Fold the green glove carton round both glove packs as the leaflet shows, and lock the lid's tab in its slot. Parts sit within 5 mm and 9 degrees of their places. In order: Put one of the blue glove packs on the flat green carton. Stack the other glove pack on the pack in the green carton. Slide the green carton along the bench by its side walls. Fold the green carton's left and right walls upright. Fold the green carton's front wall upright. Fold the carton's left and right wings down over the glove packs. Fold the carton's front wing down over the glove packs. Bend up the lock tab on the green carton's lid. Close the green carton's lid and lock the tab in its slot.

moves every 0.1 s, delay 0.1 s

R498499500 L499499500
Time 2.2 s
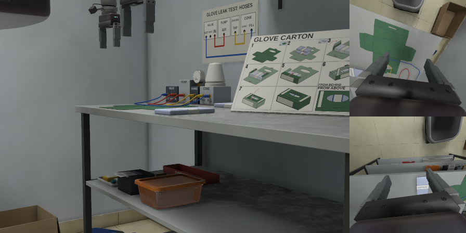C504 R473467542500600500435501576094e436352556 L430464695499600500436500577094e386357675

B504498498
B514493494
B526485489
B537479484
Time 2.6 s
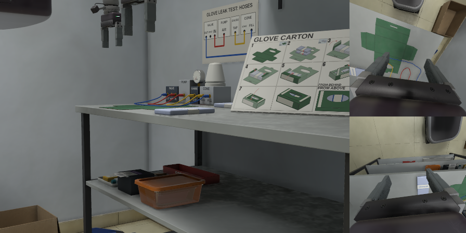C504 R475467541501600500436501577094e439352556 L434463695500600500437500577094e389357675

R506502501 B546475480
B549473479
B549472479
B544475481
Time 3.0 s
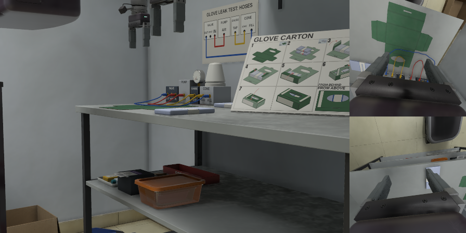C504 R496467538500600500441500580094e457352555 L464464694499600500441499581094e415357676

B536480484
B524486489
B511494495
hold
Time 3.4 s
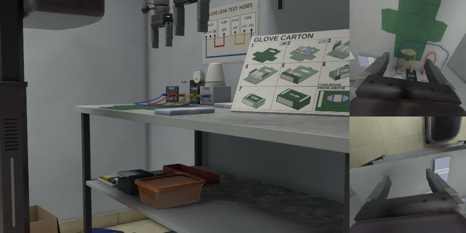C504 R509468534500600500444500583094e473352553 L484464691499600500445499584094e436356676

hold
hold
hold
hold
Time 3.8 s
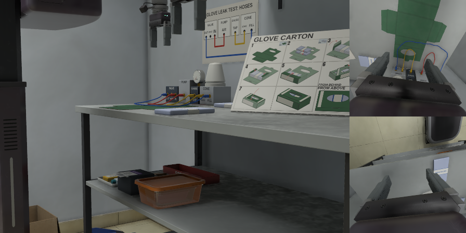C504 R507467534501600500444501583094e473352553 L482463692499600500445500583094e437356676

hold
hold
hold
R498499500 L498499500
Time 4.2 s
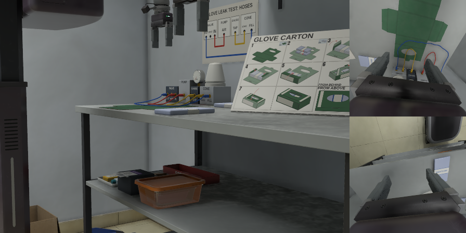C504 R508467534500600500444500583094e473352553 L483464692499600500445499584094e437357676

R499503500e501504500 L499503500e501505500
R500508500e501509500 L500508500e501510500
R499513501e500514500 L499513500e500514500
R498517501e500518500 L498517501e500518500
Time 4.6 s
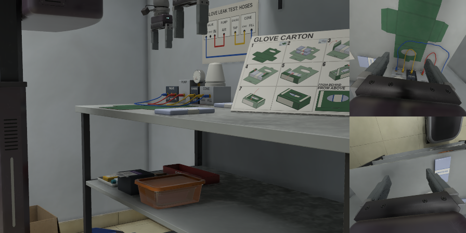C504 R508470534500600500444500583094e474354553 L484466692499600500445499584094e437359676

R498520500e501521500 L498521501e501522501
R498524500e503525499 L498525500e503524501
R499522500e502523499 L499523500e502522500
R499519500e501520500 L499519500e501520500
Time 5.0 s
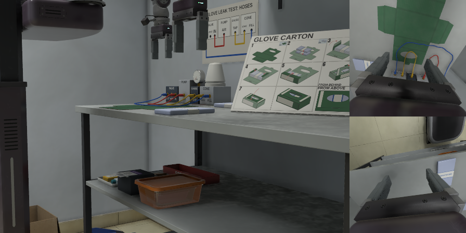C504 R508481534500600500444500583094e474363552 L483477692499600500445500584094e438368677

R499516500e500518500 L498517500e500518500
R498516501e500518500 L498516500e499518500
R498517501e500519500 L498517501e500520500
R499519500e500521500 L499520500e500521500
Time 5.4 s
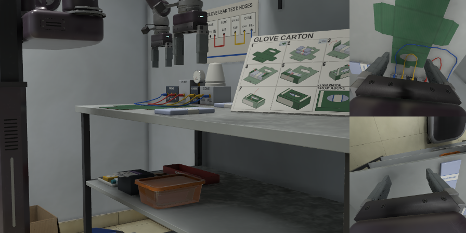C504 R508489534500600500444500583094e474372552 L483485692499600500445500584094e438377676

R499520500e501522500 L499521500e501522500
R499519500e500520500 L499518500e500520500
R499518500e500520500 L498518500e500520500
R498518500e500520500 L498519500e500521500
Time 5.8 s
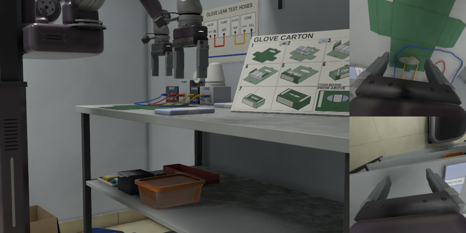C504 R508498534500600500444500583094e474381552 L484494692499600500445500584094e438386676

R498521501e501522500 L498521501e501522500
R499520500e501522500 L499520501e501521500
R499518500e500520500 L499519500e500520500
R499518500e500520500 L499519500e500521500
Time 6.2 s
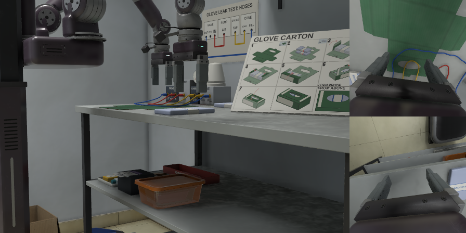C504 R508507534500600500444500583094e474391552 L483504692499600500445499584094e438395677

R499519500e500521500 L499520500e500521500
R499519501e500521500 L499519500e500520500
R499518501e500519501 L498518500e500519500
R499514500e499517501 L498514500e499517499
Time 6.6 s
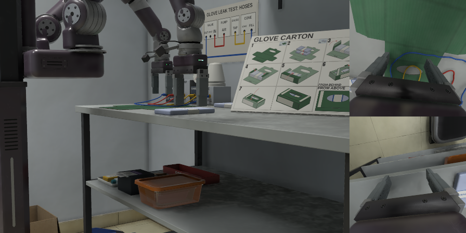C504 R508516534500600500444500583094e474400552 L483513692499600500445500584094e438404677

R498509500e498512501 L499509500e498513499
Re499506501 L499504500
R499500500
hold
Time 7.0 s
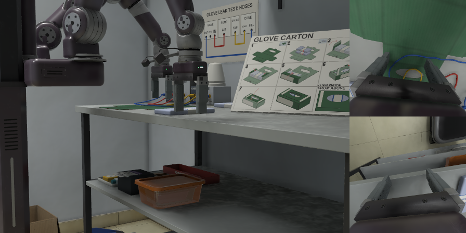C504 R508520534500600500444500583094e473405553 L483516692499600500445500584094e437410676

hold
hold
R500496508500502500497 L495499503
R502493518501505500488 L489498505
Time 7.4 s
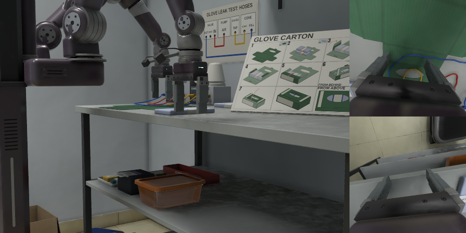C504 R508520535500600500444500583094e474405553 L483516692499600500445499584094e437410676

R505488532502509499500 L482497508
R507484544503512499490 L475497510500500500497
R508481551504514499500 L472496512
R509481554504515499490 L471496512
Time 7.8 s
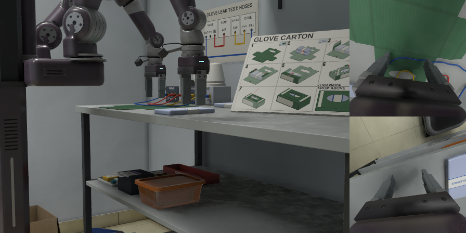C504 R511514551501600503458498591072e473401560 L475515696500600500445500584091e433406678

R510485556505516499500 L470496513
R512489557505516499490 L470495513500500500496
R514493558505517499500 L470495513
R514497558506517499490 L470496513
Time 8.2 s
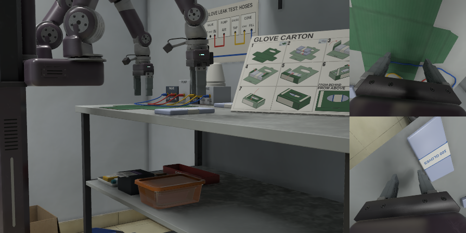C504 R517508575504600507481493598052e471397572 L462513701500600500445500584087e426401682

R514498558506517499500 L470496512
R515498558505518499490 L470496512
R515498558505518498500 L472496512500501500500
R515498558506517498490 L475496510500501500497
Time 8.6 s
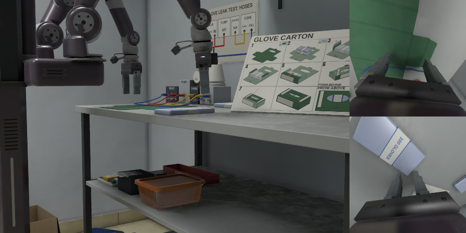C504 R523508601508599512508487599032e474398584 L449512707500600500445501584087e418397685

R516498558506517499500 L482497507
R516499558505518499490 L489498504
R516499558505517498500 L495499502
R515498557506517498495
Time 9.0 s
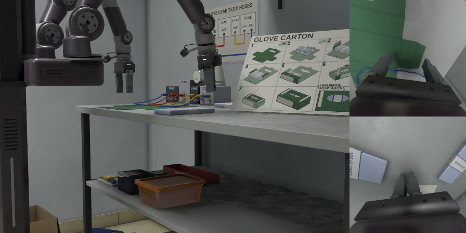C504 R531508627513598516534480592012e477402596 L442511710501600499446501584084e413394687

R515498556506518498500
R515500555505517498495
R515503553505516499500
R515505549505515499500
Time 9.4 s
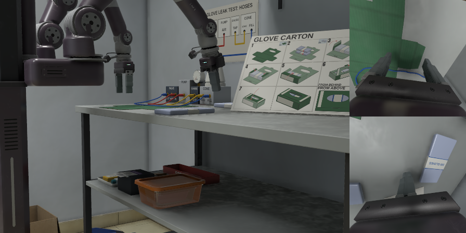C504 R537508652520596518556474579000e480409609 L442511710500600500446500584084e413394687

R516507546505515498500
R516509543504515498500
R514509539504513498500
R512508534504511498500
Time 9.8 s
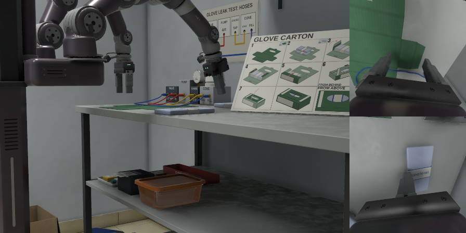C504 R544511672525595518572469562000e483421621 L442511710500600500446500584084e413394687

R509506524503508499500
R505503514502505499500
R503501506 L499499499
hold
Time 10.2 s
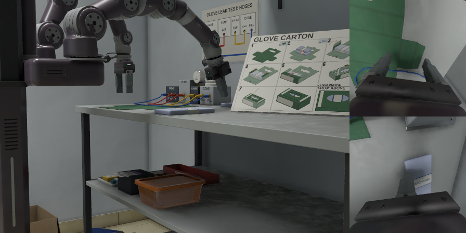C504 R548514681528594519578466553000e484432627 L442511710500600500446501584084e413394686

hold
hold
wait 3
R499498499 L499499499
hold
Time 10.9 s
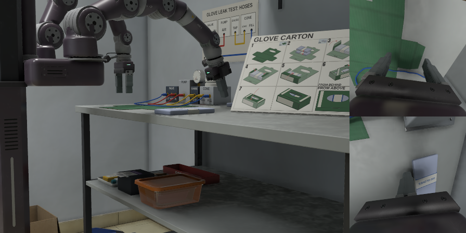C504 R548514681528594519578466553000e484432627 L442511710500600499446501584084e413394687

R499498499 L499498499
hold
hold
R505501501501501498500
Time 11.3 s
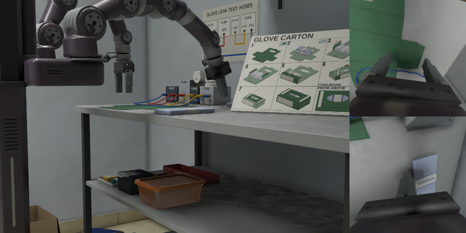C504 R548513681528594519578466553000e484432627 L442511710500600500446501584084e413394686

R511502504503501496500
R519504507505501494500
R524506509506501492500
R523506509506501492500
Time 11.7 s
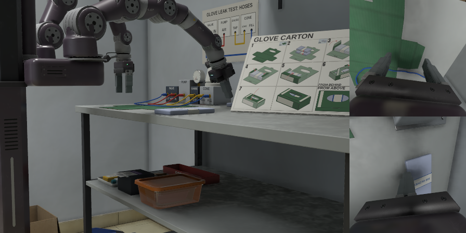C504 R554515684535591523576458550000e486436628 L442511710500600500446501584084e413394686

R519506508505501493500
R512506505503500495500
R505506501502500497500
R501505500
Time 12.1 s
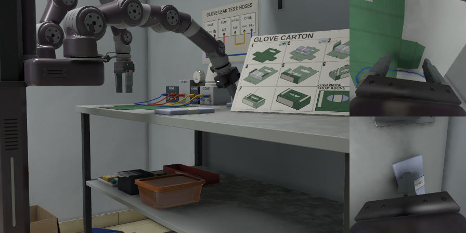C504 R562518687542586528572449547000e488444628 L442511710500600499446501584084e413394686

R499504499
hold
hold
R497502499499500501500
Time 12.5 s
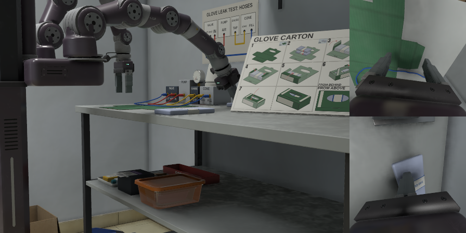C504 R562519687544585529572448546000e488445628 L442511710500600500446501584084e413394686

R495503497499500502500
R487503494498499504500
R479504489496498507500
R472504486494496509500
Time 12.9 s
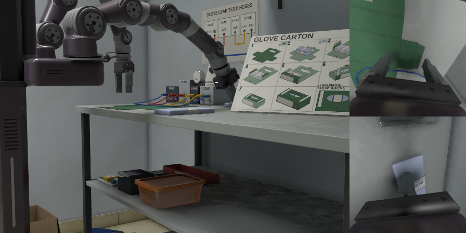C504 R559519686540587527573452548000e487443628 L442511710500600499446501584084e413394686

R467504482492494510500
R467504480492491510500
R468503478492487509500
R471503476493484508500
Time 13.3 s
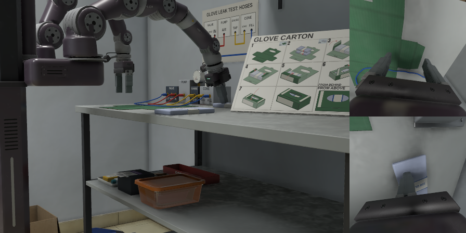C504 R546520679526594521572466561000e485434626 L442511710500600499446501584084e413394686

R473503476494481507500
R477503477494480505500
R482503478495480504500
R485502480496479503500
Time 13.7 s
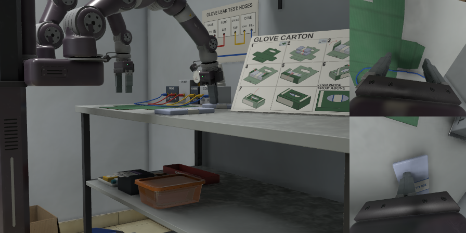C504 R535520669513597518554477581000e484426622 L442511710500600499446501584084e413394686

R487502480497479502500
R487502480497479502500
R487502481497479502500
R488502481498478501500
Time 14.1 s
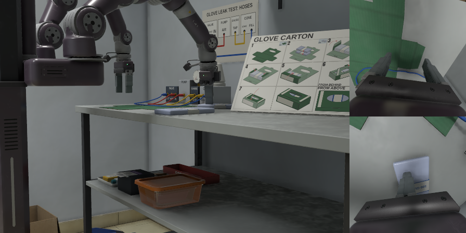C504 R530520661505598517526482595000e484422618 L442511710500600499446501584084e413394686

R489502480498479501500
R490502481498479501500
R490502482499479501500
R490502481499478501500
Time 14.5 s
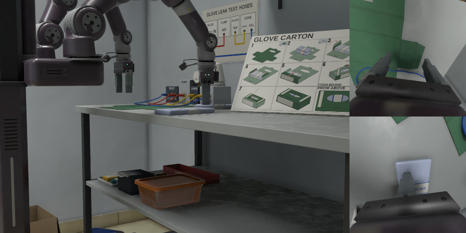C504 R526520654500599516494484599000e483419615 L442511710500600499446501584084e413394686

R491502481499479500500
R491502482499479500500
R491502482499479501500
R492501483499480501500
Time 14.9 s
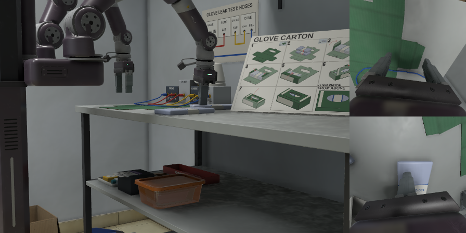C504 R523520646495599514463486592000e483416611 L442511710500600499446501584084e413394686

R493500485499483501510
R495497489499488500506
R497494495499493499518
R501491503497497498500
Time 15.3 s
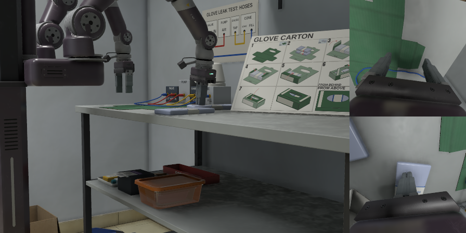C504 R521520641492599511443487581002e483414609 L442511710500600499446501584084e413394686

R504490508494499496540
R506492513491500494533
R508495516490500493540
R508497516490500493500
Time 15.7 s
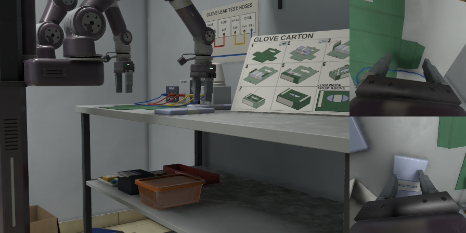C504 R523516645499600501442499581070e481414613 L442511710500600500446500584084e413394686

R508497515491500493511
R505497511494500495500
R503497507497500497500
R501499503498499498500
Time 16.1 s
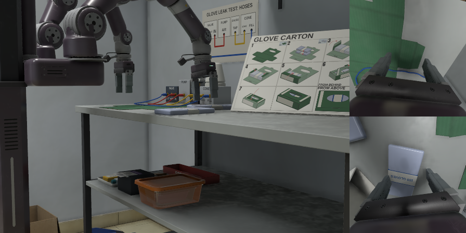C504 R526515651507599489442513581094e479418620 L442511710500600500446501584084e413394686

hold
hold
hold
hold
R502499498501504499500 L500502500
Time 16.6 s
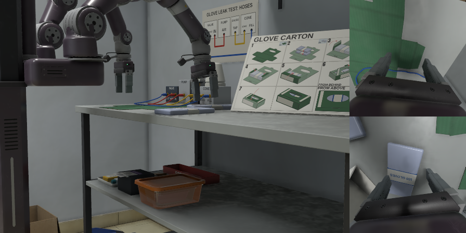C504 R527515652509599488442515580094e479419621 L442511710500600499446501584084e413394686

R505500497501508498500 L501504500
R508501496502513497500 L502507501
R510501496502516496500 L503511502501500500500
R510501496502516496500 L504514502
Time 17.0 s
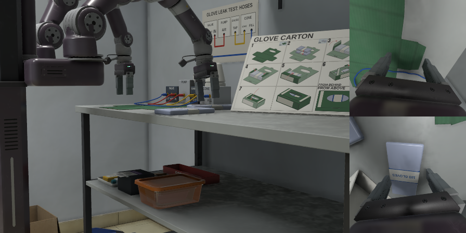C504 R529516651510599488455515588094e480419621 L443514710500600500446500584084e415396687

R509502496502515496500 L505514502
R506506497502510498500 L505514502
R503510498501504499500 L504513503
R501510497 L503511502
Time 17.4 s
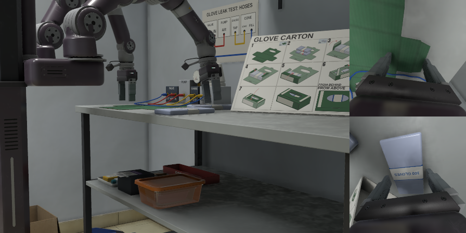C504 R533518649512599489473514595094e482421620 L445520712500600500446500584084e419401690

R500507496 L502509501
R500504496501500500500 L500506500
R500503496503501501500 L499504499
R500503497507501501500 L500503499
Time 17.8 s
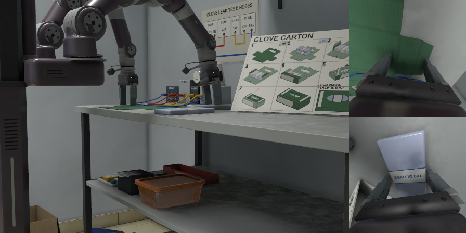C504 R534522648512599490474513596094e483423620 L446524712500600500446500584084e421404692

R500504497509500502500 L500503499
R500505498508499502500
R500504499506500502500 L500503500
hold
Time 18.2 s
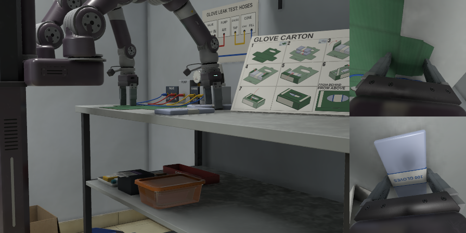C504 R534524647509600502473501596094e485422616 L446525712500600500446500584084e422405693

hold
R500499500
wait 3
R499500500
R499500501
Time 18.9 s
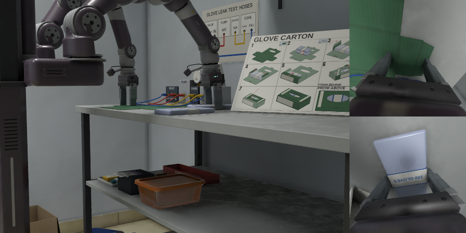C504 R534524647509600503474500596094e485422616 L446525712500600500446500584084e422405693

hold
R499499500
hold
hold
R500499500500500500495
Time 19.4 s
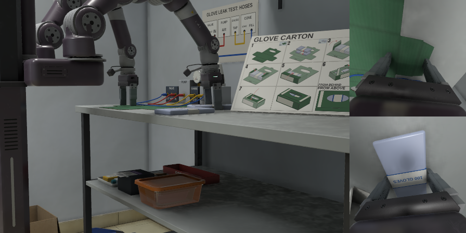C504 R533524648509600503474500596094e485422616 L446525712500600500446500584084e422405693

hold
R500499500500500500495
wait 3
R499496499
R499491500
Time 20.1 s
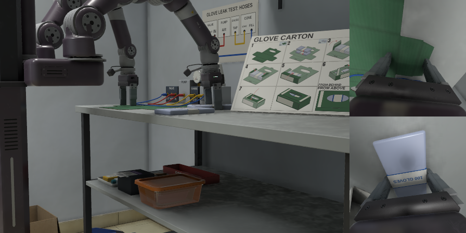C504 R534524648508600503474500596092e485423616 L446525712500600500446500584084e422405693

R499486500500499500500 L500502498
R497482500500498500500 L501502496
R493482500500494500500 L502502490500501500500
R487486499500490500500 L504502482500502500500
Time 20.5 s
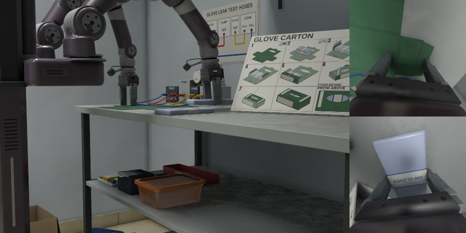C504 R533518648509600503471500596092e483419615 L447525711500600500446500584083e422405692

R482492499500486500500 L507502475501503500500
R478495499500483500500 L508502470500503500500
R476497499500481501500 L508503468500503500500
R475498500500481501500 L508502469500503500500
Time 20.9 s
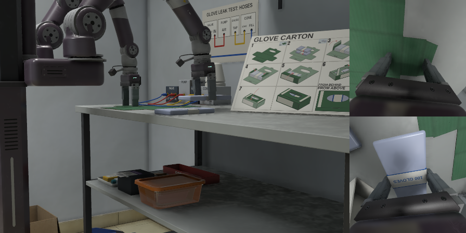C504 R524515648508600505450500586092e479413614 L450525701500600500449500586083e425404687

R475499500500481500500 L508502468500504500500
R475498500500481500500 L509502468500504500500
R475498499500481501500 L509502468500503500500
R476498499500480501500 L509502469500503500500
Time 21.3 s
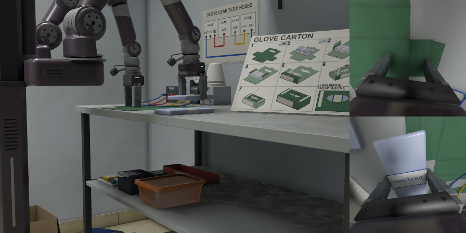C504 R513515648506600507426500567092e473408613 L454525687500600500454500589083e428403678

R475499499500480500500 L508502470500503500500
R476498499500481500500 L507502472500503500500
R475498499500481501500 L506502477500503500500
R475498500500481501500 L505502483
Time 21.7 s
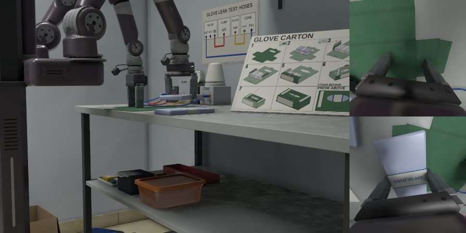C504 R503514648504600508409500542092e468405613 L458525675500600500458500591083e431403669

R475498500500481500500 L502498491
R476498499500481500500 L499493498500500500497
R475498499500481501500 L497486505
R474498499500481501500 L493483513500500499492
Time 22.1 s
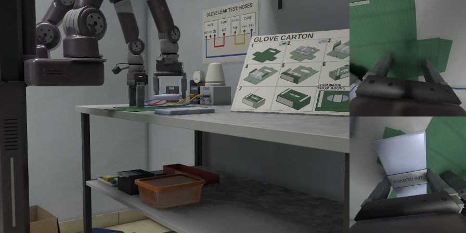C504 R492514648501600509401500513092e463402612 L459523672499600500459500591080e431402666

R475498499500481500500 L487485523499499499500
R475498499500480500500 L483487531499499499492
R475499499500481501500 L482489534499499500500
R475499500500481501500 L482491533499499500497
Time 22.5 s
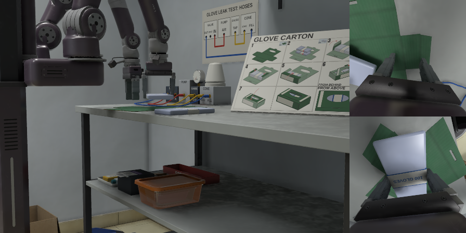C504 R481514647498600508402500482092e458400612 L453517683501600498458502591065e424397672

R479498499500484500500 L486494525
R482498499500487500500 L491496516500499500500
R488499499501491501500 L496497507
R494499499501495501500 L498498502
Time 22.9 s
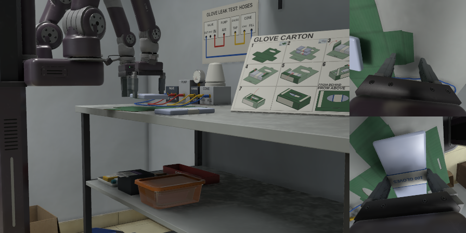C504 R472514647496600508408500460092e453398612 L448514693501600497457504590062e419395679

R498499499500498500500
hold
hold
hold
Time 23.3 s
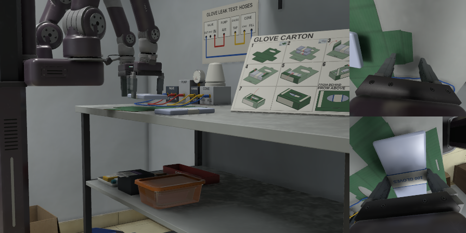C504 R471514647496600508410499457092e453398612 L448514693501600497457503590062e418395679

hold
R500501504500497500500
R501504510500493499500
R503508517500490499500
R503511522500487499500
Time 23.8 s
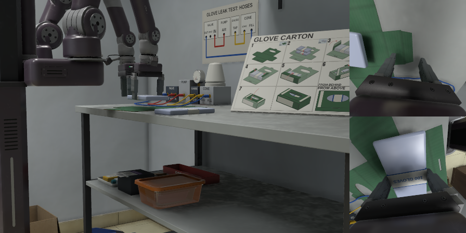C504 R472516650496600507413500451092e453399614 L448514693501600497457503590062e418395679

R503512522500486499500
R503511519500488499500
R501510512500492500500
R500508505
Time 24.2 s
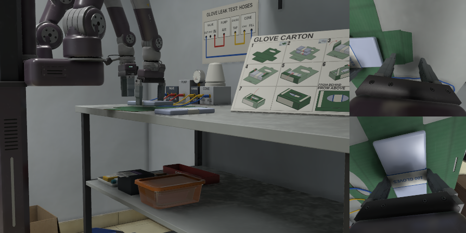C504 R473521660495600505424500435092e456406622 L448514693501600497457503590062e418395679

R500505501
R500503499
R500501499500499500500
hold
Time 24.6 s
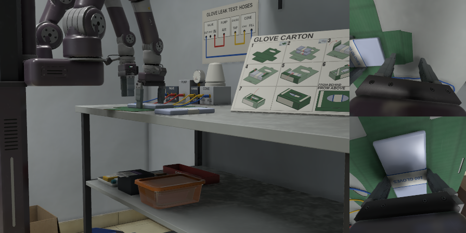C504 R473524661495600506425500434092e457409624 L448514693501600497457503590062e418395679

R499500498499500499500
hold
hold
R499500499499500500510
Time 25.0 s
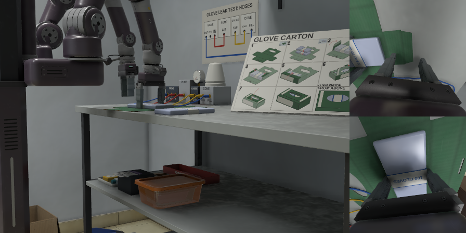C504 R473524661495600506425500434092e457409624 L448514693501600497457503590062e418395679

hold
hold
hold
hold
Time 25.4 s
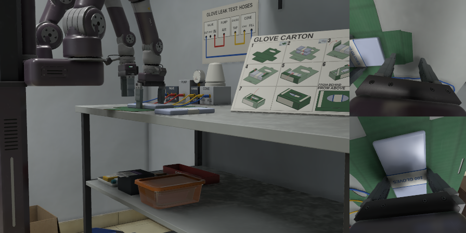C504 R473524661495600505425500434094e457409624 L448514693501600497457503590062e418395679

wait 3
R500499499
hold
hold
R500495499
R500489499
R499481499
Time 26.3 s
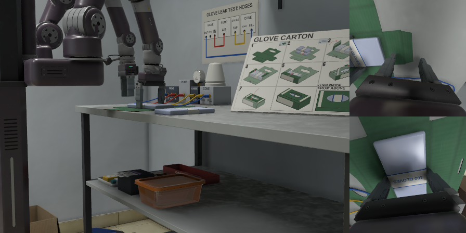C504 R474523661495600505425500434094e456408624 L448514693501600497457503590062e418395679

R500476498
R503477493500504499500
R506481486500510499500
R510489478499516499500
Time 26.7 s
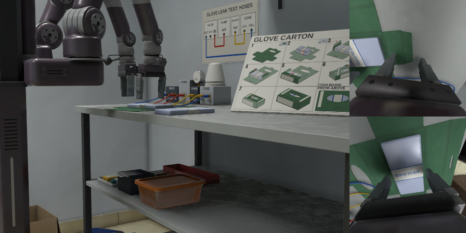C504 R474514659496600505423500436094e454402619 L448514693501600497457503590062e418395679

R515496471498521498500
R516499468498523497500
R515500467498524497500
R515500467498524498500
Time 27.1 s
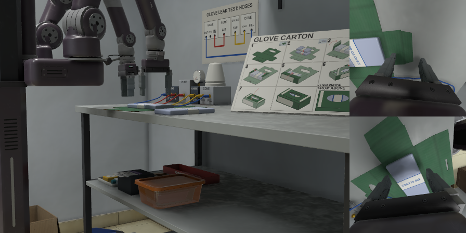C504 R480511648500600504408502461094e455398612 L448514693501600497457503590062e418395679

R516500467498523498500
R516500467498523497500
R515500467498524497500
R515500466498524497500
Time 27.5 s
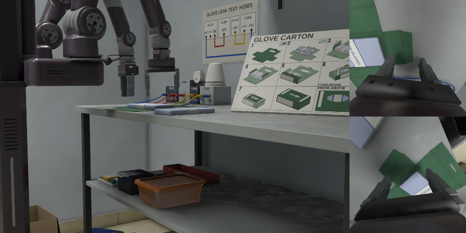C504 R487511633504600502400504496094e457396605 L448514693501600497457503590062e418395679

R515500467498523497500
R516499467498523498500
R515499467498524498500
R515500466497524497500
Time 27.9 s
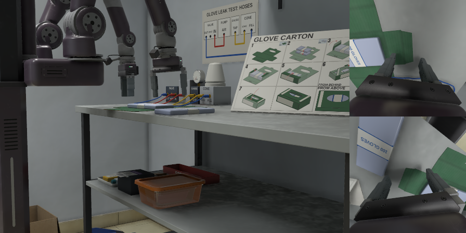C504 R494511618507600498406508532094e460395599 L448514693501600497457503590062e418395679

R515500466497523497500
R515500467498523497500
R515500468498523497500
R513502471498521498500
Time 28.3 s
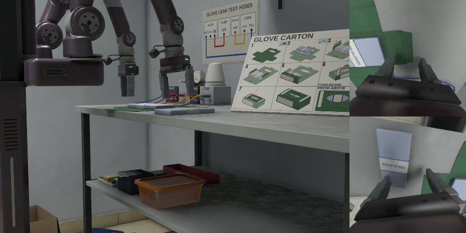C504 R501512604509599492423512563094e463396593 L448514693501600497457503590062e418395679

R510505476498517498500
R506508486499510498500
R502508495499504499500
R500505499
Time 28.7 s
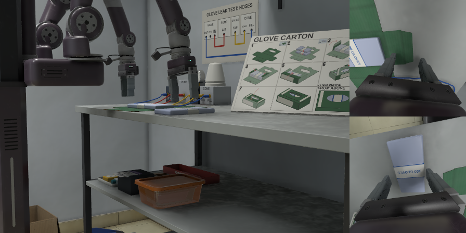C504 R506514594509599489442514580094e466398589 L448514693501600497457503590062e418395679

hold
hold
hold
hold
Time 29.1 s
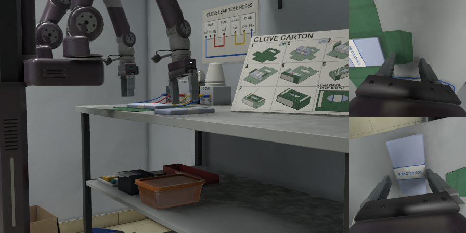C504 R506516594509599488443515581094e467399590 L448514693501600497457503590062e418395679

R499502502
R498505504
R498509503
R499511502501500500500
R500510500
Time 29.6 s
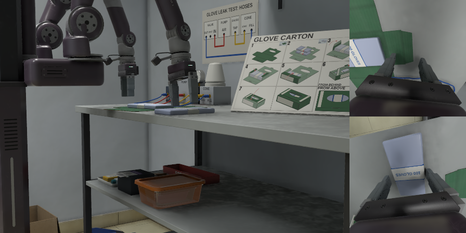C504 R506518595509599487443515581094e468401591 L448514693501600497457503590062e418395679

R501506497
R501504496501500501500
R501503496503500502500
R501503498505500503500
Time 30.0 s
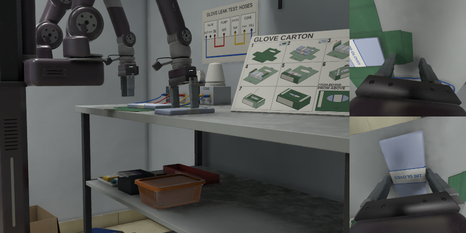C504 R506522594508599489443514581094e471403591 L448514693501600497457503590062e418395679

R500505499507500505500
R500505499507500505500
R500503499505500503500
R499501500
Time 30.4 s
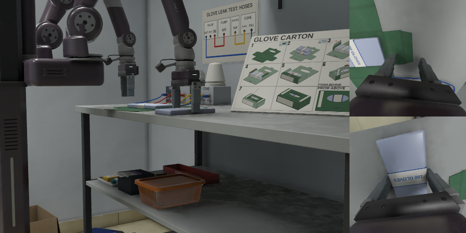C504 R507524593501600498442502582094e476404588 L448514693501600497457503590062e418395679

hold
R499499500500500500500
hold
hold
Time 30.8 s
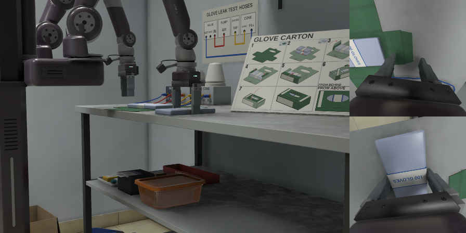C504 R507525593500600500442500582094e477405587 L448514693501600497457503590062e418395679

R499499500500500500495
hold
R499499500500500500495
hold
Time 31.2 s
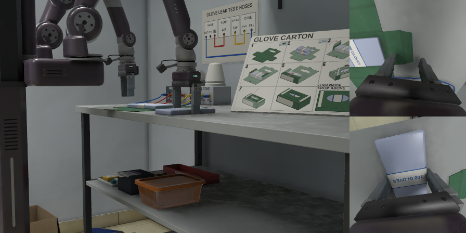C504 R507525593500600500442500582092e477405587 L448514693501600497457503590062e418395679

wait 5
R499499500
hold
hold
R499493500
R499487500
R498480501500499500500
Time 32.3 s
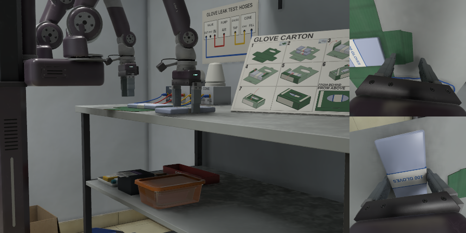C504 R507523593500600500442500582092e476404587 L448514693501600497457503590062e418395679

R497476504500497500500
R493481513500491500500
R488488522500485500500
R485493528500480500500
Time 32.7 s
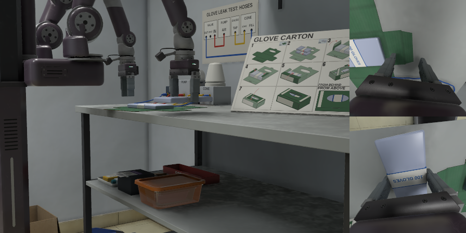C504 R505515598500600500434500575092e470398587 L448514693501600497457503590062e418395679

R484495531501477500500
R483497532501477500500
R482497532501477500500
R483497532501476501500
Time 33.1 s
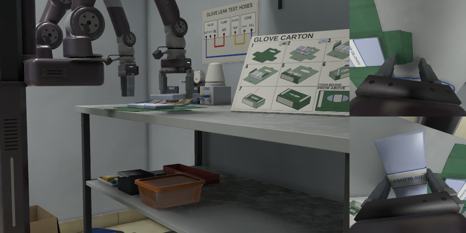C504 R498513611501600500413501549092e466396594 L448514693501600497457503590062e418395679

R483497532500476501500
R483497532500477500500
R483497533501477500500
R483497533501476501500
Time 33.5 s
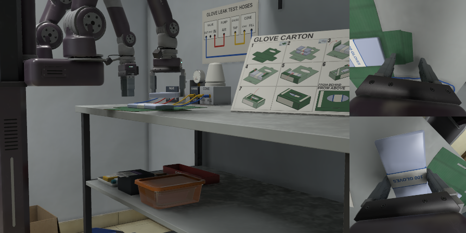C504 R491512626500600499401501515092e461396602 L448514693501600497457503590062e418395679

R483497532501476501500
R483497533501476500500
R483497533501476500500
R483497533501476500500
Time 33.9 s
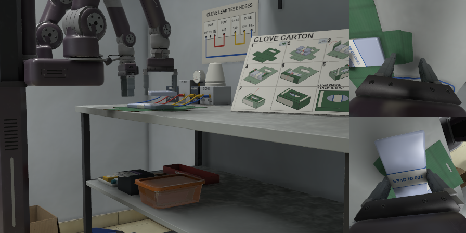C504 R483511641500600499403500478092e457397609 L448514693501600497457503590062e418395679

R484497532501477501500
R484497532500477501500
R484497531501478500500
R487497524501483500500
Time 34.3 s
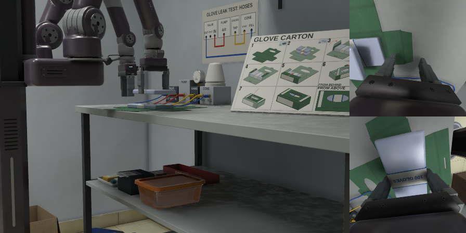C504 R476510655500600499416499445092e454399616 L448514693501600497457503590062e418395679

R492498515501489500500
R496499507501494500500
hold
hold
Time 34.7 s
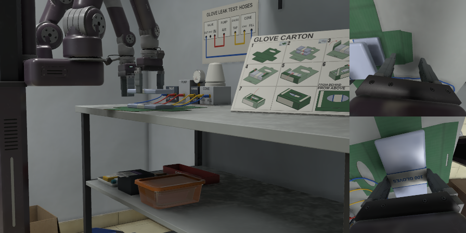C504 R473510661500600500426500433092e452400620 L448514693501600497457503590062e418395679

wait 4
R500499499
hold
hold
R500504499499500500500
R500510499
R500515499499500499500
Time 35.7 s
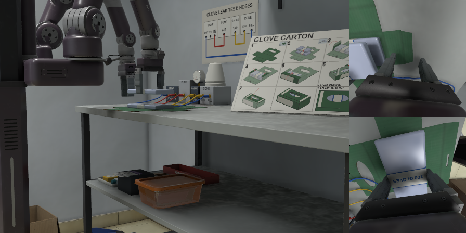C504 R473511661500600499425500433092e452401621 L448514693501600497457503590062e418395679

R499518499
R499515499
R499509499
R499505499
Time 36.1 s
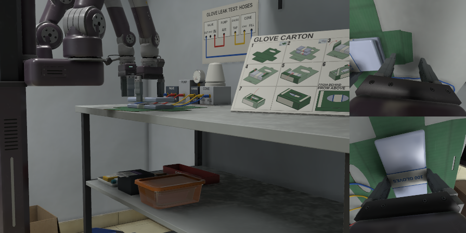C504 R474518661501600498425499433092e454406624 L448514693501600497457503590062e418395679

R500503499
hold
R500500498498500499500
R499500499
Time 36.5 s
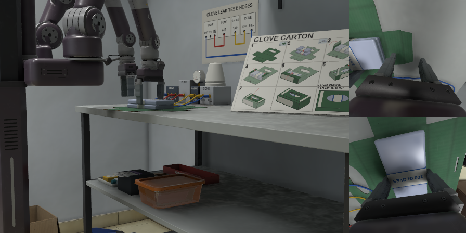C504 R474520661501600499426500433092e454407625 L448514693501600497457503590062e418395679

R499500499499500500500
hold
hold
R500499499500500500500
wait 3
R499499500500500500510
hold
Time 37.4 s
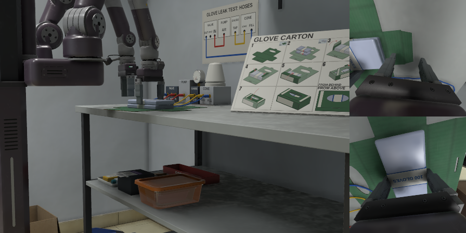C504 R474520661501600498426500433092e454407625 L448514693501600497457503590062e418395679

hold
hold
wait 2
R500495499
R499490498
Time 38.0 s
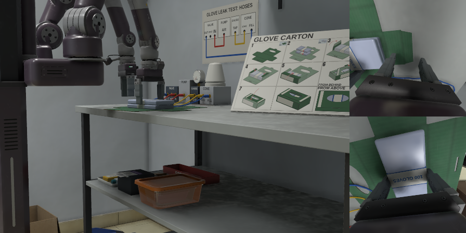C504 R474520661501600498426500433094e454407625 L448514693501600497457503590062e418395679

R499481498
R500475499500501500500
R502478496499506500500
R505483493499511500500
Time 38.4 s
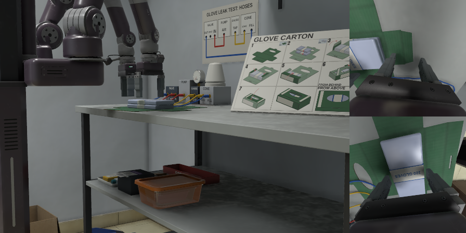C504 R474512661501600499425500434094e452402622 L448514693501600497457503590062e418395679

R508492490500517500500
R510499488501523500493
R511502487500524500500
R511502486500524500484
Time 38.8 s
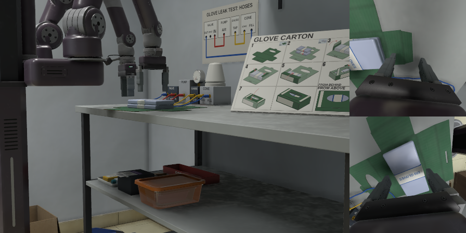C504 R477508657501600499411500455088e453399618 L448514693501600497457503590062e418395679

R511502486500524500500
R511502487500524500485 L500499499500500500496
R511502487500524499500 L500500498
R511502487500524499485 L501500497501498500484
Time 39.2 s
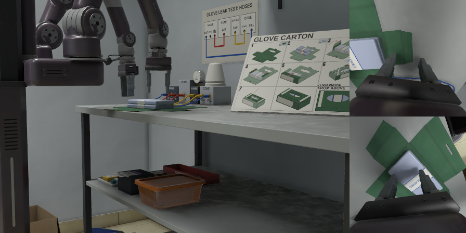C504 R482510651500600499400499491057e456399615 L448514693501600497457503590058e418395679

R511502486500524500500 L502501493501494500500
R511501486500524500484 L503502489501492500482
R511501487500525499500 L504503487501491500500
R511502487500524499485 L505502487501490500484
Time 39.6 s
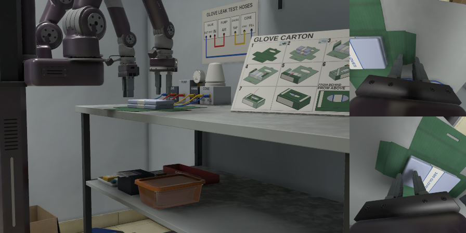C504 R488511645499600499404500529026e459399613 L449515690501600498450502587024e420396677

R511502487500524500500 L505502487500489500500
R510502487500524500489 L504503487500490500494
R509504489500521499500 L503502490501493501500
R507507491500517499500 L501501493500495501500
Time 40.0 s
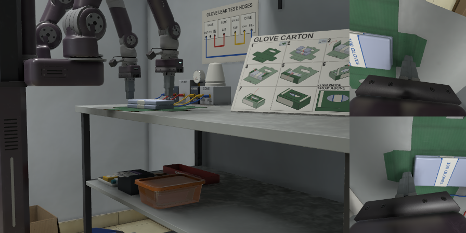C504 R493512640499600500422500562000e463400610 L451517685501600500437501578000e422396674

R504509494500510500500
R501508498
R499504499500500499500
hold
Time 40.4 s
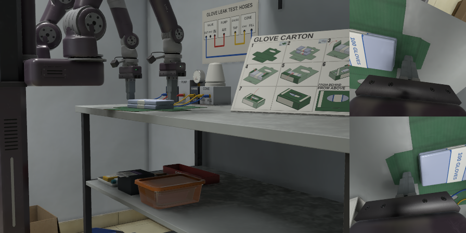C504 R495516637499600500433500575000e465402610 L452517683500600500434500575000e423397673

R499499500
hold
hold
hold
R499504499 L499504500
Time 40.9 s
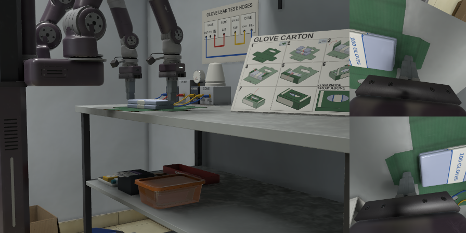C504 R495516637500600500433500574000e465402610 L452517683500600500434500575000e423397673

R499509499 L499509500501500499500
R500513499 L499513500
R500515499 L499515500
R499513499 L499513501
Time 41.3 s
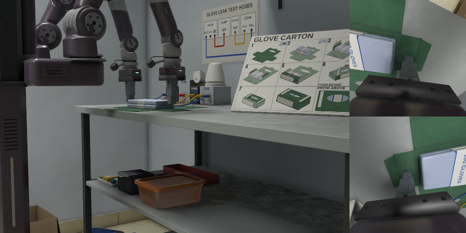C504 R495520637500600500433500574000e467404611 L452521683501600500434500575000e425399674

R499508499 L499508500
R499504499 L499504499
R499502500 L499503499
hold
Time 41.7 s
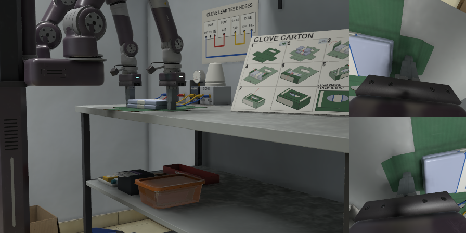C504 R495524637500600500433500574000e469407613 L451525684501600500434500575000e428402675

hold
R499502499 L500503499500501500500
R499502497 L501503498
R498502490500503501500 L503503494500503500500
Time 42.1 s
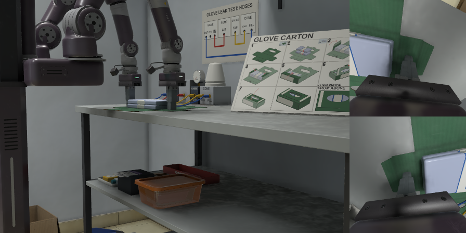C504 R495524637500600500433500574000e469407613 L452525684500600501434500575000e428402675

R496503481500505501500 L506503489500505500500
R495503475500506500500 L508503485500507500500
R495503473500507501500 L509503483500508499500
R495503473499508501500 L509503483500508499500
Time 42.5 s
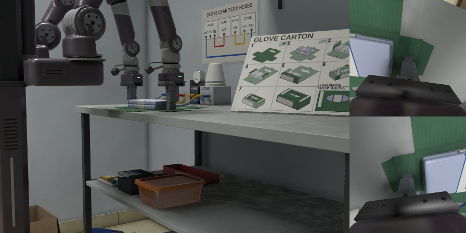C504 R494524631501600501438500578000e469406609 L454525680500600500439500580000e429403672

R494503473499508500500 L509503483500507500500
R493503473499508500500 L509503484500507500500
R494503476499507501500 L509503485500507499500
R496503482500505501500 L507503488500505499500
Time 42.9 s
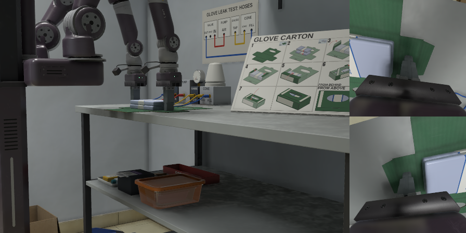C504 R492524620501600501448500585000e469404604 L458525674500600501449499586000e431403667

R497503489 L504503492
R498503494 L502503496499501500500
hold
L500503498500500499500
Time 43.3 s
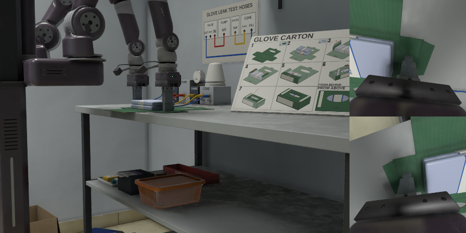C504 R491524615500600501452499588000e469403601 L460525671500600500454499589000e432404665

hold
hold
R498500497 L500500498
R499496497499500500511 L500496499500500500511
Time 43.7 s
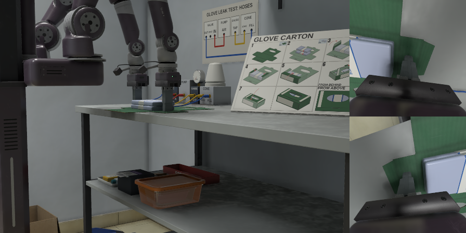C504 R491524615500600501452499588000e469403601 L460525671500600501454500589000e432404665

R501490497 L498490501500499499500
R501485496500500501533 L496486504499499499534
R502484494501499501500 L493485507499499499500
R505485493502498501522 L491485510498498499521
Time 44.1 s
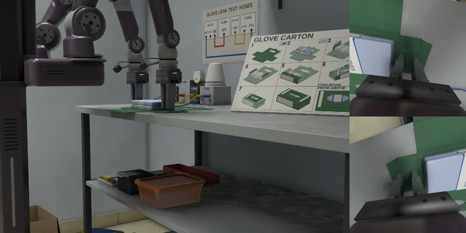C504 R492521614499600501452499588035e467400599 L459521671501600500453500588034e429401666

R507486492 L491486511
R506487492501499501504 L492488510499499499506
R503491495 L494491507
R501495497500499500500 L496495504500499500500
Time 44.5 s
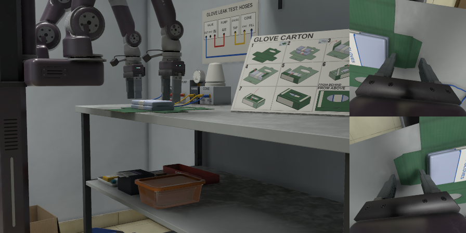C504 R495515610498600503450496586062e465396594 L456515676502600498451503587062e423396669

R500497499 L497498501
hold
R499500500
hold
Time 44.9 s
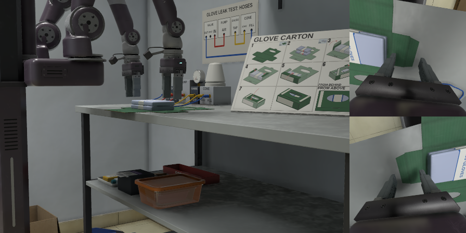C504 R495513610498600503449496586062e465396593 L455514677502600498450503587062e422395669

hold
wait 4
L499500501
hold
L499499500
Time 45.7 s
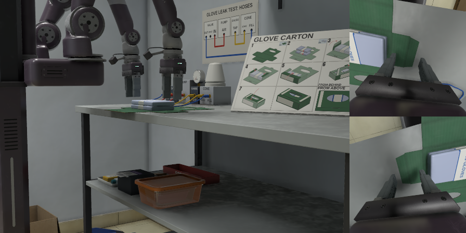C504 R495513610498600503449496586062e465396593 L455514677502600498450503587062e422395669

hold
R499500500 L499500500
R500505500 L500506500
R500511500 L501512500499500500500
R501517501 L502517500
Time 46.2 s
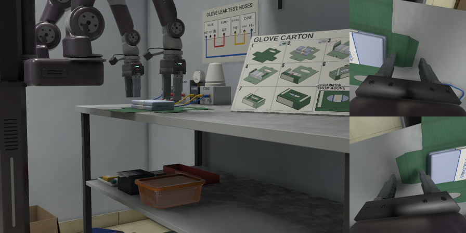C504 R495515610498600503449496586062e466397594 L455515677502600498450503587062e423396669

R501520501501501499500 L502520500499501500500
R500517501 L500517500
R500510500 L500511500
R498506499 L499507500
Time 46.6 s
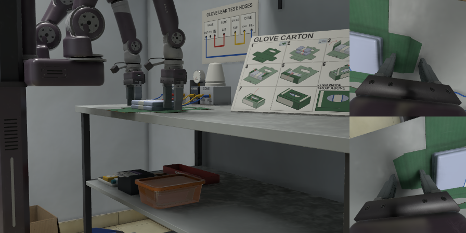C504 R496523610498600504450496586062e471402596 L456524677502600496451504587062e429402671

R499503500 L499504500
hold
R500501501
hold
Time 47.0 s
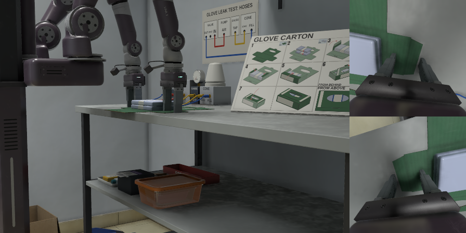C504 R496524610498600504450496586062e472403596 L456525677502600497451504587061e430403672

hold
R499500502 L500502499
R499499503 L500501498
R498499503 L501500497
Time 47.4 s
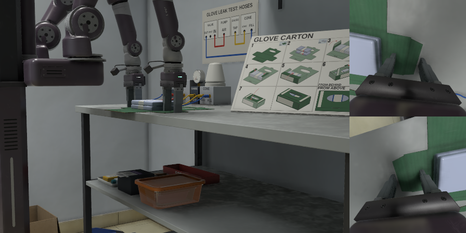C504 R496525610499600503450496587062e472403597 L456525677501600497451503587062e430403671

R498499503 L501500496
hold
hold
hold
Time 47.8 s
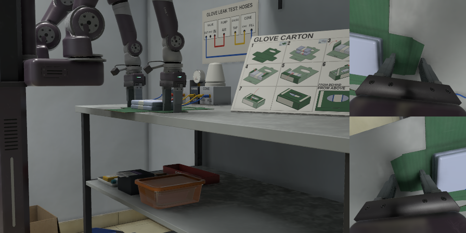C504 R495525611499600504450496586062e471403597 L456525676501600497451503587062e430403671

R499499500
R498499500 L501500497
hold
R499499500
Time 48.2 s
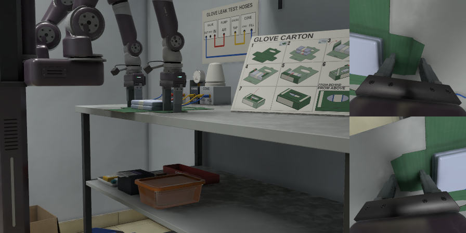C504 R495524611499600504450496586063e471403597 L456525676501600497451503587063e430403671

hold
hold
R499498501 L500499498
R499497501 L500498498
R499496501 L501496498
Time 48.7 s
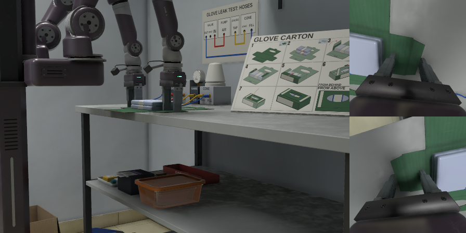C504 R495524611499600504450496586063e471403597 L456525676501600497451503587063e430403671

R498495501500500501500 L501495498499500500500
R498494501498501505500 L501494498496499503500
R499494501497502509500 L501493498493498507500
R499494502496501511500 L502493498492499509500
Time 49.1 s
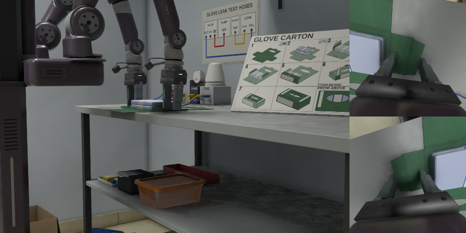C504 R495522611494600501451496587062e471402597 L457523676498600493450505586062e429403671

R499494501495500512500 L501493499492501510500
R498491501496499509500 L499491498494502507500
R496488503498498505500 L500488496496502504500
R495486504501498501500 L501486494499501500500
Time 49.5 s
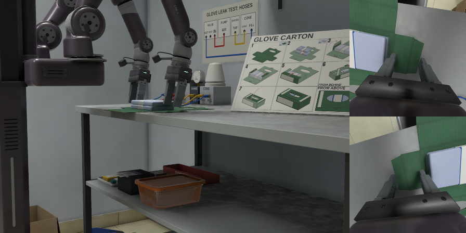C504 R495519612479598495451494587062e474404599 L457520675485597483450507586062e431404673

R495485505502499498497 L502485494501500497497
R496484506502500496497 L502484494502500496500
R496485506502501496491 L502485494503500496494
R496487506503500495500 L503487494503500495500
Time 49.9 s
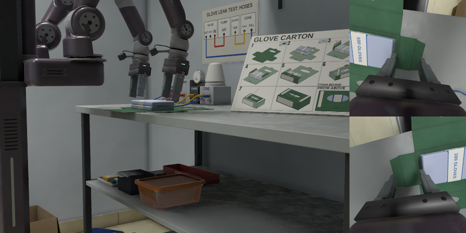C504 R493512615483598497450493586062e470399598 L458513672489598485451507587052e428400671

R495490507504500494483 L503490493503500493492
R495494506504500494500 L503494493504500493500
R496498505504500494493 L502498494504500494493
R497501503504501495500 L501501497503499495500
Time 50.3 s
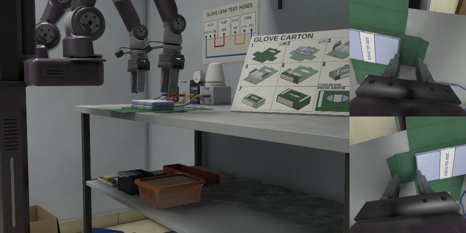C504 R491509618492600503449493586038e463395596 L460510669498600491452507587037e423395667

R499502501502501496490 L500502500502499496490
R501501498500500496500 L498502502503499499500
R501500496498500497488 L497500504503500501488
R501500496497500498500 L497500504503500501500
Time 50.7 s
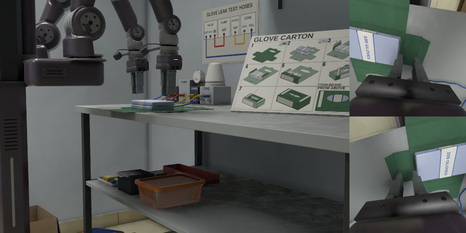C504 R492510618498600505450495586016e461394596 L460511670502600495451505587016e422394665

R501500496497500499493 L497500504503500501493
R501500497498500499500 L498500502502500501500
R500500498498500499500 L498500501502500501500
R501503495498500499500 L496503504502500501500
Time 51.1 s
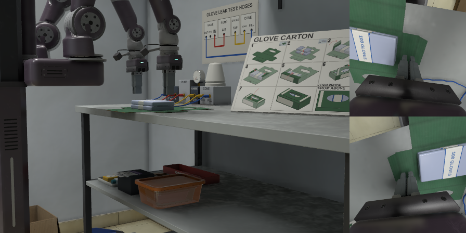C504 R492510616500600501450499586008e461394596 L459511671501600499451501587007e423394665

R504507492498500498500 L494507508502500501500
R505511491498500498500 L494511509502500501500
R504513491498500499503 L495513509502500501503
R503514492498500499503 L495514507502500501503
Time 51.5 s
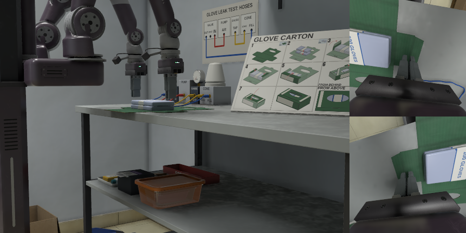C504 R494514613502600498450502586008e463396597 L458515674499600502451498587009e424396666

R502514494498500498497 L495515505502500501497
R501512496498500498500 L497512504502500501500
R500509498498500499500 L498509502502500501500
R500505499 L498505501
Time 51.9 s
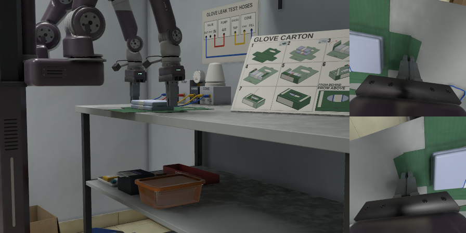C504 R495520611503600495450506586006e467400598 L456521677497600505451495587005e428400667

hold
R499499500
hold
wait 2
R499499500501500500511 L500500500499500499512
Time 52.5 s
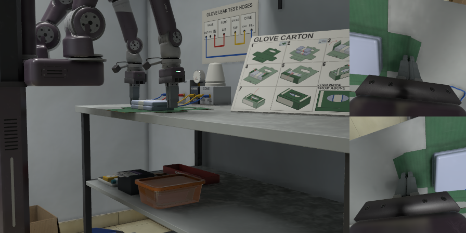C504 R496521611503600495450506586006e468401599 L456522677497600505451494587005e429401667

R499499499502500501536 L499500500498500499536
R499500499503500502500 L498499499497500498500
R499500499504500503518 L499500499496500497519
R499501499504500502500 L499501500496500497500
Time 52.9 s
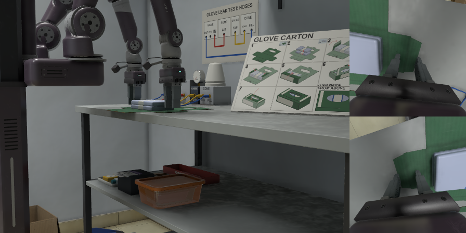C504 R496521610502600497450503586042e469401598 L456522677498600502451497587041e429401668

R499502499504500502500 L499502500497500498500
R499504500 L499504500498500499500
R499506500 L499506499
R499505501 L499505499
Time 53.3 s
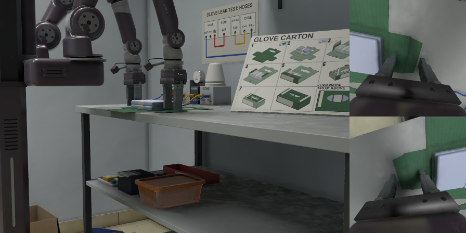C504 R496523610499600503450497586060e471402597 L456524677501600498451503587060e429402671

R499502501501500500503 L500502500
R499500500
hold
L499500500
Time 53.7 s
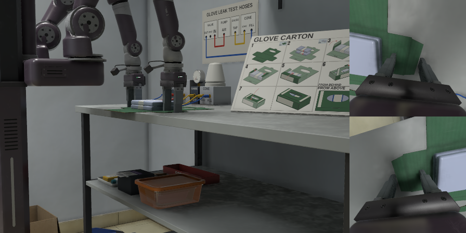C504 R496524610498600503450496586063e472403597 L456525676501600497451503587060e430403671

hold
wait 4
R498499501
hold
hold
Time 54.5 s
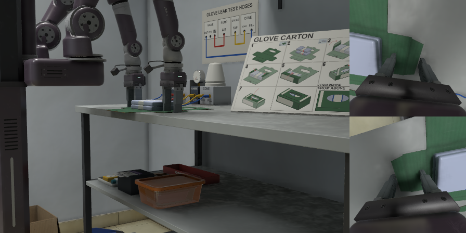C504 R495524611498600503450496586063e472403597 L456525676501600498451503587060e430403671

L499500500500500499503
L499500500500500499503
R499500500 L499500499499500500500
R498500501500499500500 L500500498
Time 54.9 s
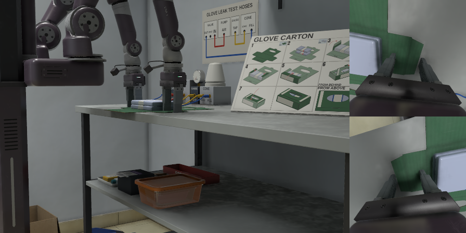C504 R495524611498600503450496586063e472403597 L456525676502600498451503587063e430403671

R498500502 L500500497
R498500502 L501500496
R498500502500500500500
L500500499499500499497
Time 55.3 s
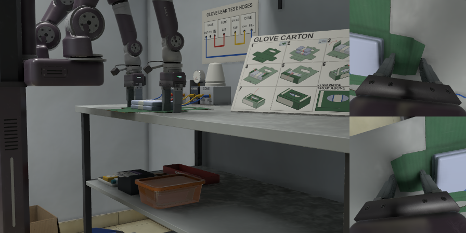C504 R495525611499600503449497586064e472403598 L456525676501600497451503587065e430403670

hold
hold
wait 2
R498498501 L501499498
R498497502 L501498498
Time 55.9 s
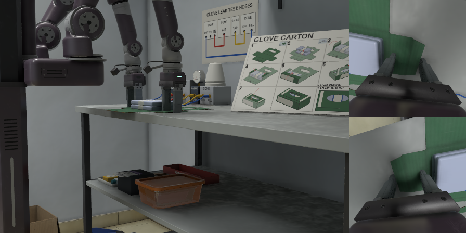C504 R495525611499600502449497586064e472403598 L456525676501600497451503587063e430403670

R498496502 L501496498
R498495501501501502500 L501495498
R498494502499502505500 L501494498496499502500
R499494502497501509500 L501493498493498507500
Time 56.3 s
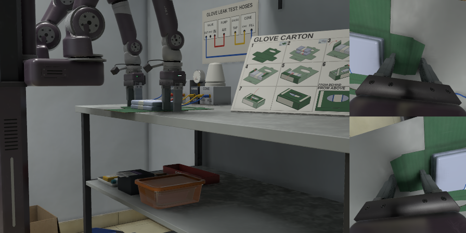C504 R495523611498600503450497586064e471402597 L456524676501600497451503587063e429402670

R498494502496500512500 L502493498492499509500
R498494502495500512500 L502493497492500510500
R497492503497499509500 L502491496493501507500
R496489504499499506500 L501489495495501503500
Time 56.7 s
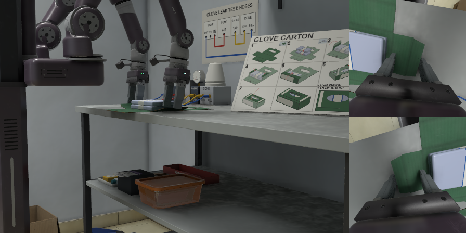C504 R495521611483598496451495587064e474403599 L457521675488598487449505586063e431404673

R494486506501500502500 L502486493498501500500
R494485507502500498496 L503485492500500497497
R494484507503500497500 L504484492501500495500
R495484506504500496490 L503484493502500495492
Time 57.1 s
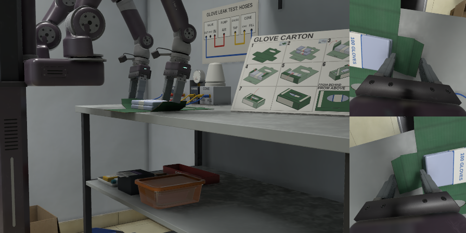C504 R494515613480598495450494586063e472401599 L458516673486598485450507587061e429401671

R495487507504500495500 L503487493503500494500
R495491508504500494492 L503490492503500493492
R495494507504500493500 L503494493503500493500
R495497505504500494492 L503498494503500494492
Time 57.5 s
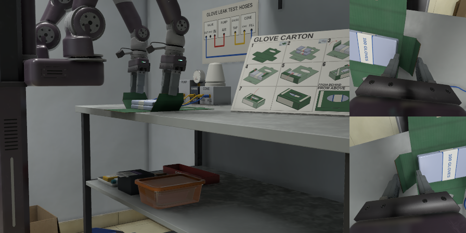C504 R492510617488599500449494586045e465395597 L459510670495599489451507587045e424396667

R497500503504500495500 L502500497503499495500
R499502500503501496490 L500502499502499496490
R501502498500501497500 L498502502502499498500
R502501497497500498488 L497501504503500500488
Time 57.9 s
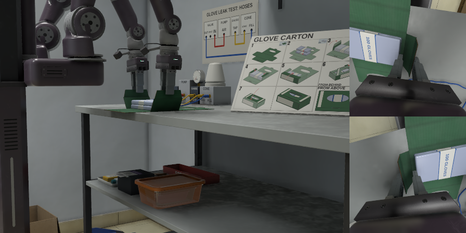C504 R491510618496600505449493586028e461394596 L460510669503600494451507587028e422394665

R501500496497500498500 L497500504503500501500
R501500496498500498493 L497499503503500502493
R500499497498500499500 L498499502
R500500498498500499500 L499500501502500501500
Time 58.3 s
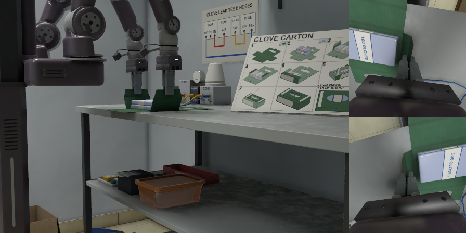C504 R492510616499600502449498586008e461394596 L459511670501600498451502587008e422394665

R501503496498500499500 L497504504502500501500
R503507492498500499500 L494508507502500501500
R505511491498500499500 L493511509502500501500
R505514491498500498503 L494513509502500501503
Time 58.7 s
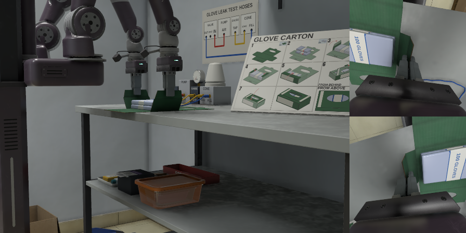C504 R493512614501600499449501586008e462395597 L458513672500600501451499587008e423395665

R503515492498500498497 L495515507502500501497
R502515494498500499496 L496515505502500501497
R501513496498500499500 L496513504502500502500
R501509497498500498500 L496510503502500501500
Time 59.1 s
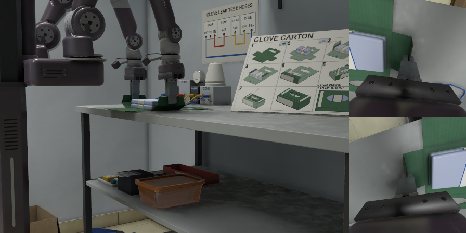C504 R495519611502600496449505586004e467399598 L457519676499600503451496587003e427399667

R500505499 L497506501
R499501499 L499501500501500500500
hold
hold
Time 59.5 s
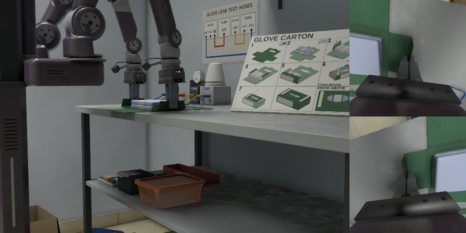C504 R495521611504600494449507586006e468401599 L456522676498600505450494587006e429401667

hold
hold
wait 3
R500500499
hold
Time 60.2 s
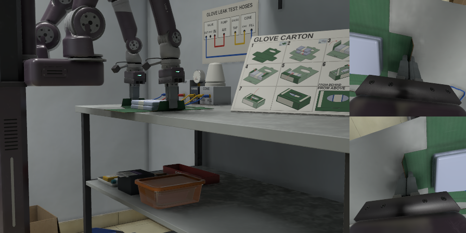C504 R495521610504600494449507586006e468401599 L456522676497600506451494587006e429401667

hold
R497491503502500502511 L501492496498500499511
R495483507504500503522 L503484492495500497522
R494481508505500503500 L504481491495500497500
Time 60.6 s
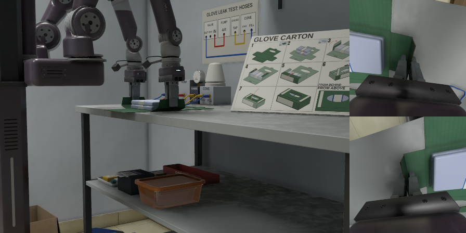C504 R495519611502600496449504586027e468400599 L457520675499600503450496587027e428400667

R493482509504500502500 L503481491496500498500
R493484512502500501500 L506483488
R491485514 L508486486
R490489515 L508490485
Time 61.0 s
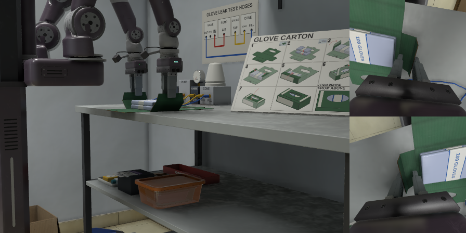C504 R492512616499600501449499586028e463395597 L459512670501600499450502587028e423395665

R490493515 L508493484
R491497514 L508496485
R492500513 L507500487
R493502511 L505503489
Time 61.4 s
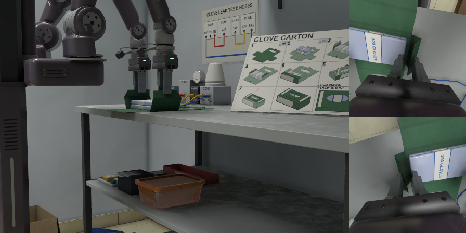C504 R488509622499600501449499586028e459393599 L463510664501600499450501587028e423394661

R495504508 L503504492
R497505504 L501505495
R498505501 L500505498
R499504499 L499505501
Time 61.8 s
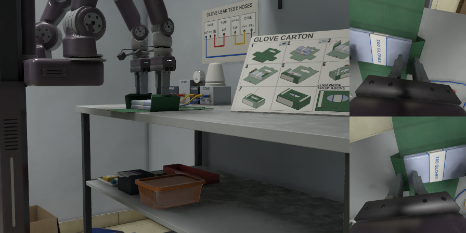C504 R487511625499600501449499586028e459394602 L465511661501600499450501587028e425396659

R500504498 L498504502
hold
hold
hold
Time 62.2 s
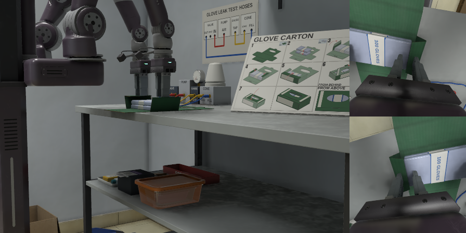C504 R487512625499600501449499586028e460395602 L464513662501600499450501587028e426397659

hold
R499496500 L499496500
R499491500 L499491500
R499485499500498500500 L500486500499502499500
R498482498500497500500 L502483501499503499497
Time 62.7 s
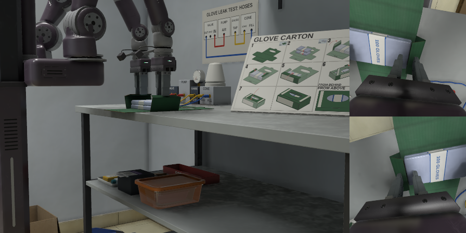C504 R487511625499600501449499586028e459394601 L464511662501600499450502587028e425396659

R497482498499494500500 L506483501499506499500
R495485498497490500503 L510487501499510498496
R494491497496487500500 L515494502499513497500
R493496496496484500500 L517501502498516497496
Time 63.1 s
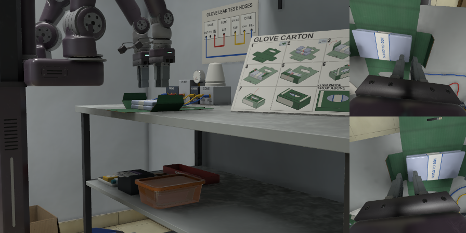C504 R486503624499600499441501581031e455390598 L467504662503600497459504591021e422393660

R493499496496483500500 L518503502498518496500
R492499496496482500504 L519503502499518496496
R492499495496482500500 L519503501499517496500
R492499495496483500500 L518504501498517496496
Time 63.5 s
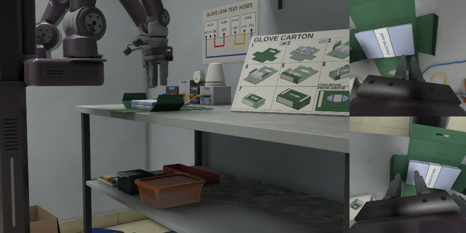C504 R483502622501600493422505562035e452389599 L476505663506600493485508599013e426396662

R492500496496483500500 L518504501498518496500
R492500497496482499504 L519503502498518496500
R493499496496482499500 L519503502498517496500
R493498496496483500500 L517504501498517496492
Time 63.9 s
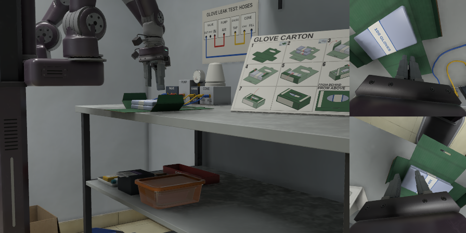C504 R480503621504599487408509538039e450389599 L485507664509599488513511599008e431401664

R492499496496483500500 L516506501499516496500
R492499496496483500504 L514509501499514497500
R493499496495482500500 L511511501499511498500
R493499497495482500500 L507512501499507498500
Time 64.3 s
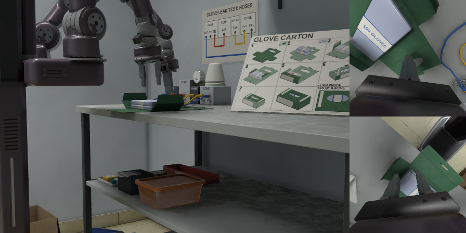C504 R477502619509598483401511511043e447388599 L492511664510598483537513592000e436407666

R493499497496483500500 L503510500
R493499496496483500504 L500508500500501499500
R493499496496482500500
R492500497496482499503
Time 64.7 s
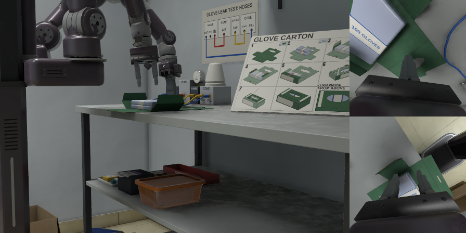C504 R474502617514597479402511483047e445388600 L494516664510598481544513589000e439411667

R491501497497484499500
R489502498498485499508
R483507500499487497500
R477513502502490496508e489505506
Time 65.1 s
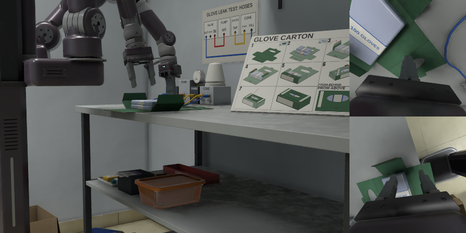C504 R470503616521595479410511458058e441387599 L494516664510598481544513589000e439411667

R473516503504495496500e489505511
R473516504505498496504e488506513 L499500500
R479513504505499497500e489507509
R486509502504500498500e492506504 Le501499500
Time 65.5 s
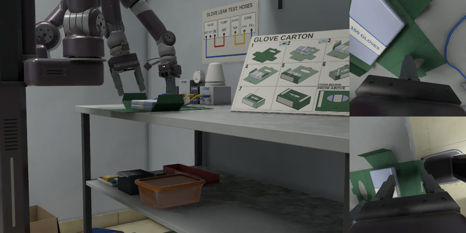C504 R460509618530594485416519450070e436390604 L494516664510598481544513589000e439411667

R492504501
hold
hold
hold
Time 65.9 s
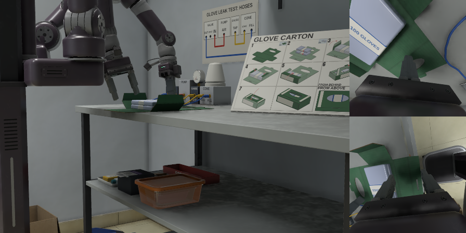C504 R456512619532594489416522450070e433392605 L494516664510598481544513589000e440411667

hold
hold
R499505500 L499503499
R499511501 L499508499
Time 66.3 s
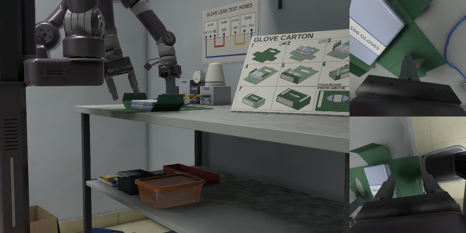C504 R456512619532594489416522450070e433392605 L494516664510598481544513589000e440411667

R498516502 L499512500501500500500
R498519502 L499514500
R499518502 L500512499
R499516501 L500509499
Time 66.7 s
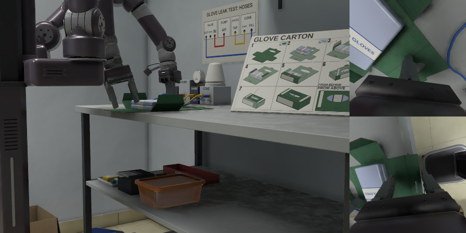C504 R456520620532594488416522450070e434398609 L494522664510598482544512589000e442414667

R499511500 L499506500
R500506500 L499503500
R500503500
R499501500500500499500
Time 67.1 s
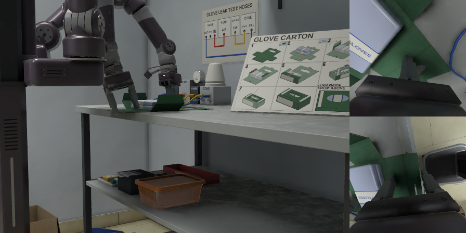C504 R456525620532594488416522450070e434403612 L494524664510598482544512589000e443416667

hold
hold
R500499500 L499501500
L499502500
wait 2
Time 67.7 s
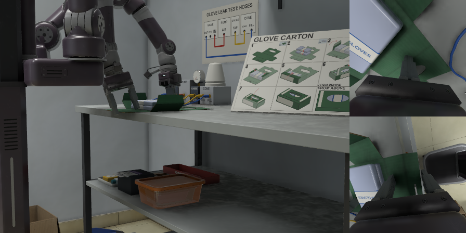C504 R456525620532594488416523450070e434403612 L494524664510598482544512589000e443416667

R501499501 L499503500
R503498502 L499504500
R503493502
R502488501500500500496
R502484502500500501500
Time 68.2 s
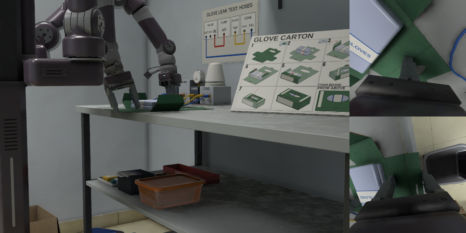C504 R457524620532594488416523450071e435402612 L495524664510598482544512589000e443416667

R503481503500500502492
R504481504498500503500
R506482505497500505491
R507483506497501506500
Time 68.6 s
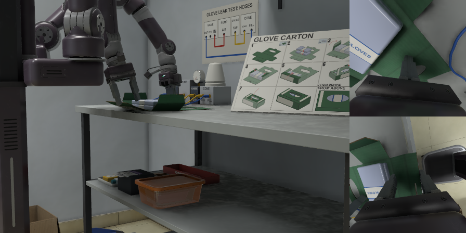C504 R458516621529595487416519450061e436395610 L495524664511598482544511589000e443417667

R509484507497501505491
R510486507497500505500
R510490507497500506494
R508494506497501506500
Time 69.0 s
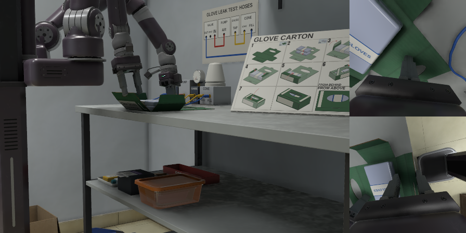C504 R461509623520596481414508449044e441389611 L495524665511598482544511589000e443416667

R506499505498500504486
R502500502499500502500
R499500499499500500485
R497500498
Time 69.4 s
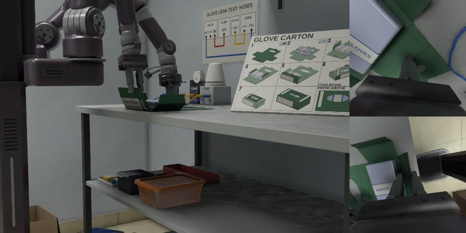C504 R464508625513597478414500449025e445389612 L495524665511598482544511589000e443416667

R496500498
R497499498
R499499499
hold
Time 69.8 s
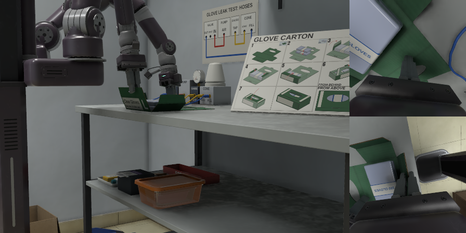C504 R463508624514596477414500449010e444389612 L495524665511598482544511589000e443416667

R500499500500501500497
hold
R498500499
R494503497499500502500
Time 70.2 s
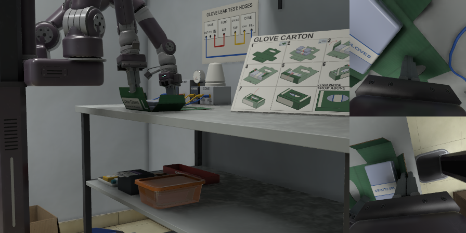C504 R463508624514596477414500450006e444389612 L495524665511598482544511589000e443416667

R491507495498500504500
R491511494497500506500
R491515495496500508500
R493517496495500509500
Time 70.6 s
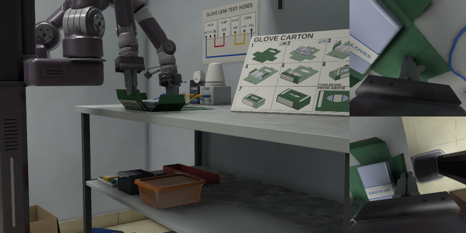C504 R460511622509596475414495450007e445391614 L495524665511598482544511589000e443416667

R496516497495500509500
R498514499494500510500
R499512499494500509500
R499507500497500505500
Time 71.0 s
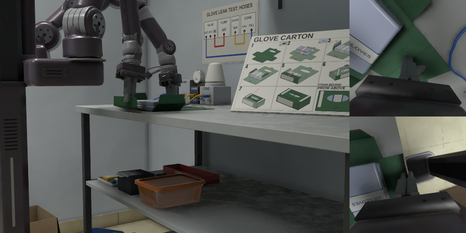C504 R457517621495594467416478451006e451397621 L495524665511598482544511589000e443416667

hold
hold
R502495501503500496511
R506489503505500492524
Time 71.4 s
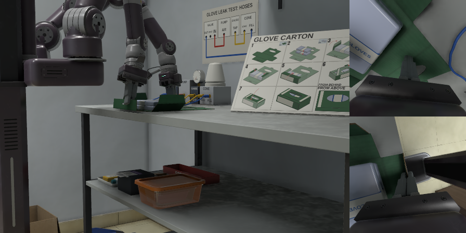C504 R457519621491593464417473451006e453399623 L495524665511598482544511589000e443416667

R508484504505500490500
R509482506505500490500
R512484507506500492500
R515486509507500493500
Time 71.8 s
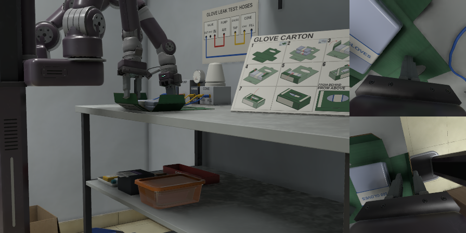C504 R461513623504596472414488450030e448393617 L495524665511598482544511589000e443416667

R516489509506500495500
R516492509506500498500
R515497509505500500500
R514500508504500501500
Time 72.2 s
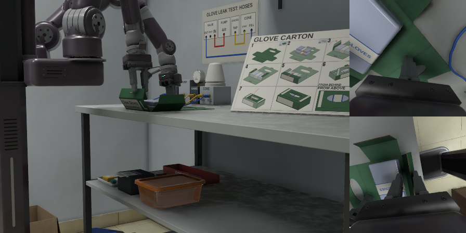C504 R468508627510598481414499449030e447389611 L495524665511598482544511589000e443416667

R514502508503500501500
R513504508502500501500
R510506506502500500500
R508507504502500500500
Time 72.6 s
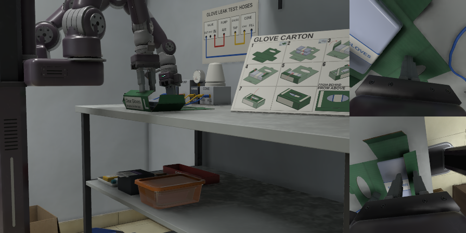C504 R474508631508599486414500449030e452390612 L495524665511598482544511589000e443416667

R504505502
R501502500
hold
hold
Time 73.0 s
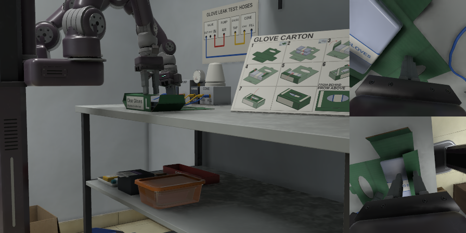C504 R476510632507599488414500449030e454392613 L495524665511598482544511589000e443416667

hold
R497499496500501501500
R495497493499502502507
R493495489499504502500
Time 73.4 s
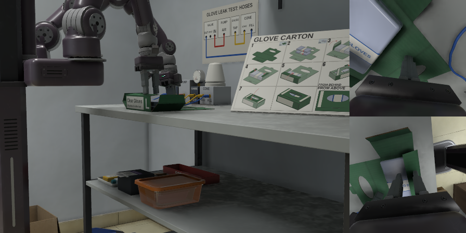C504 R476510632507599488413500450030e454391612 L495524665511598482544511589000e443416667

R491494485499507503514 L497502498
R490493482500510503500 L497496498
R491494482501512501517 L497489499500499501500
R492495483502515500500 L496482500500495501500
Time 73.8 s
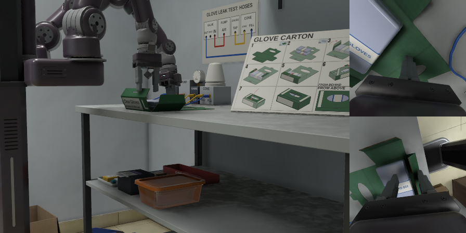C504 R473507626501599488409496459052e452389608 L494524664510598482544512589000e443416667

R494496483502516500513 L493480501501492501500
R498498482501516500500 L490483503501488502500
R501499481501516501509 L487487504501484503500
R506501479501515502500 L486489504501483504500
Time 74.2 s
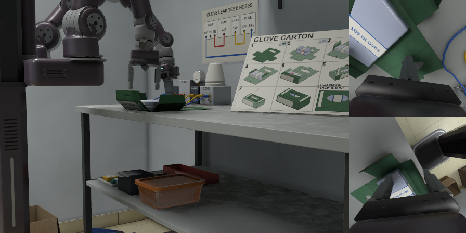C504 R471506618498600491402497482082e451386601 L492516665510598484532511594000e439409666

R510502476500513503503 L486490504501483504500
R512503474500509503500 L486490504502482504500
R513504475500505503500 L486490504502482504500
R510503482500503503500 L485490504501482503500
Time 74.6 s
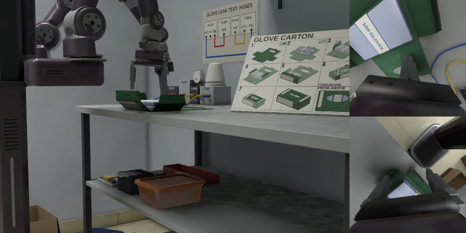C504 R475507608492599493400492501094e456386596 L486512667509599489505510599000e434404665

R506502489 L485490505501482504500
R502501495 L485489505502482504500
L485489504502483503500
L483491504501483504500
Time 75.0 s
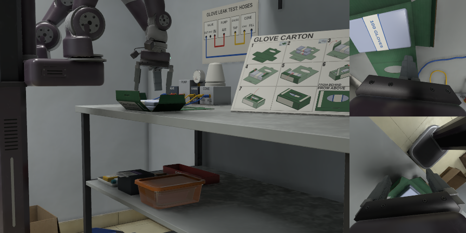C504 R479508602489599494401489504094e460387593 L480507669506600494476507597000e430399665

L481492506501484504500
L476495509501487503500
L468499512501491502500
L461502515
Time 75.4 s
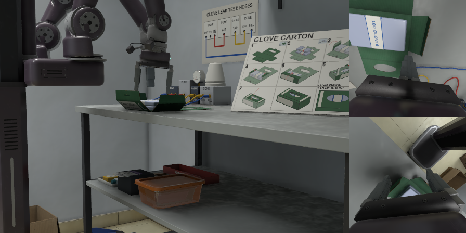C504 R479508602489599494401490504094e460387593 L471504672502600497454504589000e424395665

L459505516
L467505513
L478503509
L489501504
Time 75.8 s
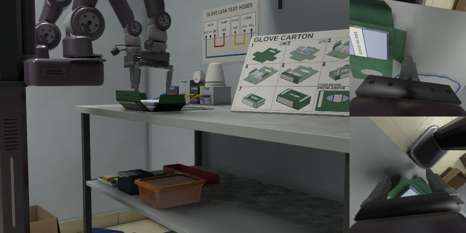C504 R479508602489599494401490504094e460387593 L456506678502600497451504587000e417391668

hold
hold
hold
hold
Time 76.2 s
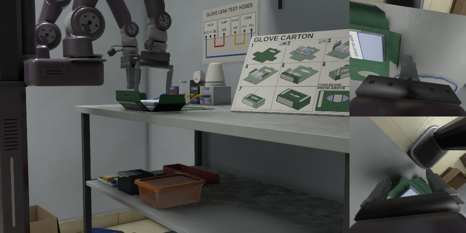C504 R479508602489599494401490504094e460387593 L453506679501600497451503587000e416391669

R500503499500499499500 L500502497500498500500
R501508499500497499500 L500505494500497500500
R501514500500497499500 L500511493500498500500
R501518501500498498500 L501516493500498500500
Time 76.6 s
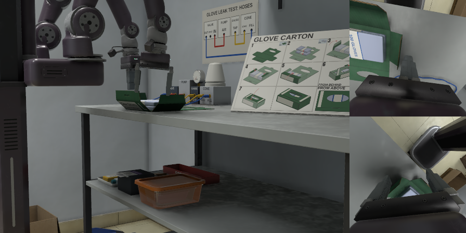C504 R479510602490599493400490502094e462388594 L453508678501600497449503586000e417391669

R498518504 L502514494
R495514507 L503507493
R493505509 L505498489
R493497509 L507492486
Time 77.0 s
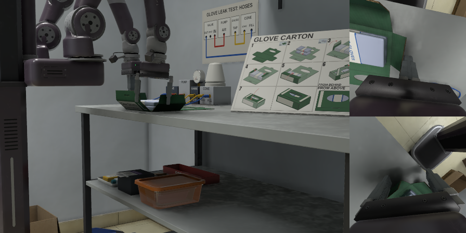C504 R479518604492599493400492500094e467394599 L455513675501600497447503585000e421395668

R493492508 L508491485
R494491508500500500500 L508494485
R494492508 L508498485
R494493508 L508500486
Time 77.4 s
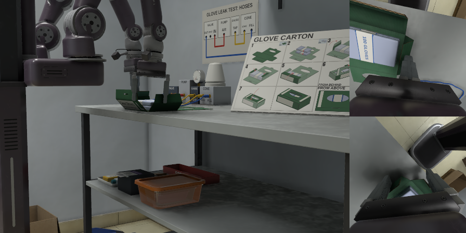C504 R476515608492599493400492500094e464392601 L458510669501600498447503585000e421394664

R494494508 L506501488
R494494509 L505502489
R494495508 L503503492
R495497507 L502503495
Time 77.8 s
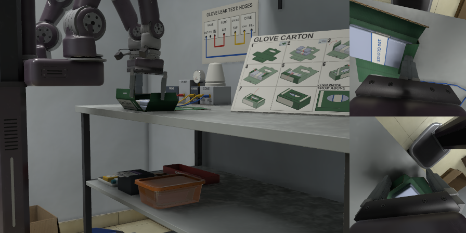C504 R474513611492599492400492500094e460390602 L461511663501600498447503585000e424395661

R496499505 L501502498
R497499503 L500502499
R498499502
hold
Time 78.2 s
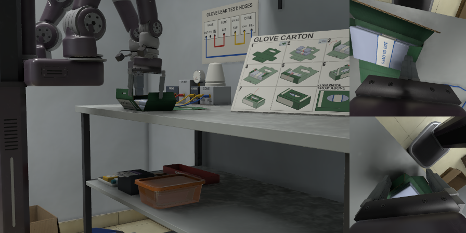C504 R472512614492599493400492500094e459390603 L462512662501600497447503585000e425396660

L499500500
hold
hold
hold
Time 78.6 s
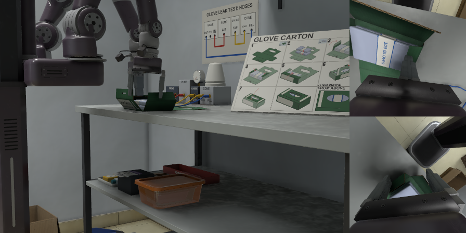C504 R472512614492599493400492500094e459390603 L462513662501600497447503585000e425396660

R497500499500502500500 L500499502500503500500
R495501498500504500500 L500497505500507500500
R492501496500506500500 L499494509500508499500
R491501494500507500500 L496491513500507499500
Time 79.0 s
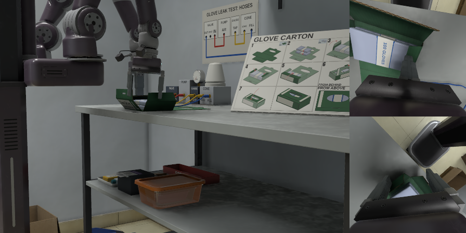C504 R471513613492599493400492503094e459390603 L463512663501600497452503588000e425396661

R493502492500506500500 L492489517500504500500
R498504492500504500500 L490488521
R501505492 L488490526
R502505493 L486495528
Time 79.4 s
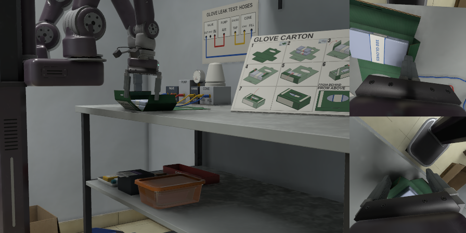C504 R469514610491599494401492512094e459390602 L460508671502600497458504591000e420393665

R501506495 L487501525
R500508497 L489507520
R499507500 L494511510
R499506501 L499511500
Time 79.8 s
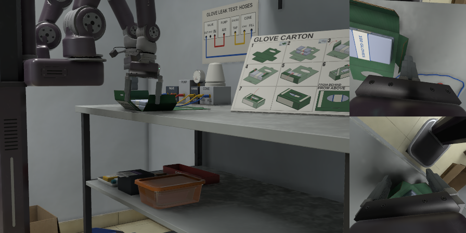C504 R470517608491599494401492512094e462392602 L455508682502600496458504591000e418393671

R498504502 L503504491
R497501503 L505498486
R497500503 L505496486
R498500503 L505497488
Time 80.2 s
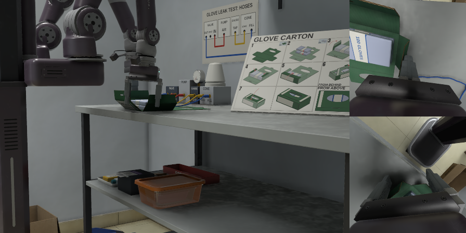C504 R470519609491599494401492512094e463394604 L456511679501600497458503591000e420394670

L505499488
L505500488
L504501488
L504502489
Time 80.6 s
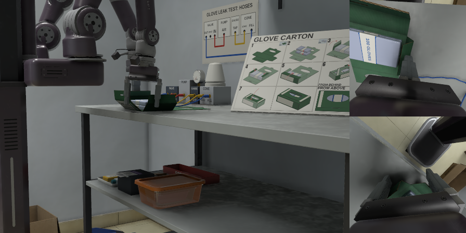C504 R469519610491599494401492512094e463394605 L459510674501600497458503591000e421394667

L503503491
L502503493
L501503496
L501502498
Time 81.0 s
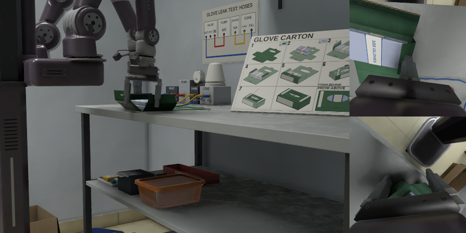C504 R469519610491599494401492512094e463394605 L460511670501600497458503591000e423395665

L500502498
L500502499
hold
L499502500
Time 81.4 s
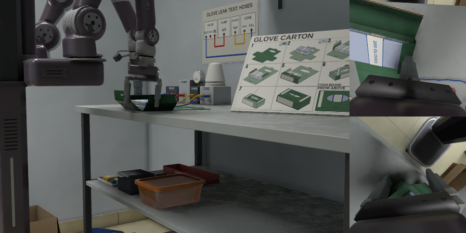C504 R469519610491599494401492512094e463394605 L461512669501600497458503591000e424396664

hold
hold
R498499501 L499503500
R498499502500501500500
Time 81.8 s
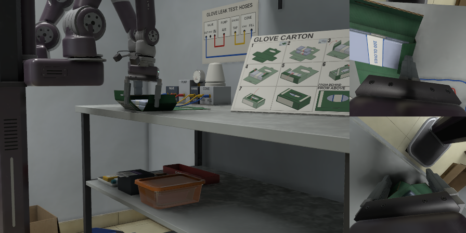C504 R469519610491599494401492512094e463394605 L461512669501600497458503591000e424396664

R497498503
R496496505500501500500 L499504501
R496493506500501500500
R496491507
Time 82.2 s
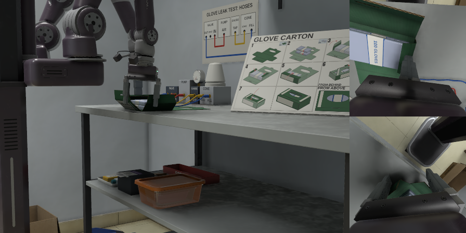C504 R468519611491599494401492514093e462394605 L461512669501600497458503591000e424396664

R496491508
R496492510 L499503500500500500500
R496492510
R496492510
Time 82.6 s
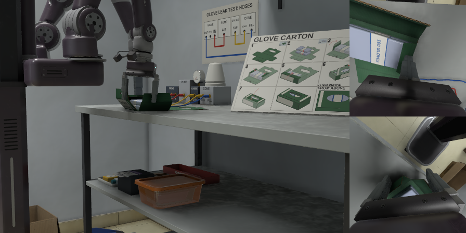C504 R466515615491599494401492514094e458391605 L461512669501600497458503591000e424396664

R495494509
R495495509
R496497507
R497498505
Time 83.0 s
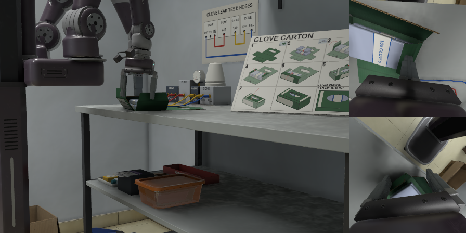C504 R465513619491599494401492514094e455390606 L461513669501600497458503591000e424396664

R497499504
R498499503
hold
hold
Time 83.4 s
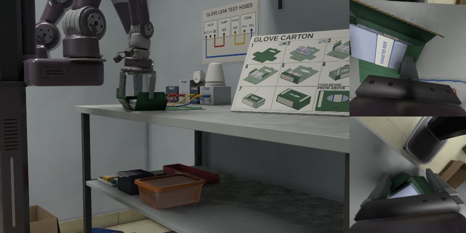C504 R464512621491599494401492514094e454390607 L461513669501600497458503591000e424396664

hold
R497499498500500499500 L500499502500504500500
R495500495 L500497504500507500500
R493501491500499498500 L500494507500509500500
R492501488500499497500 L499492511500509500500
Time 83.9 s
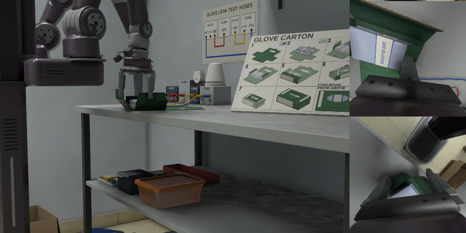C504 R463512620492599494401493514094e453390607 L461513670501600497463503593000e424396665

R493503487499499497500 L497490517500506500500
R495505489499498497500 L494488521
R497507492500498497500e497505499 L492489524e495497505
R497509495500499497500e497508500 L491491527e493493513
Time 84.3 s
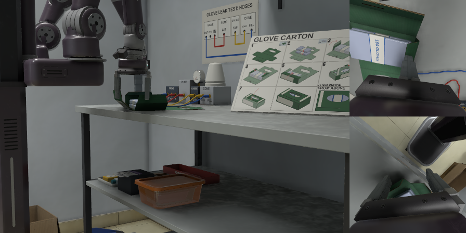C504 R461514615497600493401497512094e452390606 L460508677501600496471504596000e421394668

R497510497 L490496527
R498509500 L491501525
R499507501 L494503519
R499504500 L496503511501500500500
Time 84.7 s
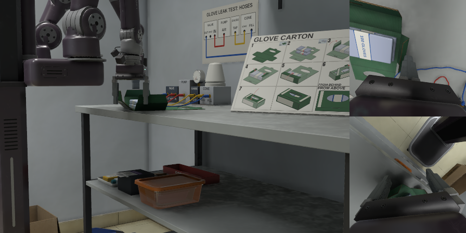C504 R460519614499600493401500511094e452393607 L456507689501600496471504596000e419393675

hold
hold
L499499500
R500500500
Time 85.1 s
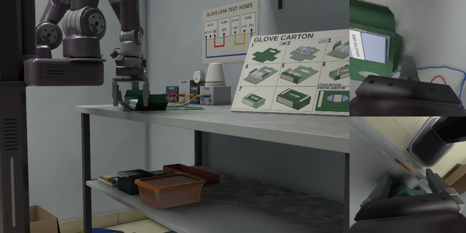C504 R460520614499600493401500511094e452394608 L456508692501600497472503596000e419393676

hold
hold
hold
hold
R498499501 L500502496
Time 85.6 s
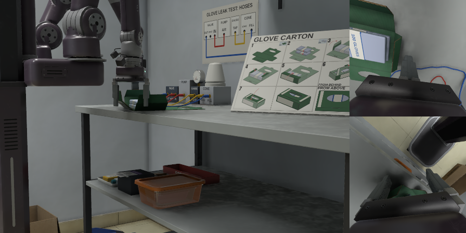C504 R460520614499600493401500511094e453394608 L456508692501600497472503596000e419393676

R497499504 L502504493
R496497506500501500500 L503506490500501499500
R496495507 L503506488
R496494508 L503502487500501500500
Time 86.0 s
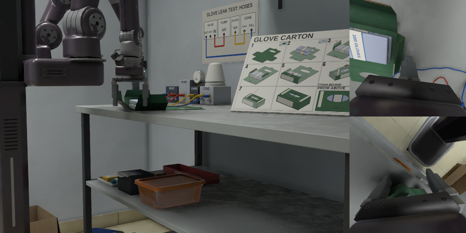C504 R459520616499600493401500512094e452394609 L457510690501600497472503596000e420394675

R497493507 L503498486
R497492508500501500500 L503497486
R496492509500502500500 L503499486
R495493510501504500500 L503501487
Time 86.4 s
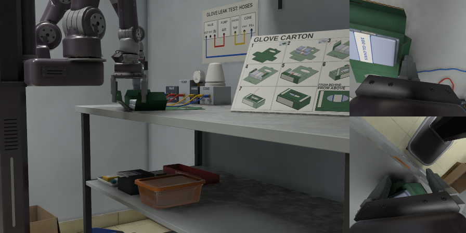C504 R458516619499600492401500513094e449392609 L458510684501600497473503596000e422394672

R494494511501505500500 L503502487
R494495511500506500500 L502502490
R495496511500506501500 L501502493
R497497510501505503500 L501503495
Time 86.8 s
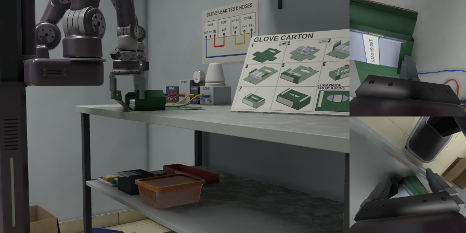C504 R456514624499600493402500520094e446390609 L460511679501600497473503596000e423395670

R499497508502504505500 L500503496
R500497506502503505500 L500502498
R500498504501502504500 L500502499
R500499502
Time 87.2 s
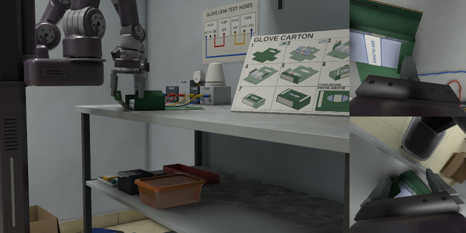C504 R455513628492600495404494527094e447390610 L460512677501600497473503596000e424395669

hold
hold
R499499503 L499503502
R498499506501502500497 L498504503
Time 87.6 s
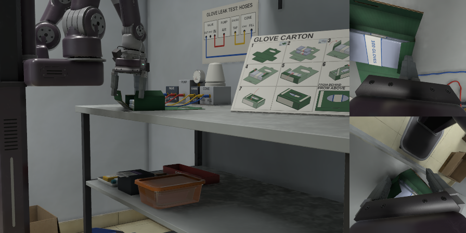C504 R455512628491599495404493528094e448391610 L460512677501600497473503596000e424396669

R502498505501505503500
R507497503502506506494 L499504501
R510497503503505508500
R511497504504504510500
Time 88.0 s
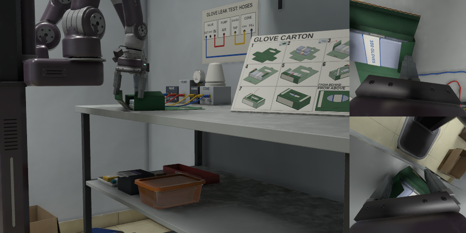C504 R456512630486599497406488533086e450391609 L460512678501600497473503596000e424396669

R512496504504504509500
R512497504503504507496
R511498504503504506500
R511499504502504504497
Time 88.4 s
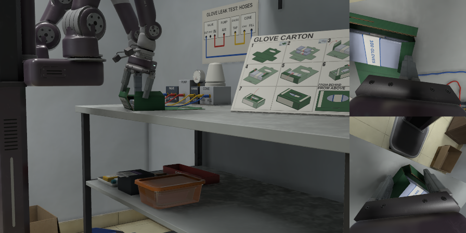C504 R461510632472596504412473538082e457393607 L460512678501600497473503596000e424396669

R511500504501505501500
R510500503500506500494
R507501503498509497500
R505503503497511494494
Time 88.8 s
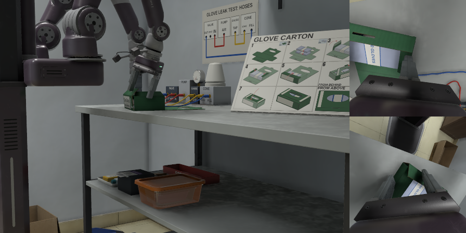C504 R466510633469595508416468544073e461394607 L460512678501600497473503596000e424396669

R504503503497509494500
R502502502497505495500
R502502502496503494500
R502502502496502494500
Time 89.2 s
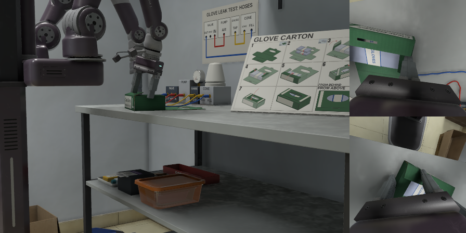C504 R468511634477597507420477555067e459394607 L460512678501600497473503596000e424396669

hold
R500501501500500499497
R500501500500500499497
hold
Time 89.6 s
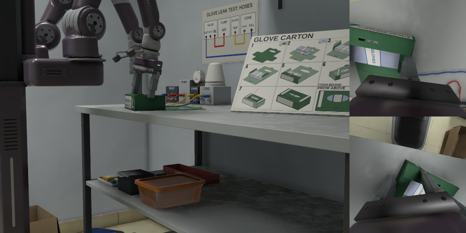C504 R468511634481598505420482557065e458393609 L460512678501600497473503596000e424396669

hold
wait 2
L499503500
R499501500 L499502500
R499502500 L498499500498500499500
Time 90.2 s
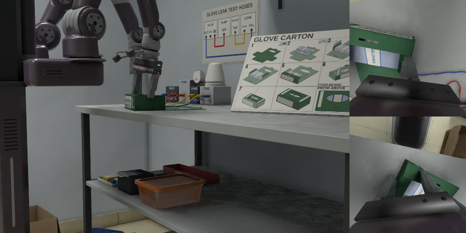C504 R468512634482598505420483557065e458393609 L460512678501600497473503596000e424396669

L496496500496500498510
L492496500491500498500
L490496500487500497506
L489498501485500495500
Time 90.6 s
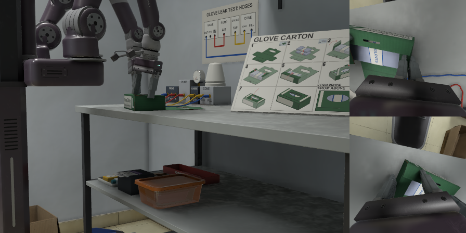C504 R468512634482598505420482557065e458393609 L458511678504599487473514595017e422395672

L489499500484500495505
L487499499486500496500
L485499498489500496500
L482501495493500498500
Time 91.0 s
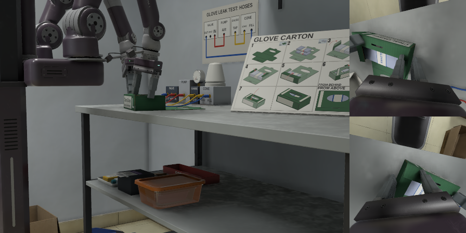C504 R468512634482598505420482557064e458393609 L453511678510593465474536590021e418396680

L480502492
L487501491
L494501491500500500500
L499502493
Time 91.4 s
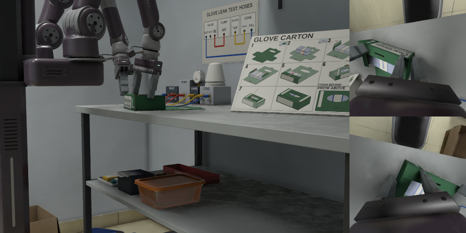C504 R468512634482598505420483557064e458393609 L446511674512591461475540588021e415396681

L500503496
L500503498
L500503499
hold
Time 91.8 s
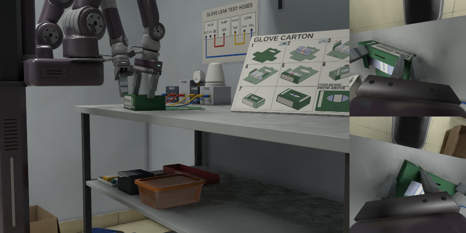C504 R468512635482598505420483557064e458393609 L446512673512591461474541588022e416396681

hold
hold
R499499499
R499498499
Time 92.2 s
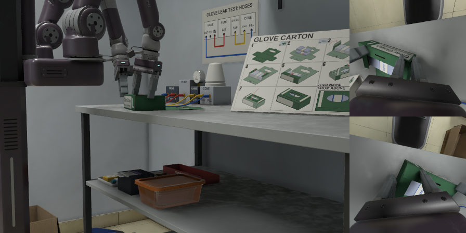C504 R468512635482598504420483557064e458394609 L446512673512591461475541588022e416396681

R500493500
R500489501500498500500
R501488505500493499500
R502489509501489498495 L500503499
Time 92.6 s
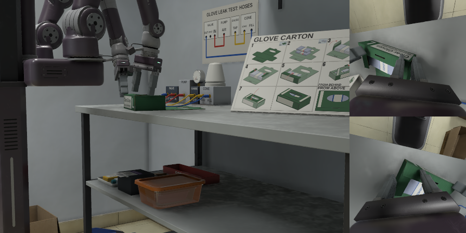C504 R468509635482598504418483555064e457392608 L446512673512591461475541588022e416396681

R502493512501485497500
R503497514501482496488
R503499516501480496500
R503500516501479496485
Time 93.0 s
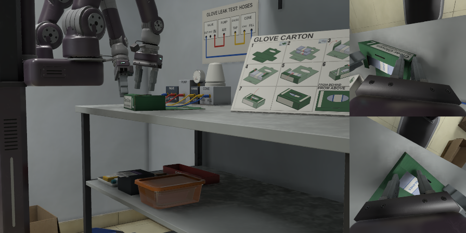C504 R470506641487599501406487533047e454391609 L446512673512591461475541588022e416396681

R503501516501480496500
R503501516502480496485
R503501517502480496500
R503500516501480496490
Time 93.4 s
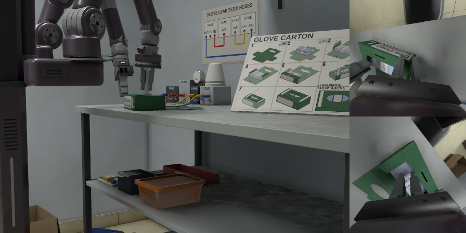C504 R471507648493600499400493502017e453393614 L446512673512591461475541588022e416396681

R503500516501481496500
R503500514502483496495
R502501510501487497500
R501500506501492498500
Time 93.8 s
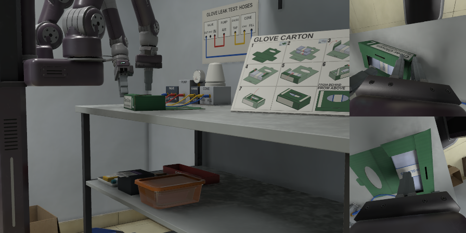C504 R472507655499600500403499474000e452395618 L446512673512591461475541588022e416396681

R500499503501496499500
R500499500500499500500
hold
hold
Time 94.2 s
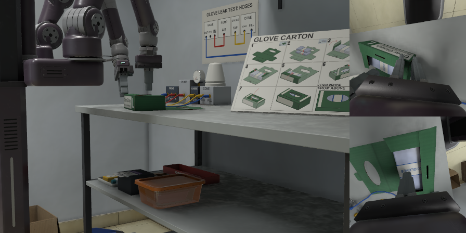C504 R473507657500600500405500469000e452396619 L446512673512591461475541588022e416396681

R500507499
R500514499
R500517499
R500517499
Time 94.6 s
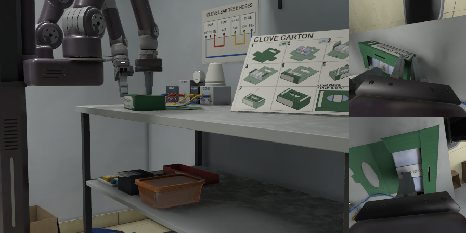C504 R473511657500600500405500469000e453397621 L446512673512591461475541588022e416396681

R499512499
R499506500
hold
R500500499
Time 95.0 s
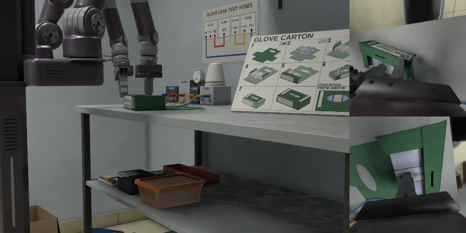C504 R472516657500600500405500469000e454401623 L446512673512591461475541588022e416396681

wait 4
R499500501
R497500502
R497500502
R498500502
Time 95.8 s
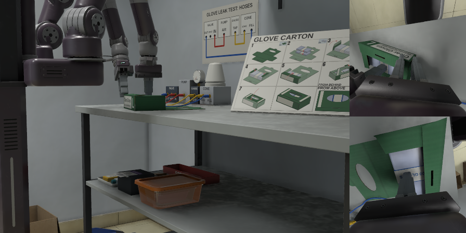C504 R472516657500600500405500469000e454401624 L446512673512591461475541588022e416396681

hold
R499500500
R499500500
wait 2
R500496500
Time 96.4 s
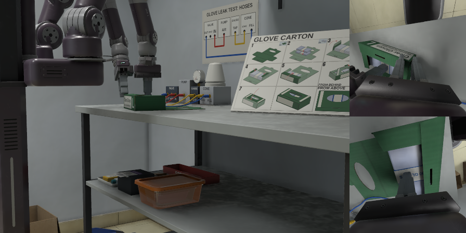C504 R471516658500600500405500469000e454401624 L446512673512591461475541588022e416396681

R501492500
R506488501
R514486504500500500510
R526489508
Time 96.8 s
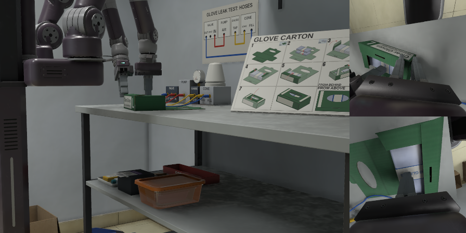C504 R472513658500600500405500469000e453399623 L446512673512591461475541588022e416396681

R535495511501500498516
R541500512501500497500
R545503513501500497518
R547504514501500496500
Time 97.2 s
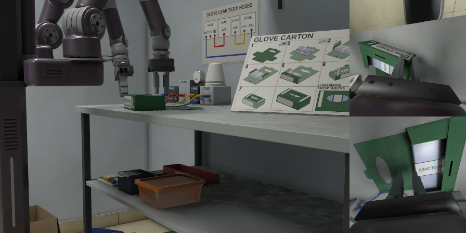C504 R487510663502600500405502469026e460402623 L446512673512591461475541588022e416396681

R546505514501500496514
R543505513502500496500
R539504511502500496506
R529502508
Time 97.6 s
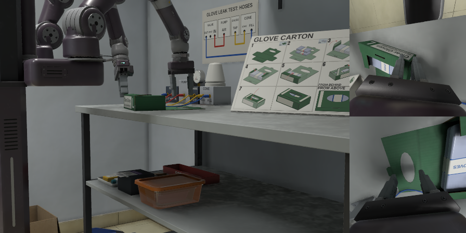C504 R507513669506600502405506469058e470411627 L446512673512591461475541588022e416396681

R518502505501500498500
R508501502
R502500501
R500499500
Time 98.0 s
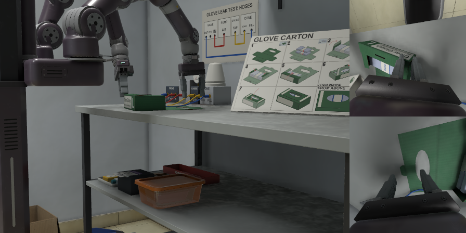C504 R516514672508600503405509469064e474416628 L446512673512591461475541588022e416396681

hold
hold
R500506499499500502500
R500512499498500504500
R500517499498500505500
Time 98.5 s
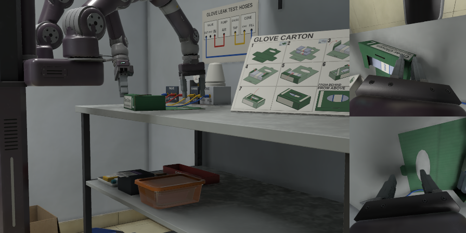C504 R516515672507600502405508469064e475418628 L446512673512591461475541588022e416396681

R501520499499500506500
R500517499
R500511499500500501500
R500506499
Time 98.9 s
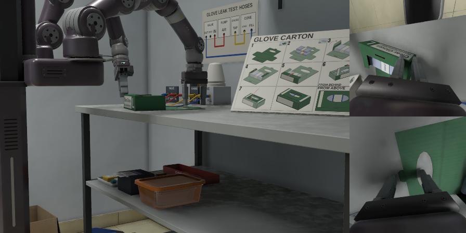C504 R517523672500600500405500469064e478425630 L446512673512591461475541588022e416396681

R500504499
hold
hold
R500500500499500501497
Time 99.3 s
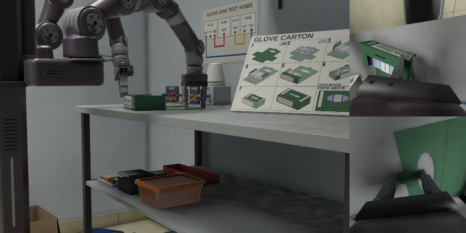C504 R517525672500600500405500469064e479427630 L446512673512591461475541588022e416396681

hold
R499500499500500501497
hold
R500500499500500500497
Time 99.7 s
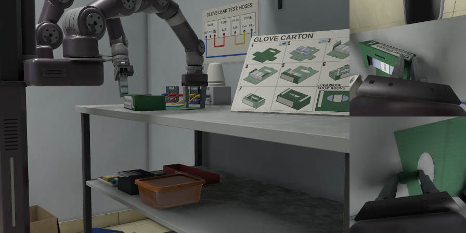C504 R517525672499600500405499469058e479427630 L446512673512591461475541588022e416396681

hold
R499500499500500500497
hold
R499500499500500500497
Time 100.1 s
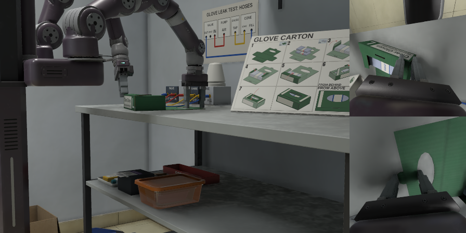C504 R517525672499600500405499469052e479427630 L446512673512591461475541588022e416396681

hold
R500500499500500500497
hold
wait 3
R500500499500500499500
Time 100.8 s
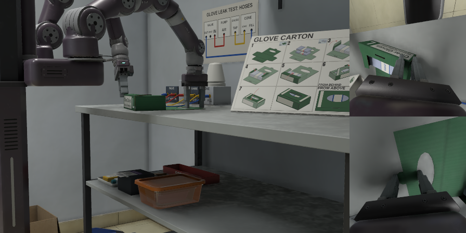C504 R517525672500600500405500469051e479427630 L446512673512591461475541588022e416396681

R499499499501500497500
R500499499501500495500
R500499499501500494500
R499499499502499494500
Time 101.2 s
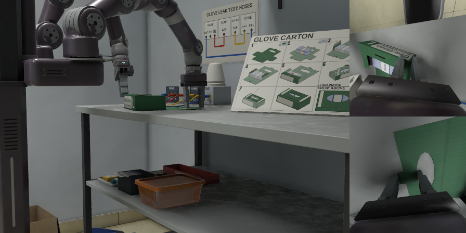C504 R517524672504600501405504469051e478425630 L446512673512591461475541588022e416396681

R499499499502499493500
R499499499502500493500
R498499499502500493497
R496500499501499498500
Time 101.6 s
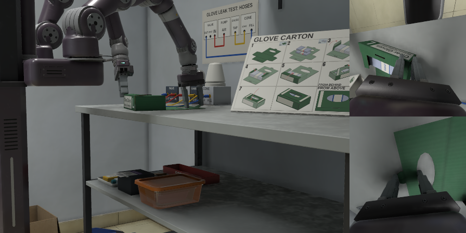C504 R516523672515599505406515470050e474421630 L446512673512591461475541588022e416396681

R494500499499499503503
R491499497498500505500
R488498496498500506500
R487499496498499507500
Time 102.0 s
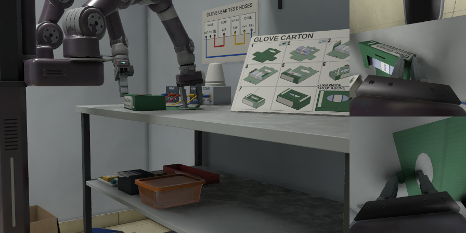C504 R515523671515599505406515470054e473419629 L446512673512591460475541588022e416396681

R489502497498499507497
R493502498498500506500
R495502498498500506497
R497502499498500506500
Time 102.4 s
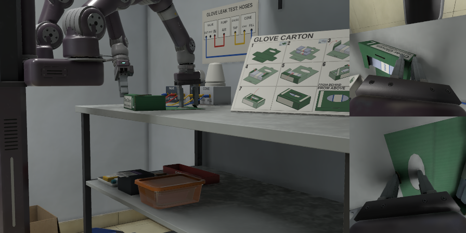C504 R511523670506600502405506469051e474420630 L446512673512591461475541588022e416396681

R498502499499500505500
R500500499501500501500
R502497500503500497500
R505494501503499496500
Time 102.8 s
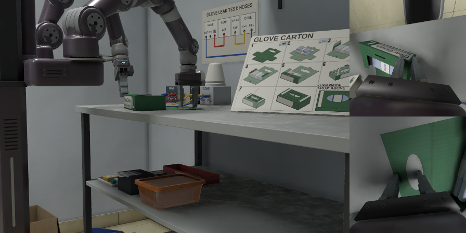C504 R510524670500600501405500469048e475422630 L446512673512591461475541588022e416396681

R508494502503499496500 L499502499
R509497502502498498500
R509500502500497501500
R506504501498498503500
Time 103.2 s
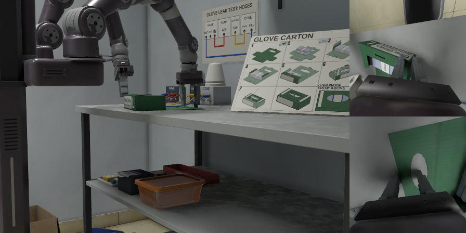C504 R513522671505600505406506467048e475420628 L446512673512591461475541588022e416396681

R502506500496498503500
R498505499
R496503498498500501500
R495501498
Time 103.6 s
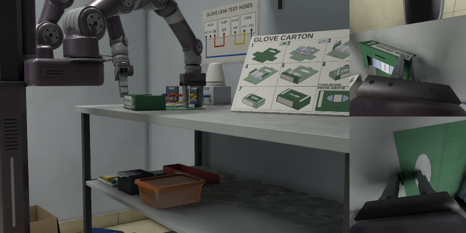C504 R515524671501600501407501464048e477425630 L446512673512591461475541588022e416396681

R495500498
hold
R498499499500499500497
hold
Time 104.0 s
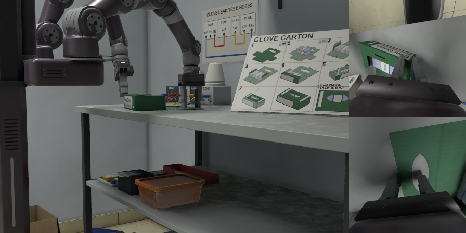C504 R513525670500600500407500464048e477424630 L446512673512591461475541588022e416396681

hold
hold
hold
hold
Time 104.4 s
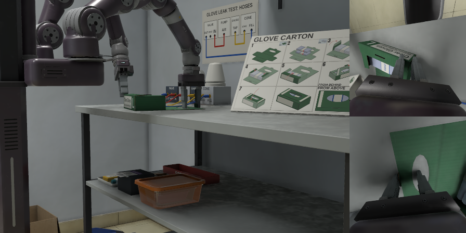C504 R514525670501600500407500464046e477424630 L446512673512591461475541588022e416396681

hold
R498498500506500503500
R498497500513501505500
R498494499515503506500
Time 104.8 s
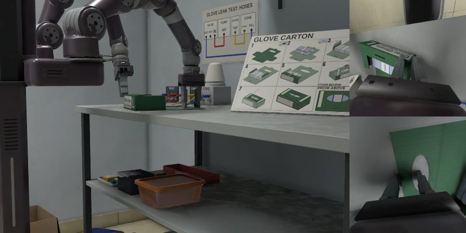C504 R513524671499600503407500464046e477423629 L446512673512591461475541588022e416396681

R497491499514504506500
R496486500512506504500
R494481499508507502500
R491475498504505502500
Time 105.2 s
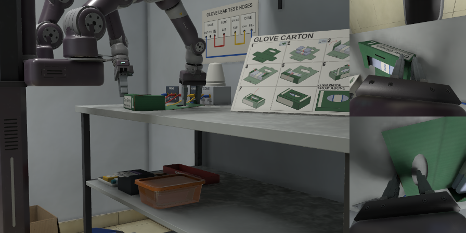C504 R513521671493597525405501470046e479418622 L446512673512591461475541588022e416396681

R488471496501503501500
R483470495
R480471494
R478474493
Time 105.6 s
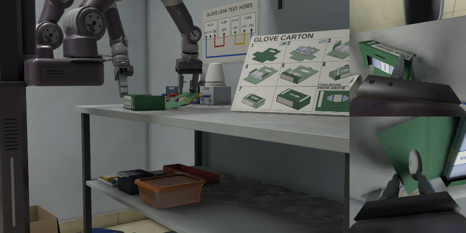C504 R508508670495596529403502475046e473407618 L446512673512591461475541588022e416396681

R477477493
R476480493
R475481492
R474483492
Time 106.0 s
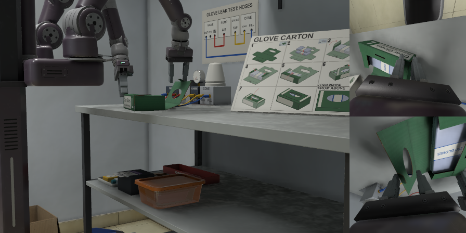C504 R499498667494596529403502476045e465398613 L446512673512591461475541588022e416396681

R474486491
R473489491500499501500
R472492490500498501500
R471494490499498501500
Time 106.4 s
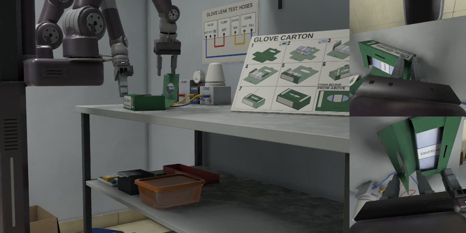C504 R487492663494596529403501475045e456391608 L446512673512591461475541588022e416396681

R471497489497498500500
R471500488494496498500
R471504487491496496497
R473509488489498496500
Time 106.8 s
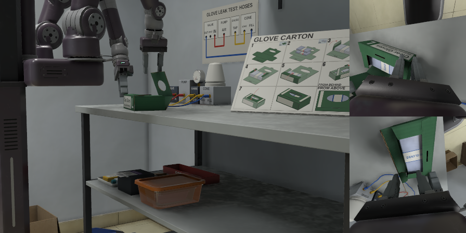C504 R474490658495597524404502471045e448387604 L446512673512591461475541588022e416396681

R476515491487499496494
R481518494487500497500
R487518496490500497495
R492518496494500499500
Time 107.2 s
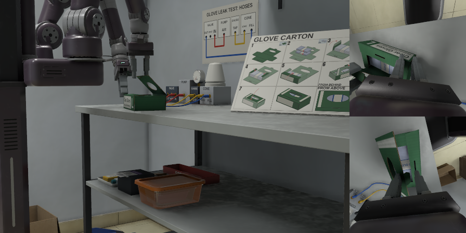C504 R464496654501600506405503469036e444388609 L446512673512591461475541588022e416396681

R496516498498500500497
R501512500
R504509501
R503508500
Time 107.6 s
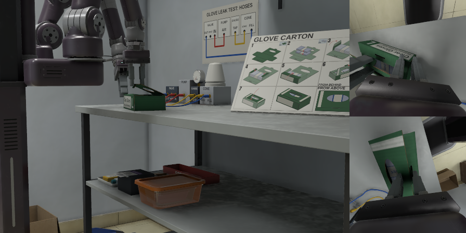C504 R462503654502600500405502469028e444391615 L446512673512591461475541588022e416396681

R501507500
R500504500
hold
R500500499
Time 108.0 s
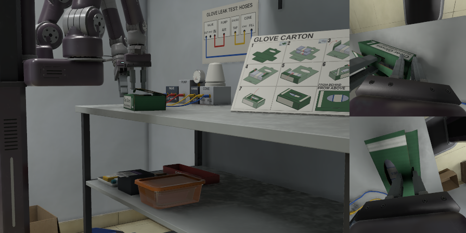C504 R463506654502600500405502469028e446393617 L446512673512591461475541588022e416396681

hold
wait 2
R500501500e502499504
R499502500
R499503500
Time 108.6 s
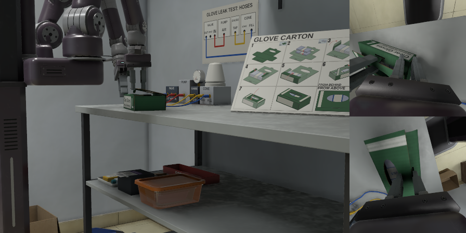C504 R463506654502600500405502469029e446392617 L446512673512591461475541588022e416396681

R500504500
R500504500
R499504499500501501500
R498504499
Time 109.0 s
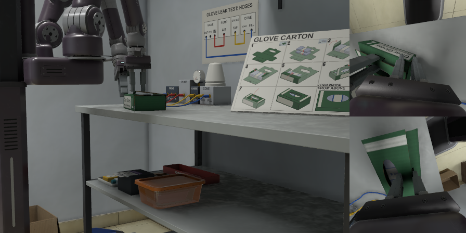C504 R462508654502600500405502469028e446393618 L446512673512591461475541588022e416396682

R498504499500500501500
R498504499
R499503499
R500503499
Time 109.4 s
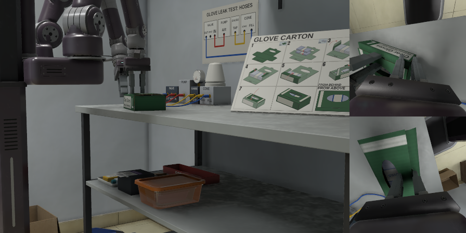C504 R462510654501600500405501469028e447394619 L446512673512591461475541588022e416396682

R500502499
hold
R500502499499500501500
hold
hold
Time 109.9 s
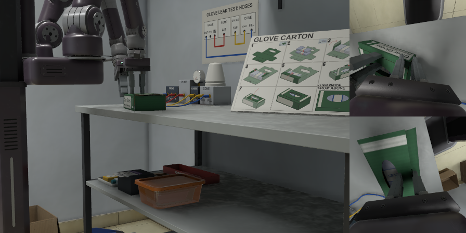C504 R462510654500600500405501469028e447394619 L446512673512591461475541588022e416396682

R501497499
R503493498500500500518
R509489495
R516487491500500500530
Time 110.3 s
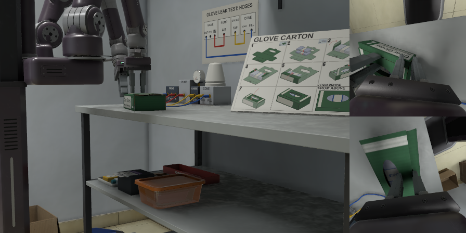C504 R462509654500600500405500469039e447394618 L446512673512591460475541588022e416396681

R522488489
R523491488500500500511
R520493490
R514495493
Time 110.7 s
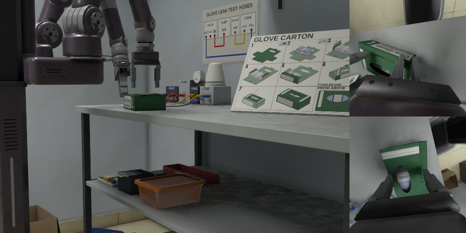C504 R471504649500600500405500469080e450391613 L446512673512591461475541588022e416396682

R507497496
hold
hold
hold
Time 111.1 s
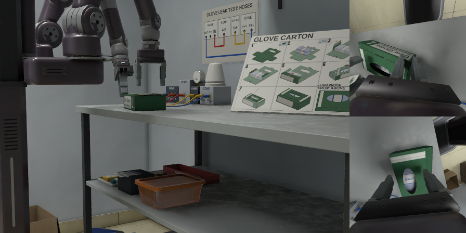C504 R475503647500600500405500469081e452390612 L446512673512591461475541588022e416396682

hold
R500496493498500499500
R501492484497500499503 L500501500
R501486472495501499500 L499497502
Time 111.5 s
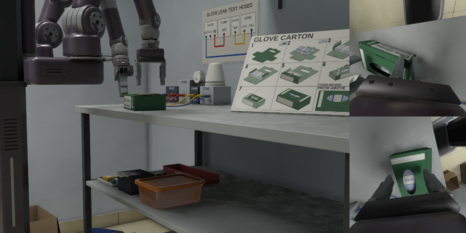C504 R475502645501600498405500469081e451390611 L446512673512591460475541588022e416396682

R502481463493501498500 L499490504503500501513
R502479459492500497503 L497477509506499502500
R501479459492500497504 L495467514509499503529
R500483469493501498500 L495462517511499503500
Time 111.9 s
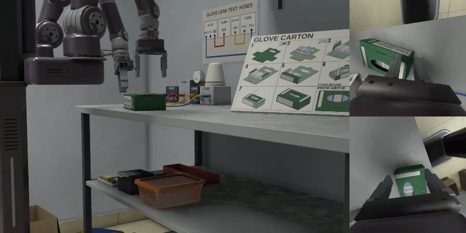C504 R476494629504599489405500470088e447384602 L446506676510594466473535590049e413392679

R501489479495501499500 L495460519512500504516
R501495490 L495469515510500504500
L496480510507500503500
L498490505
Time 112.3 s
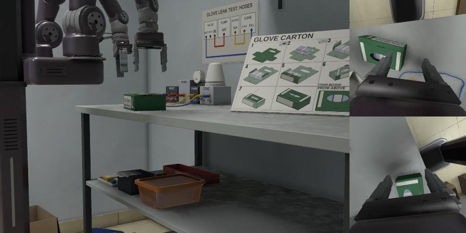C504 R476490622505599484404500471088e444382596 L444491683506598481472520594080e402383671

hold
L500499500501500500500
hold
hold
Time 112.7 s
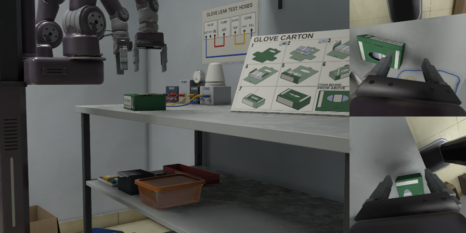C504 R477490622505598483404500471088e444382596 L444489684505598484471517594080e400382670

hold
hold
hold
hold
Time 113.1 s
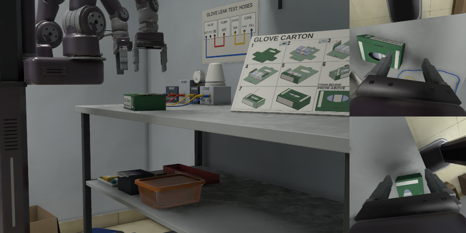C504 R477490622505598483404500471088e444382596 L444489684505599484472517594080e400382670

hold
hold
hold
hold
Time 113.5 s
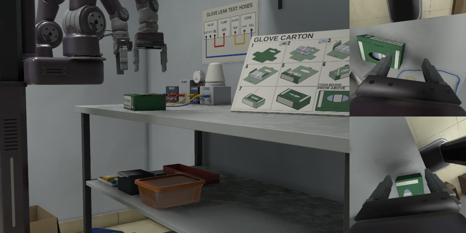C504 R477490622505598483404500471088e444382596 L444489684505599484472517594080e400382670

done
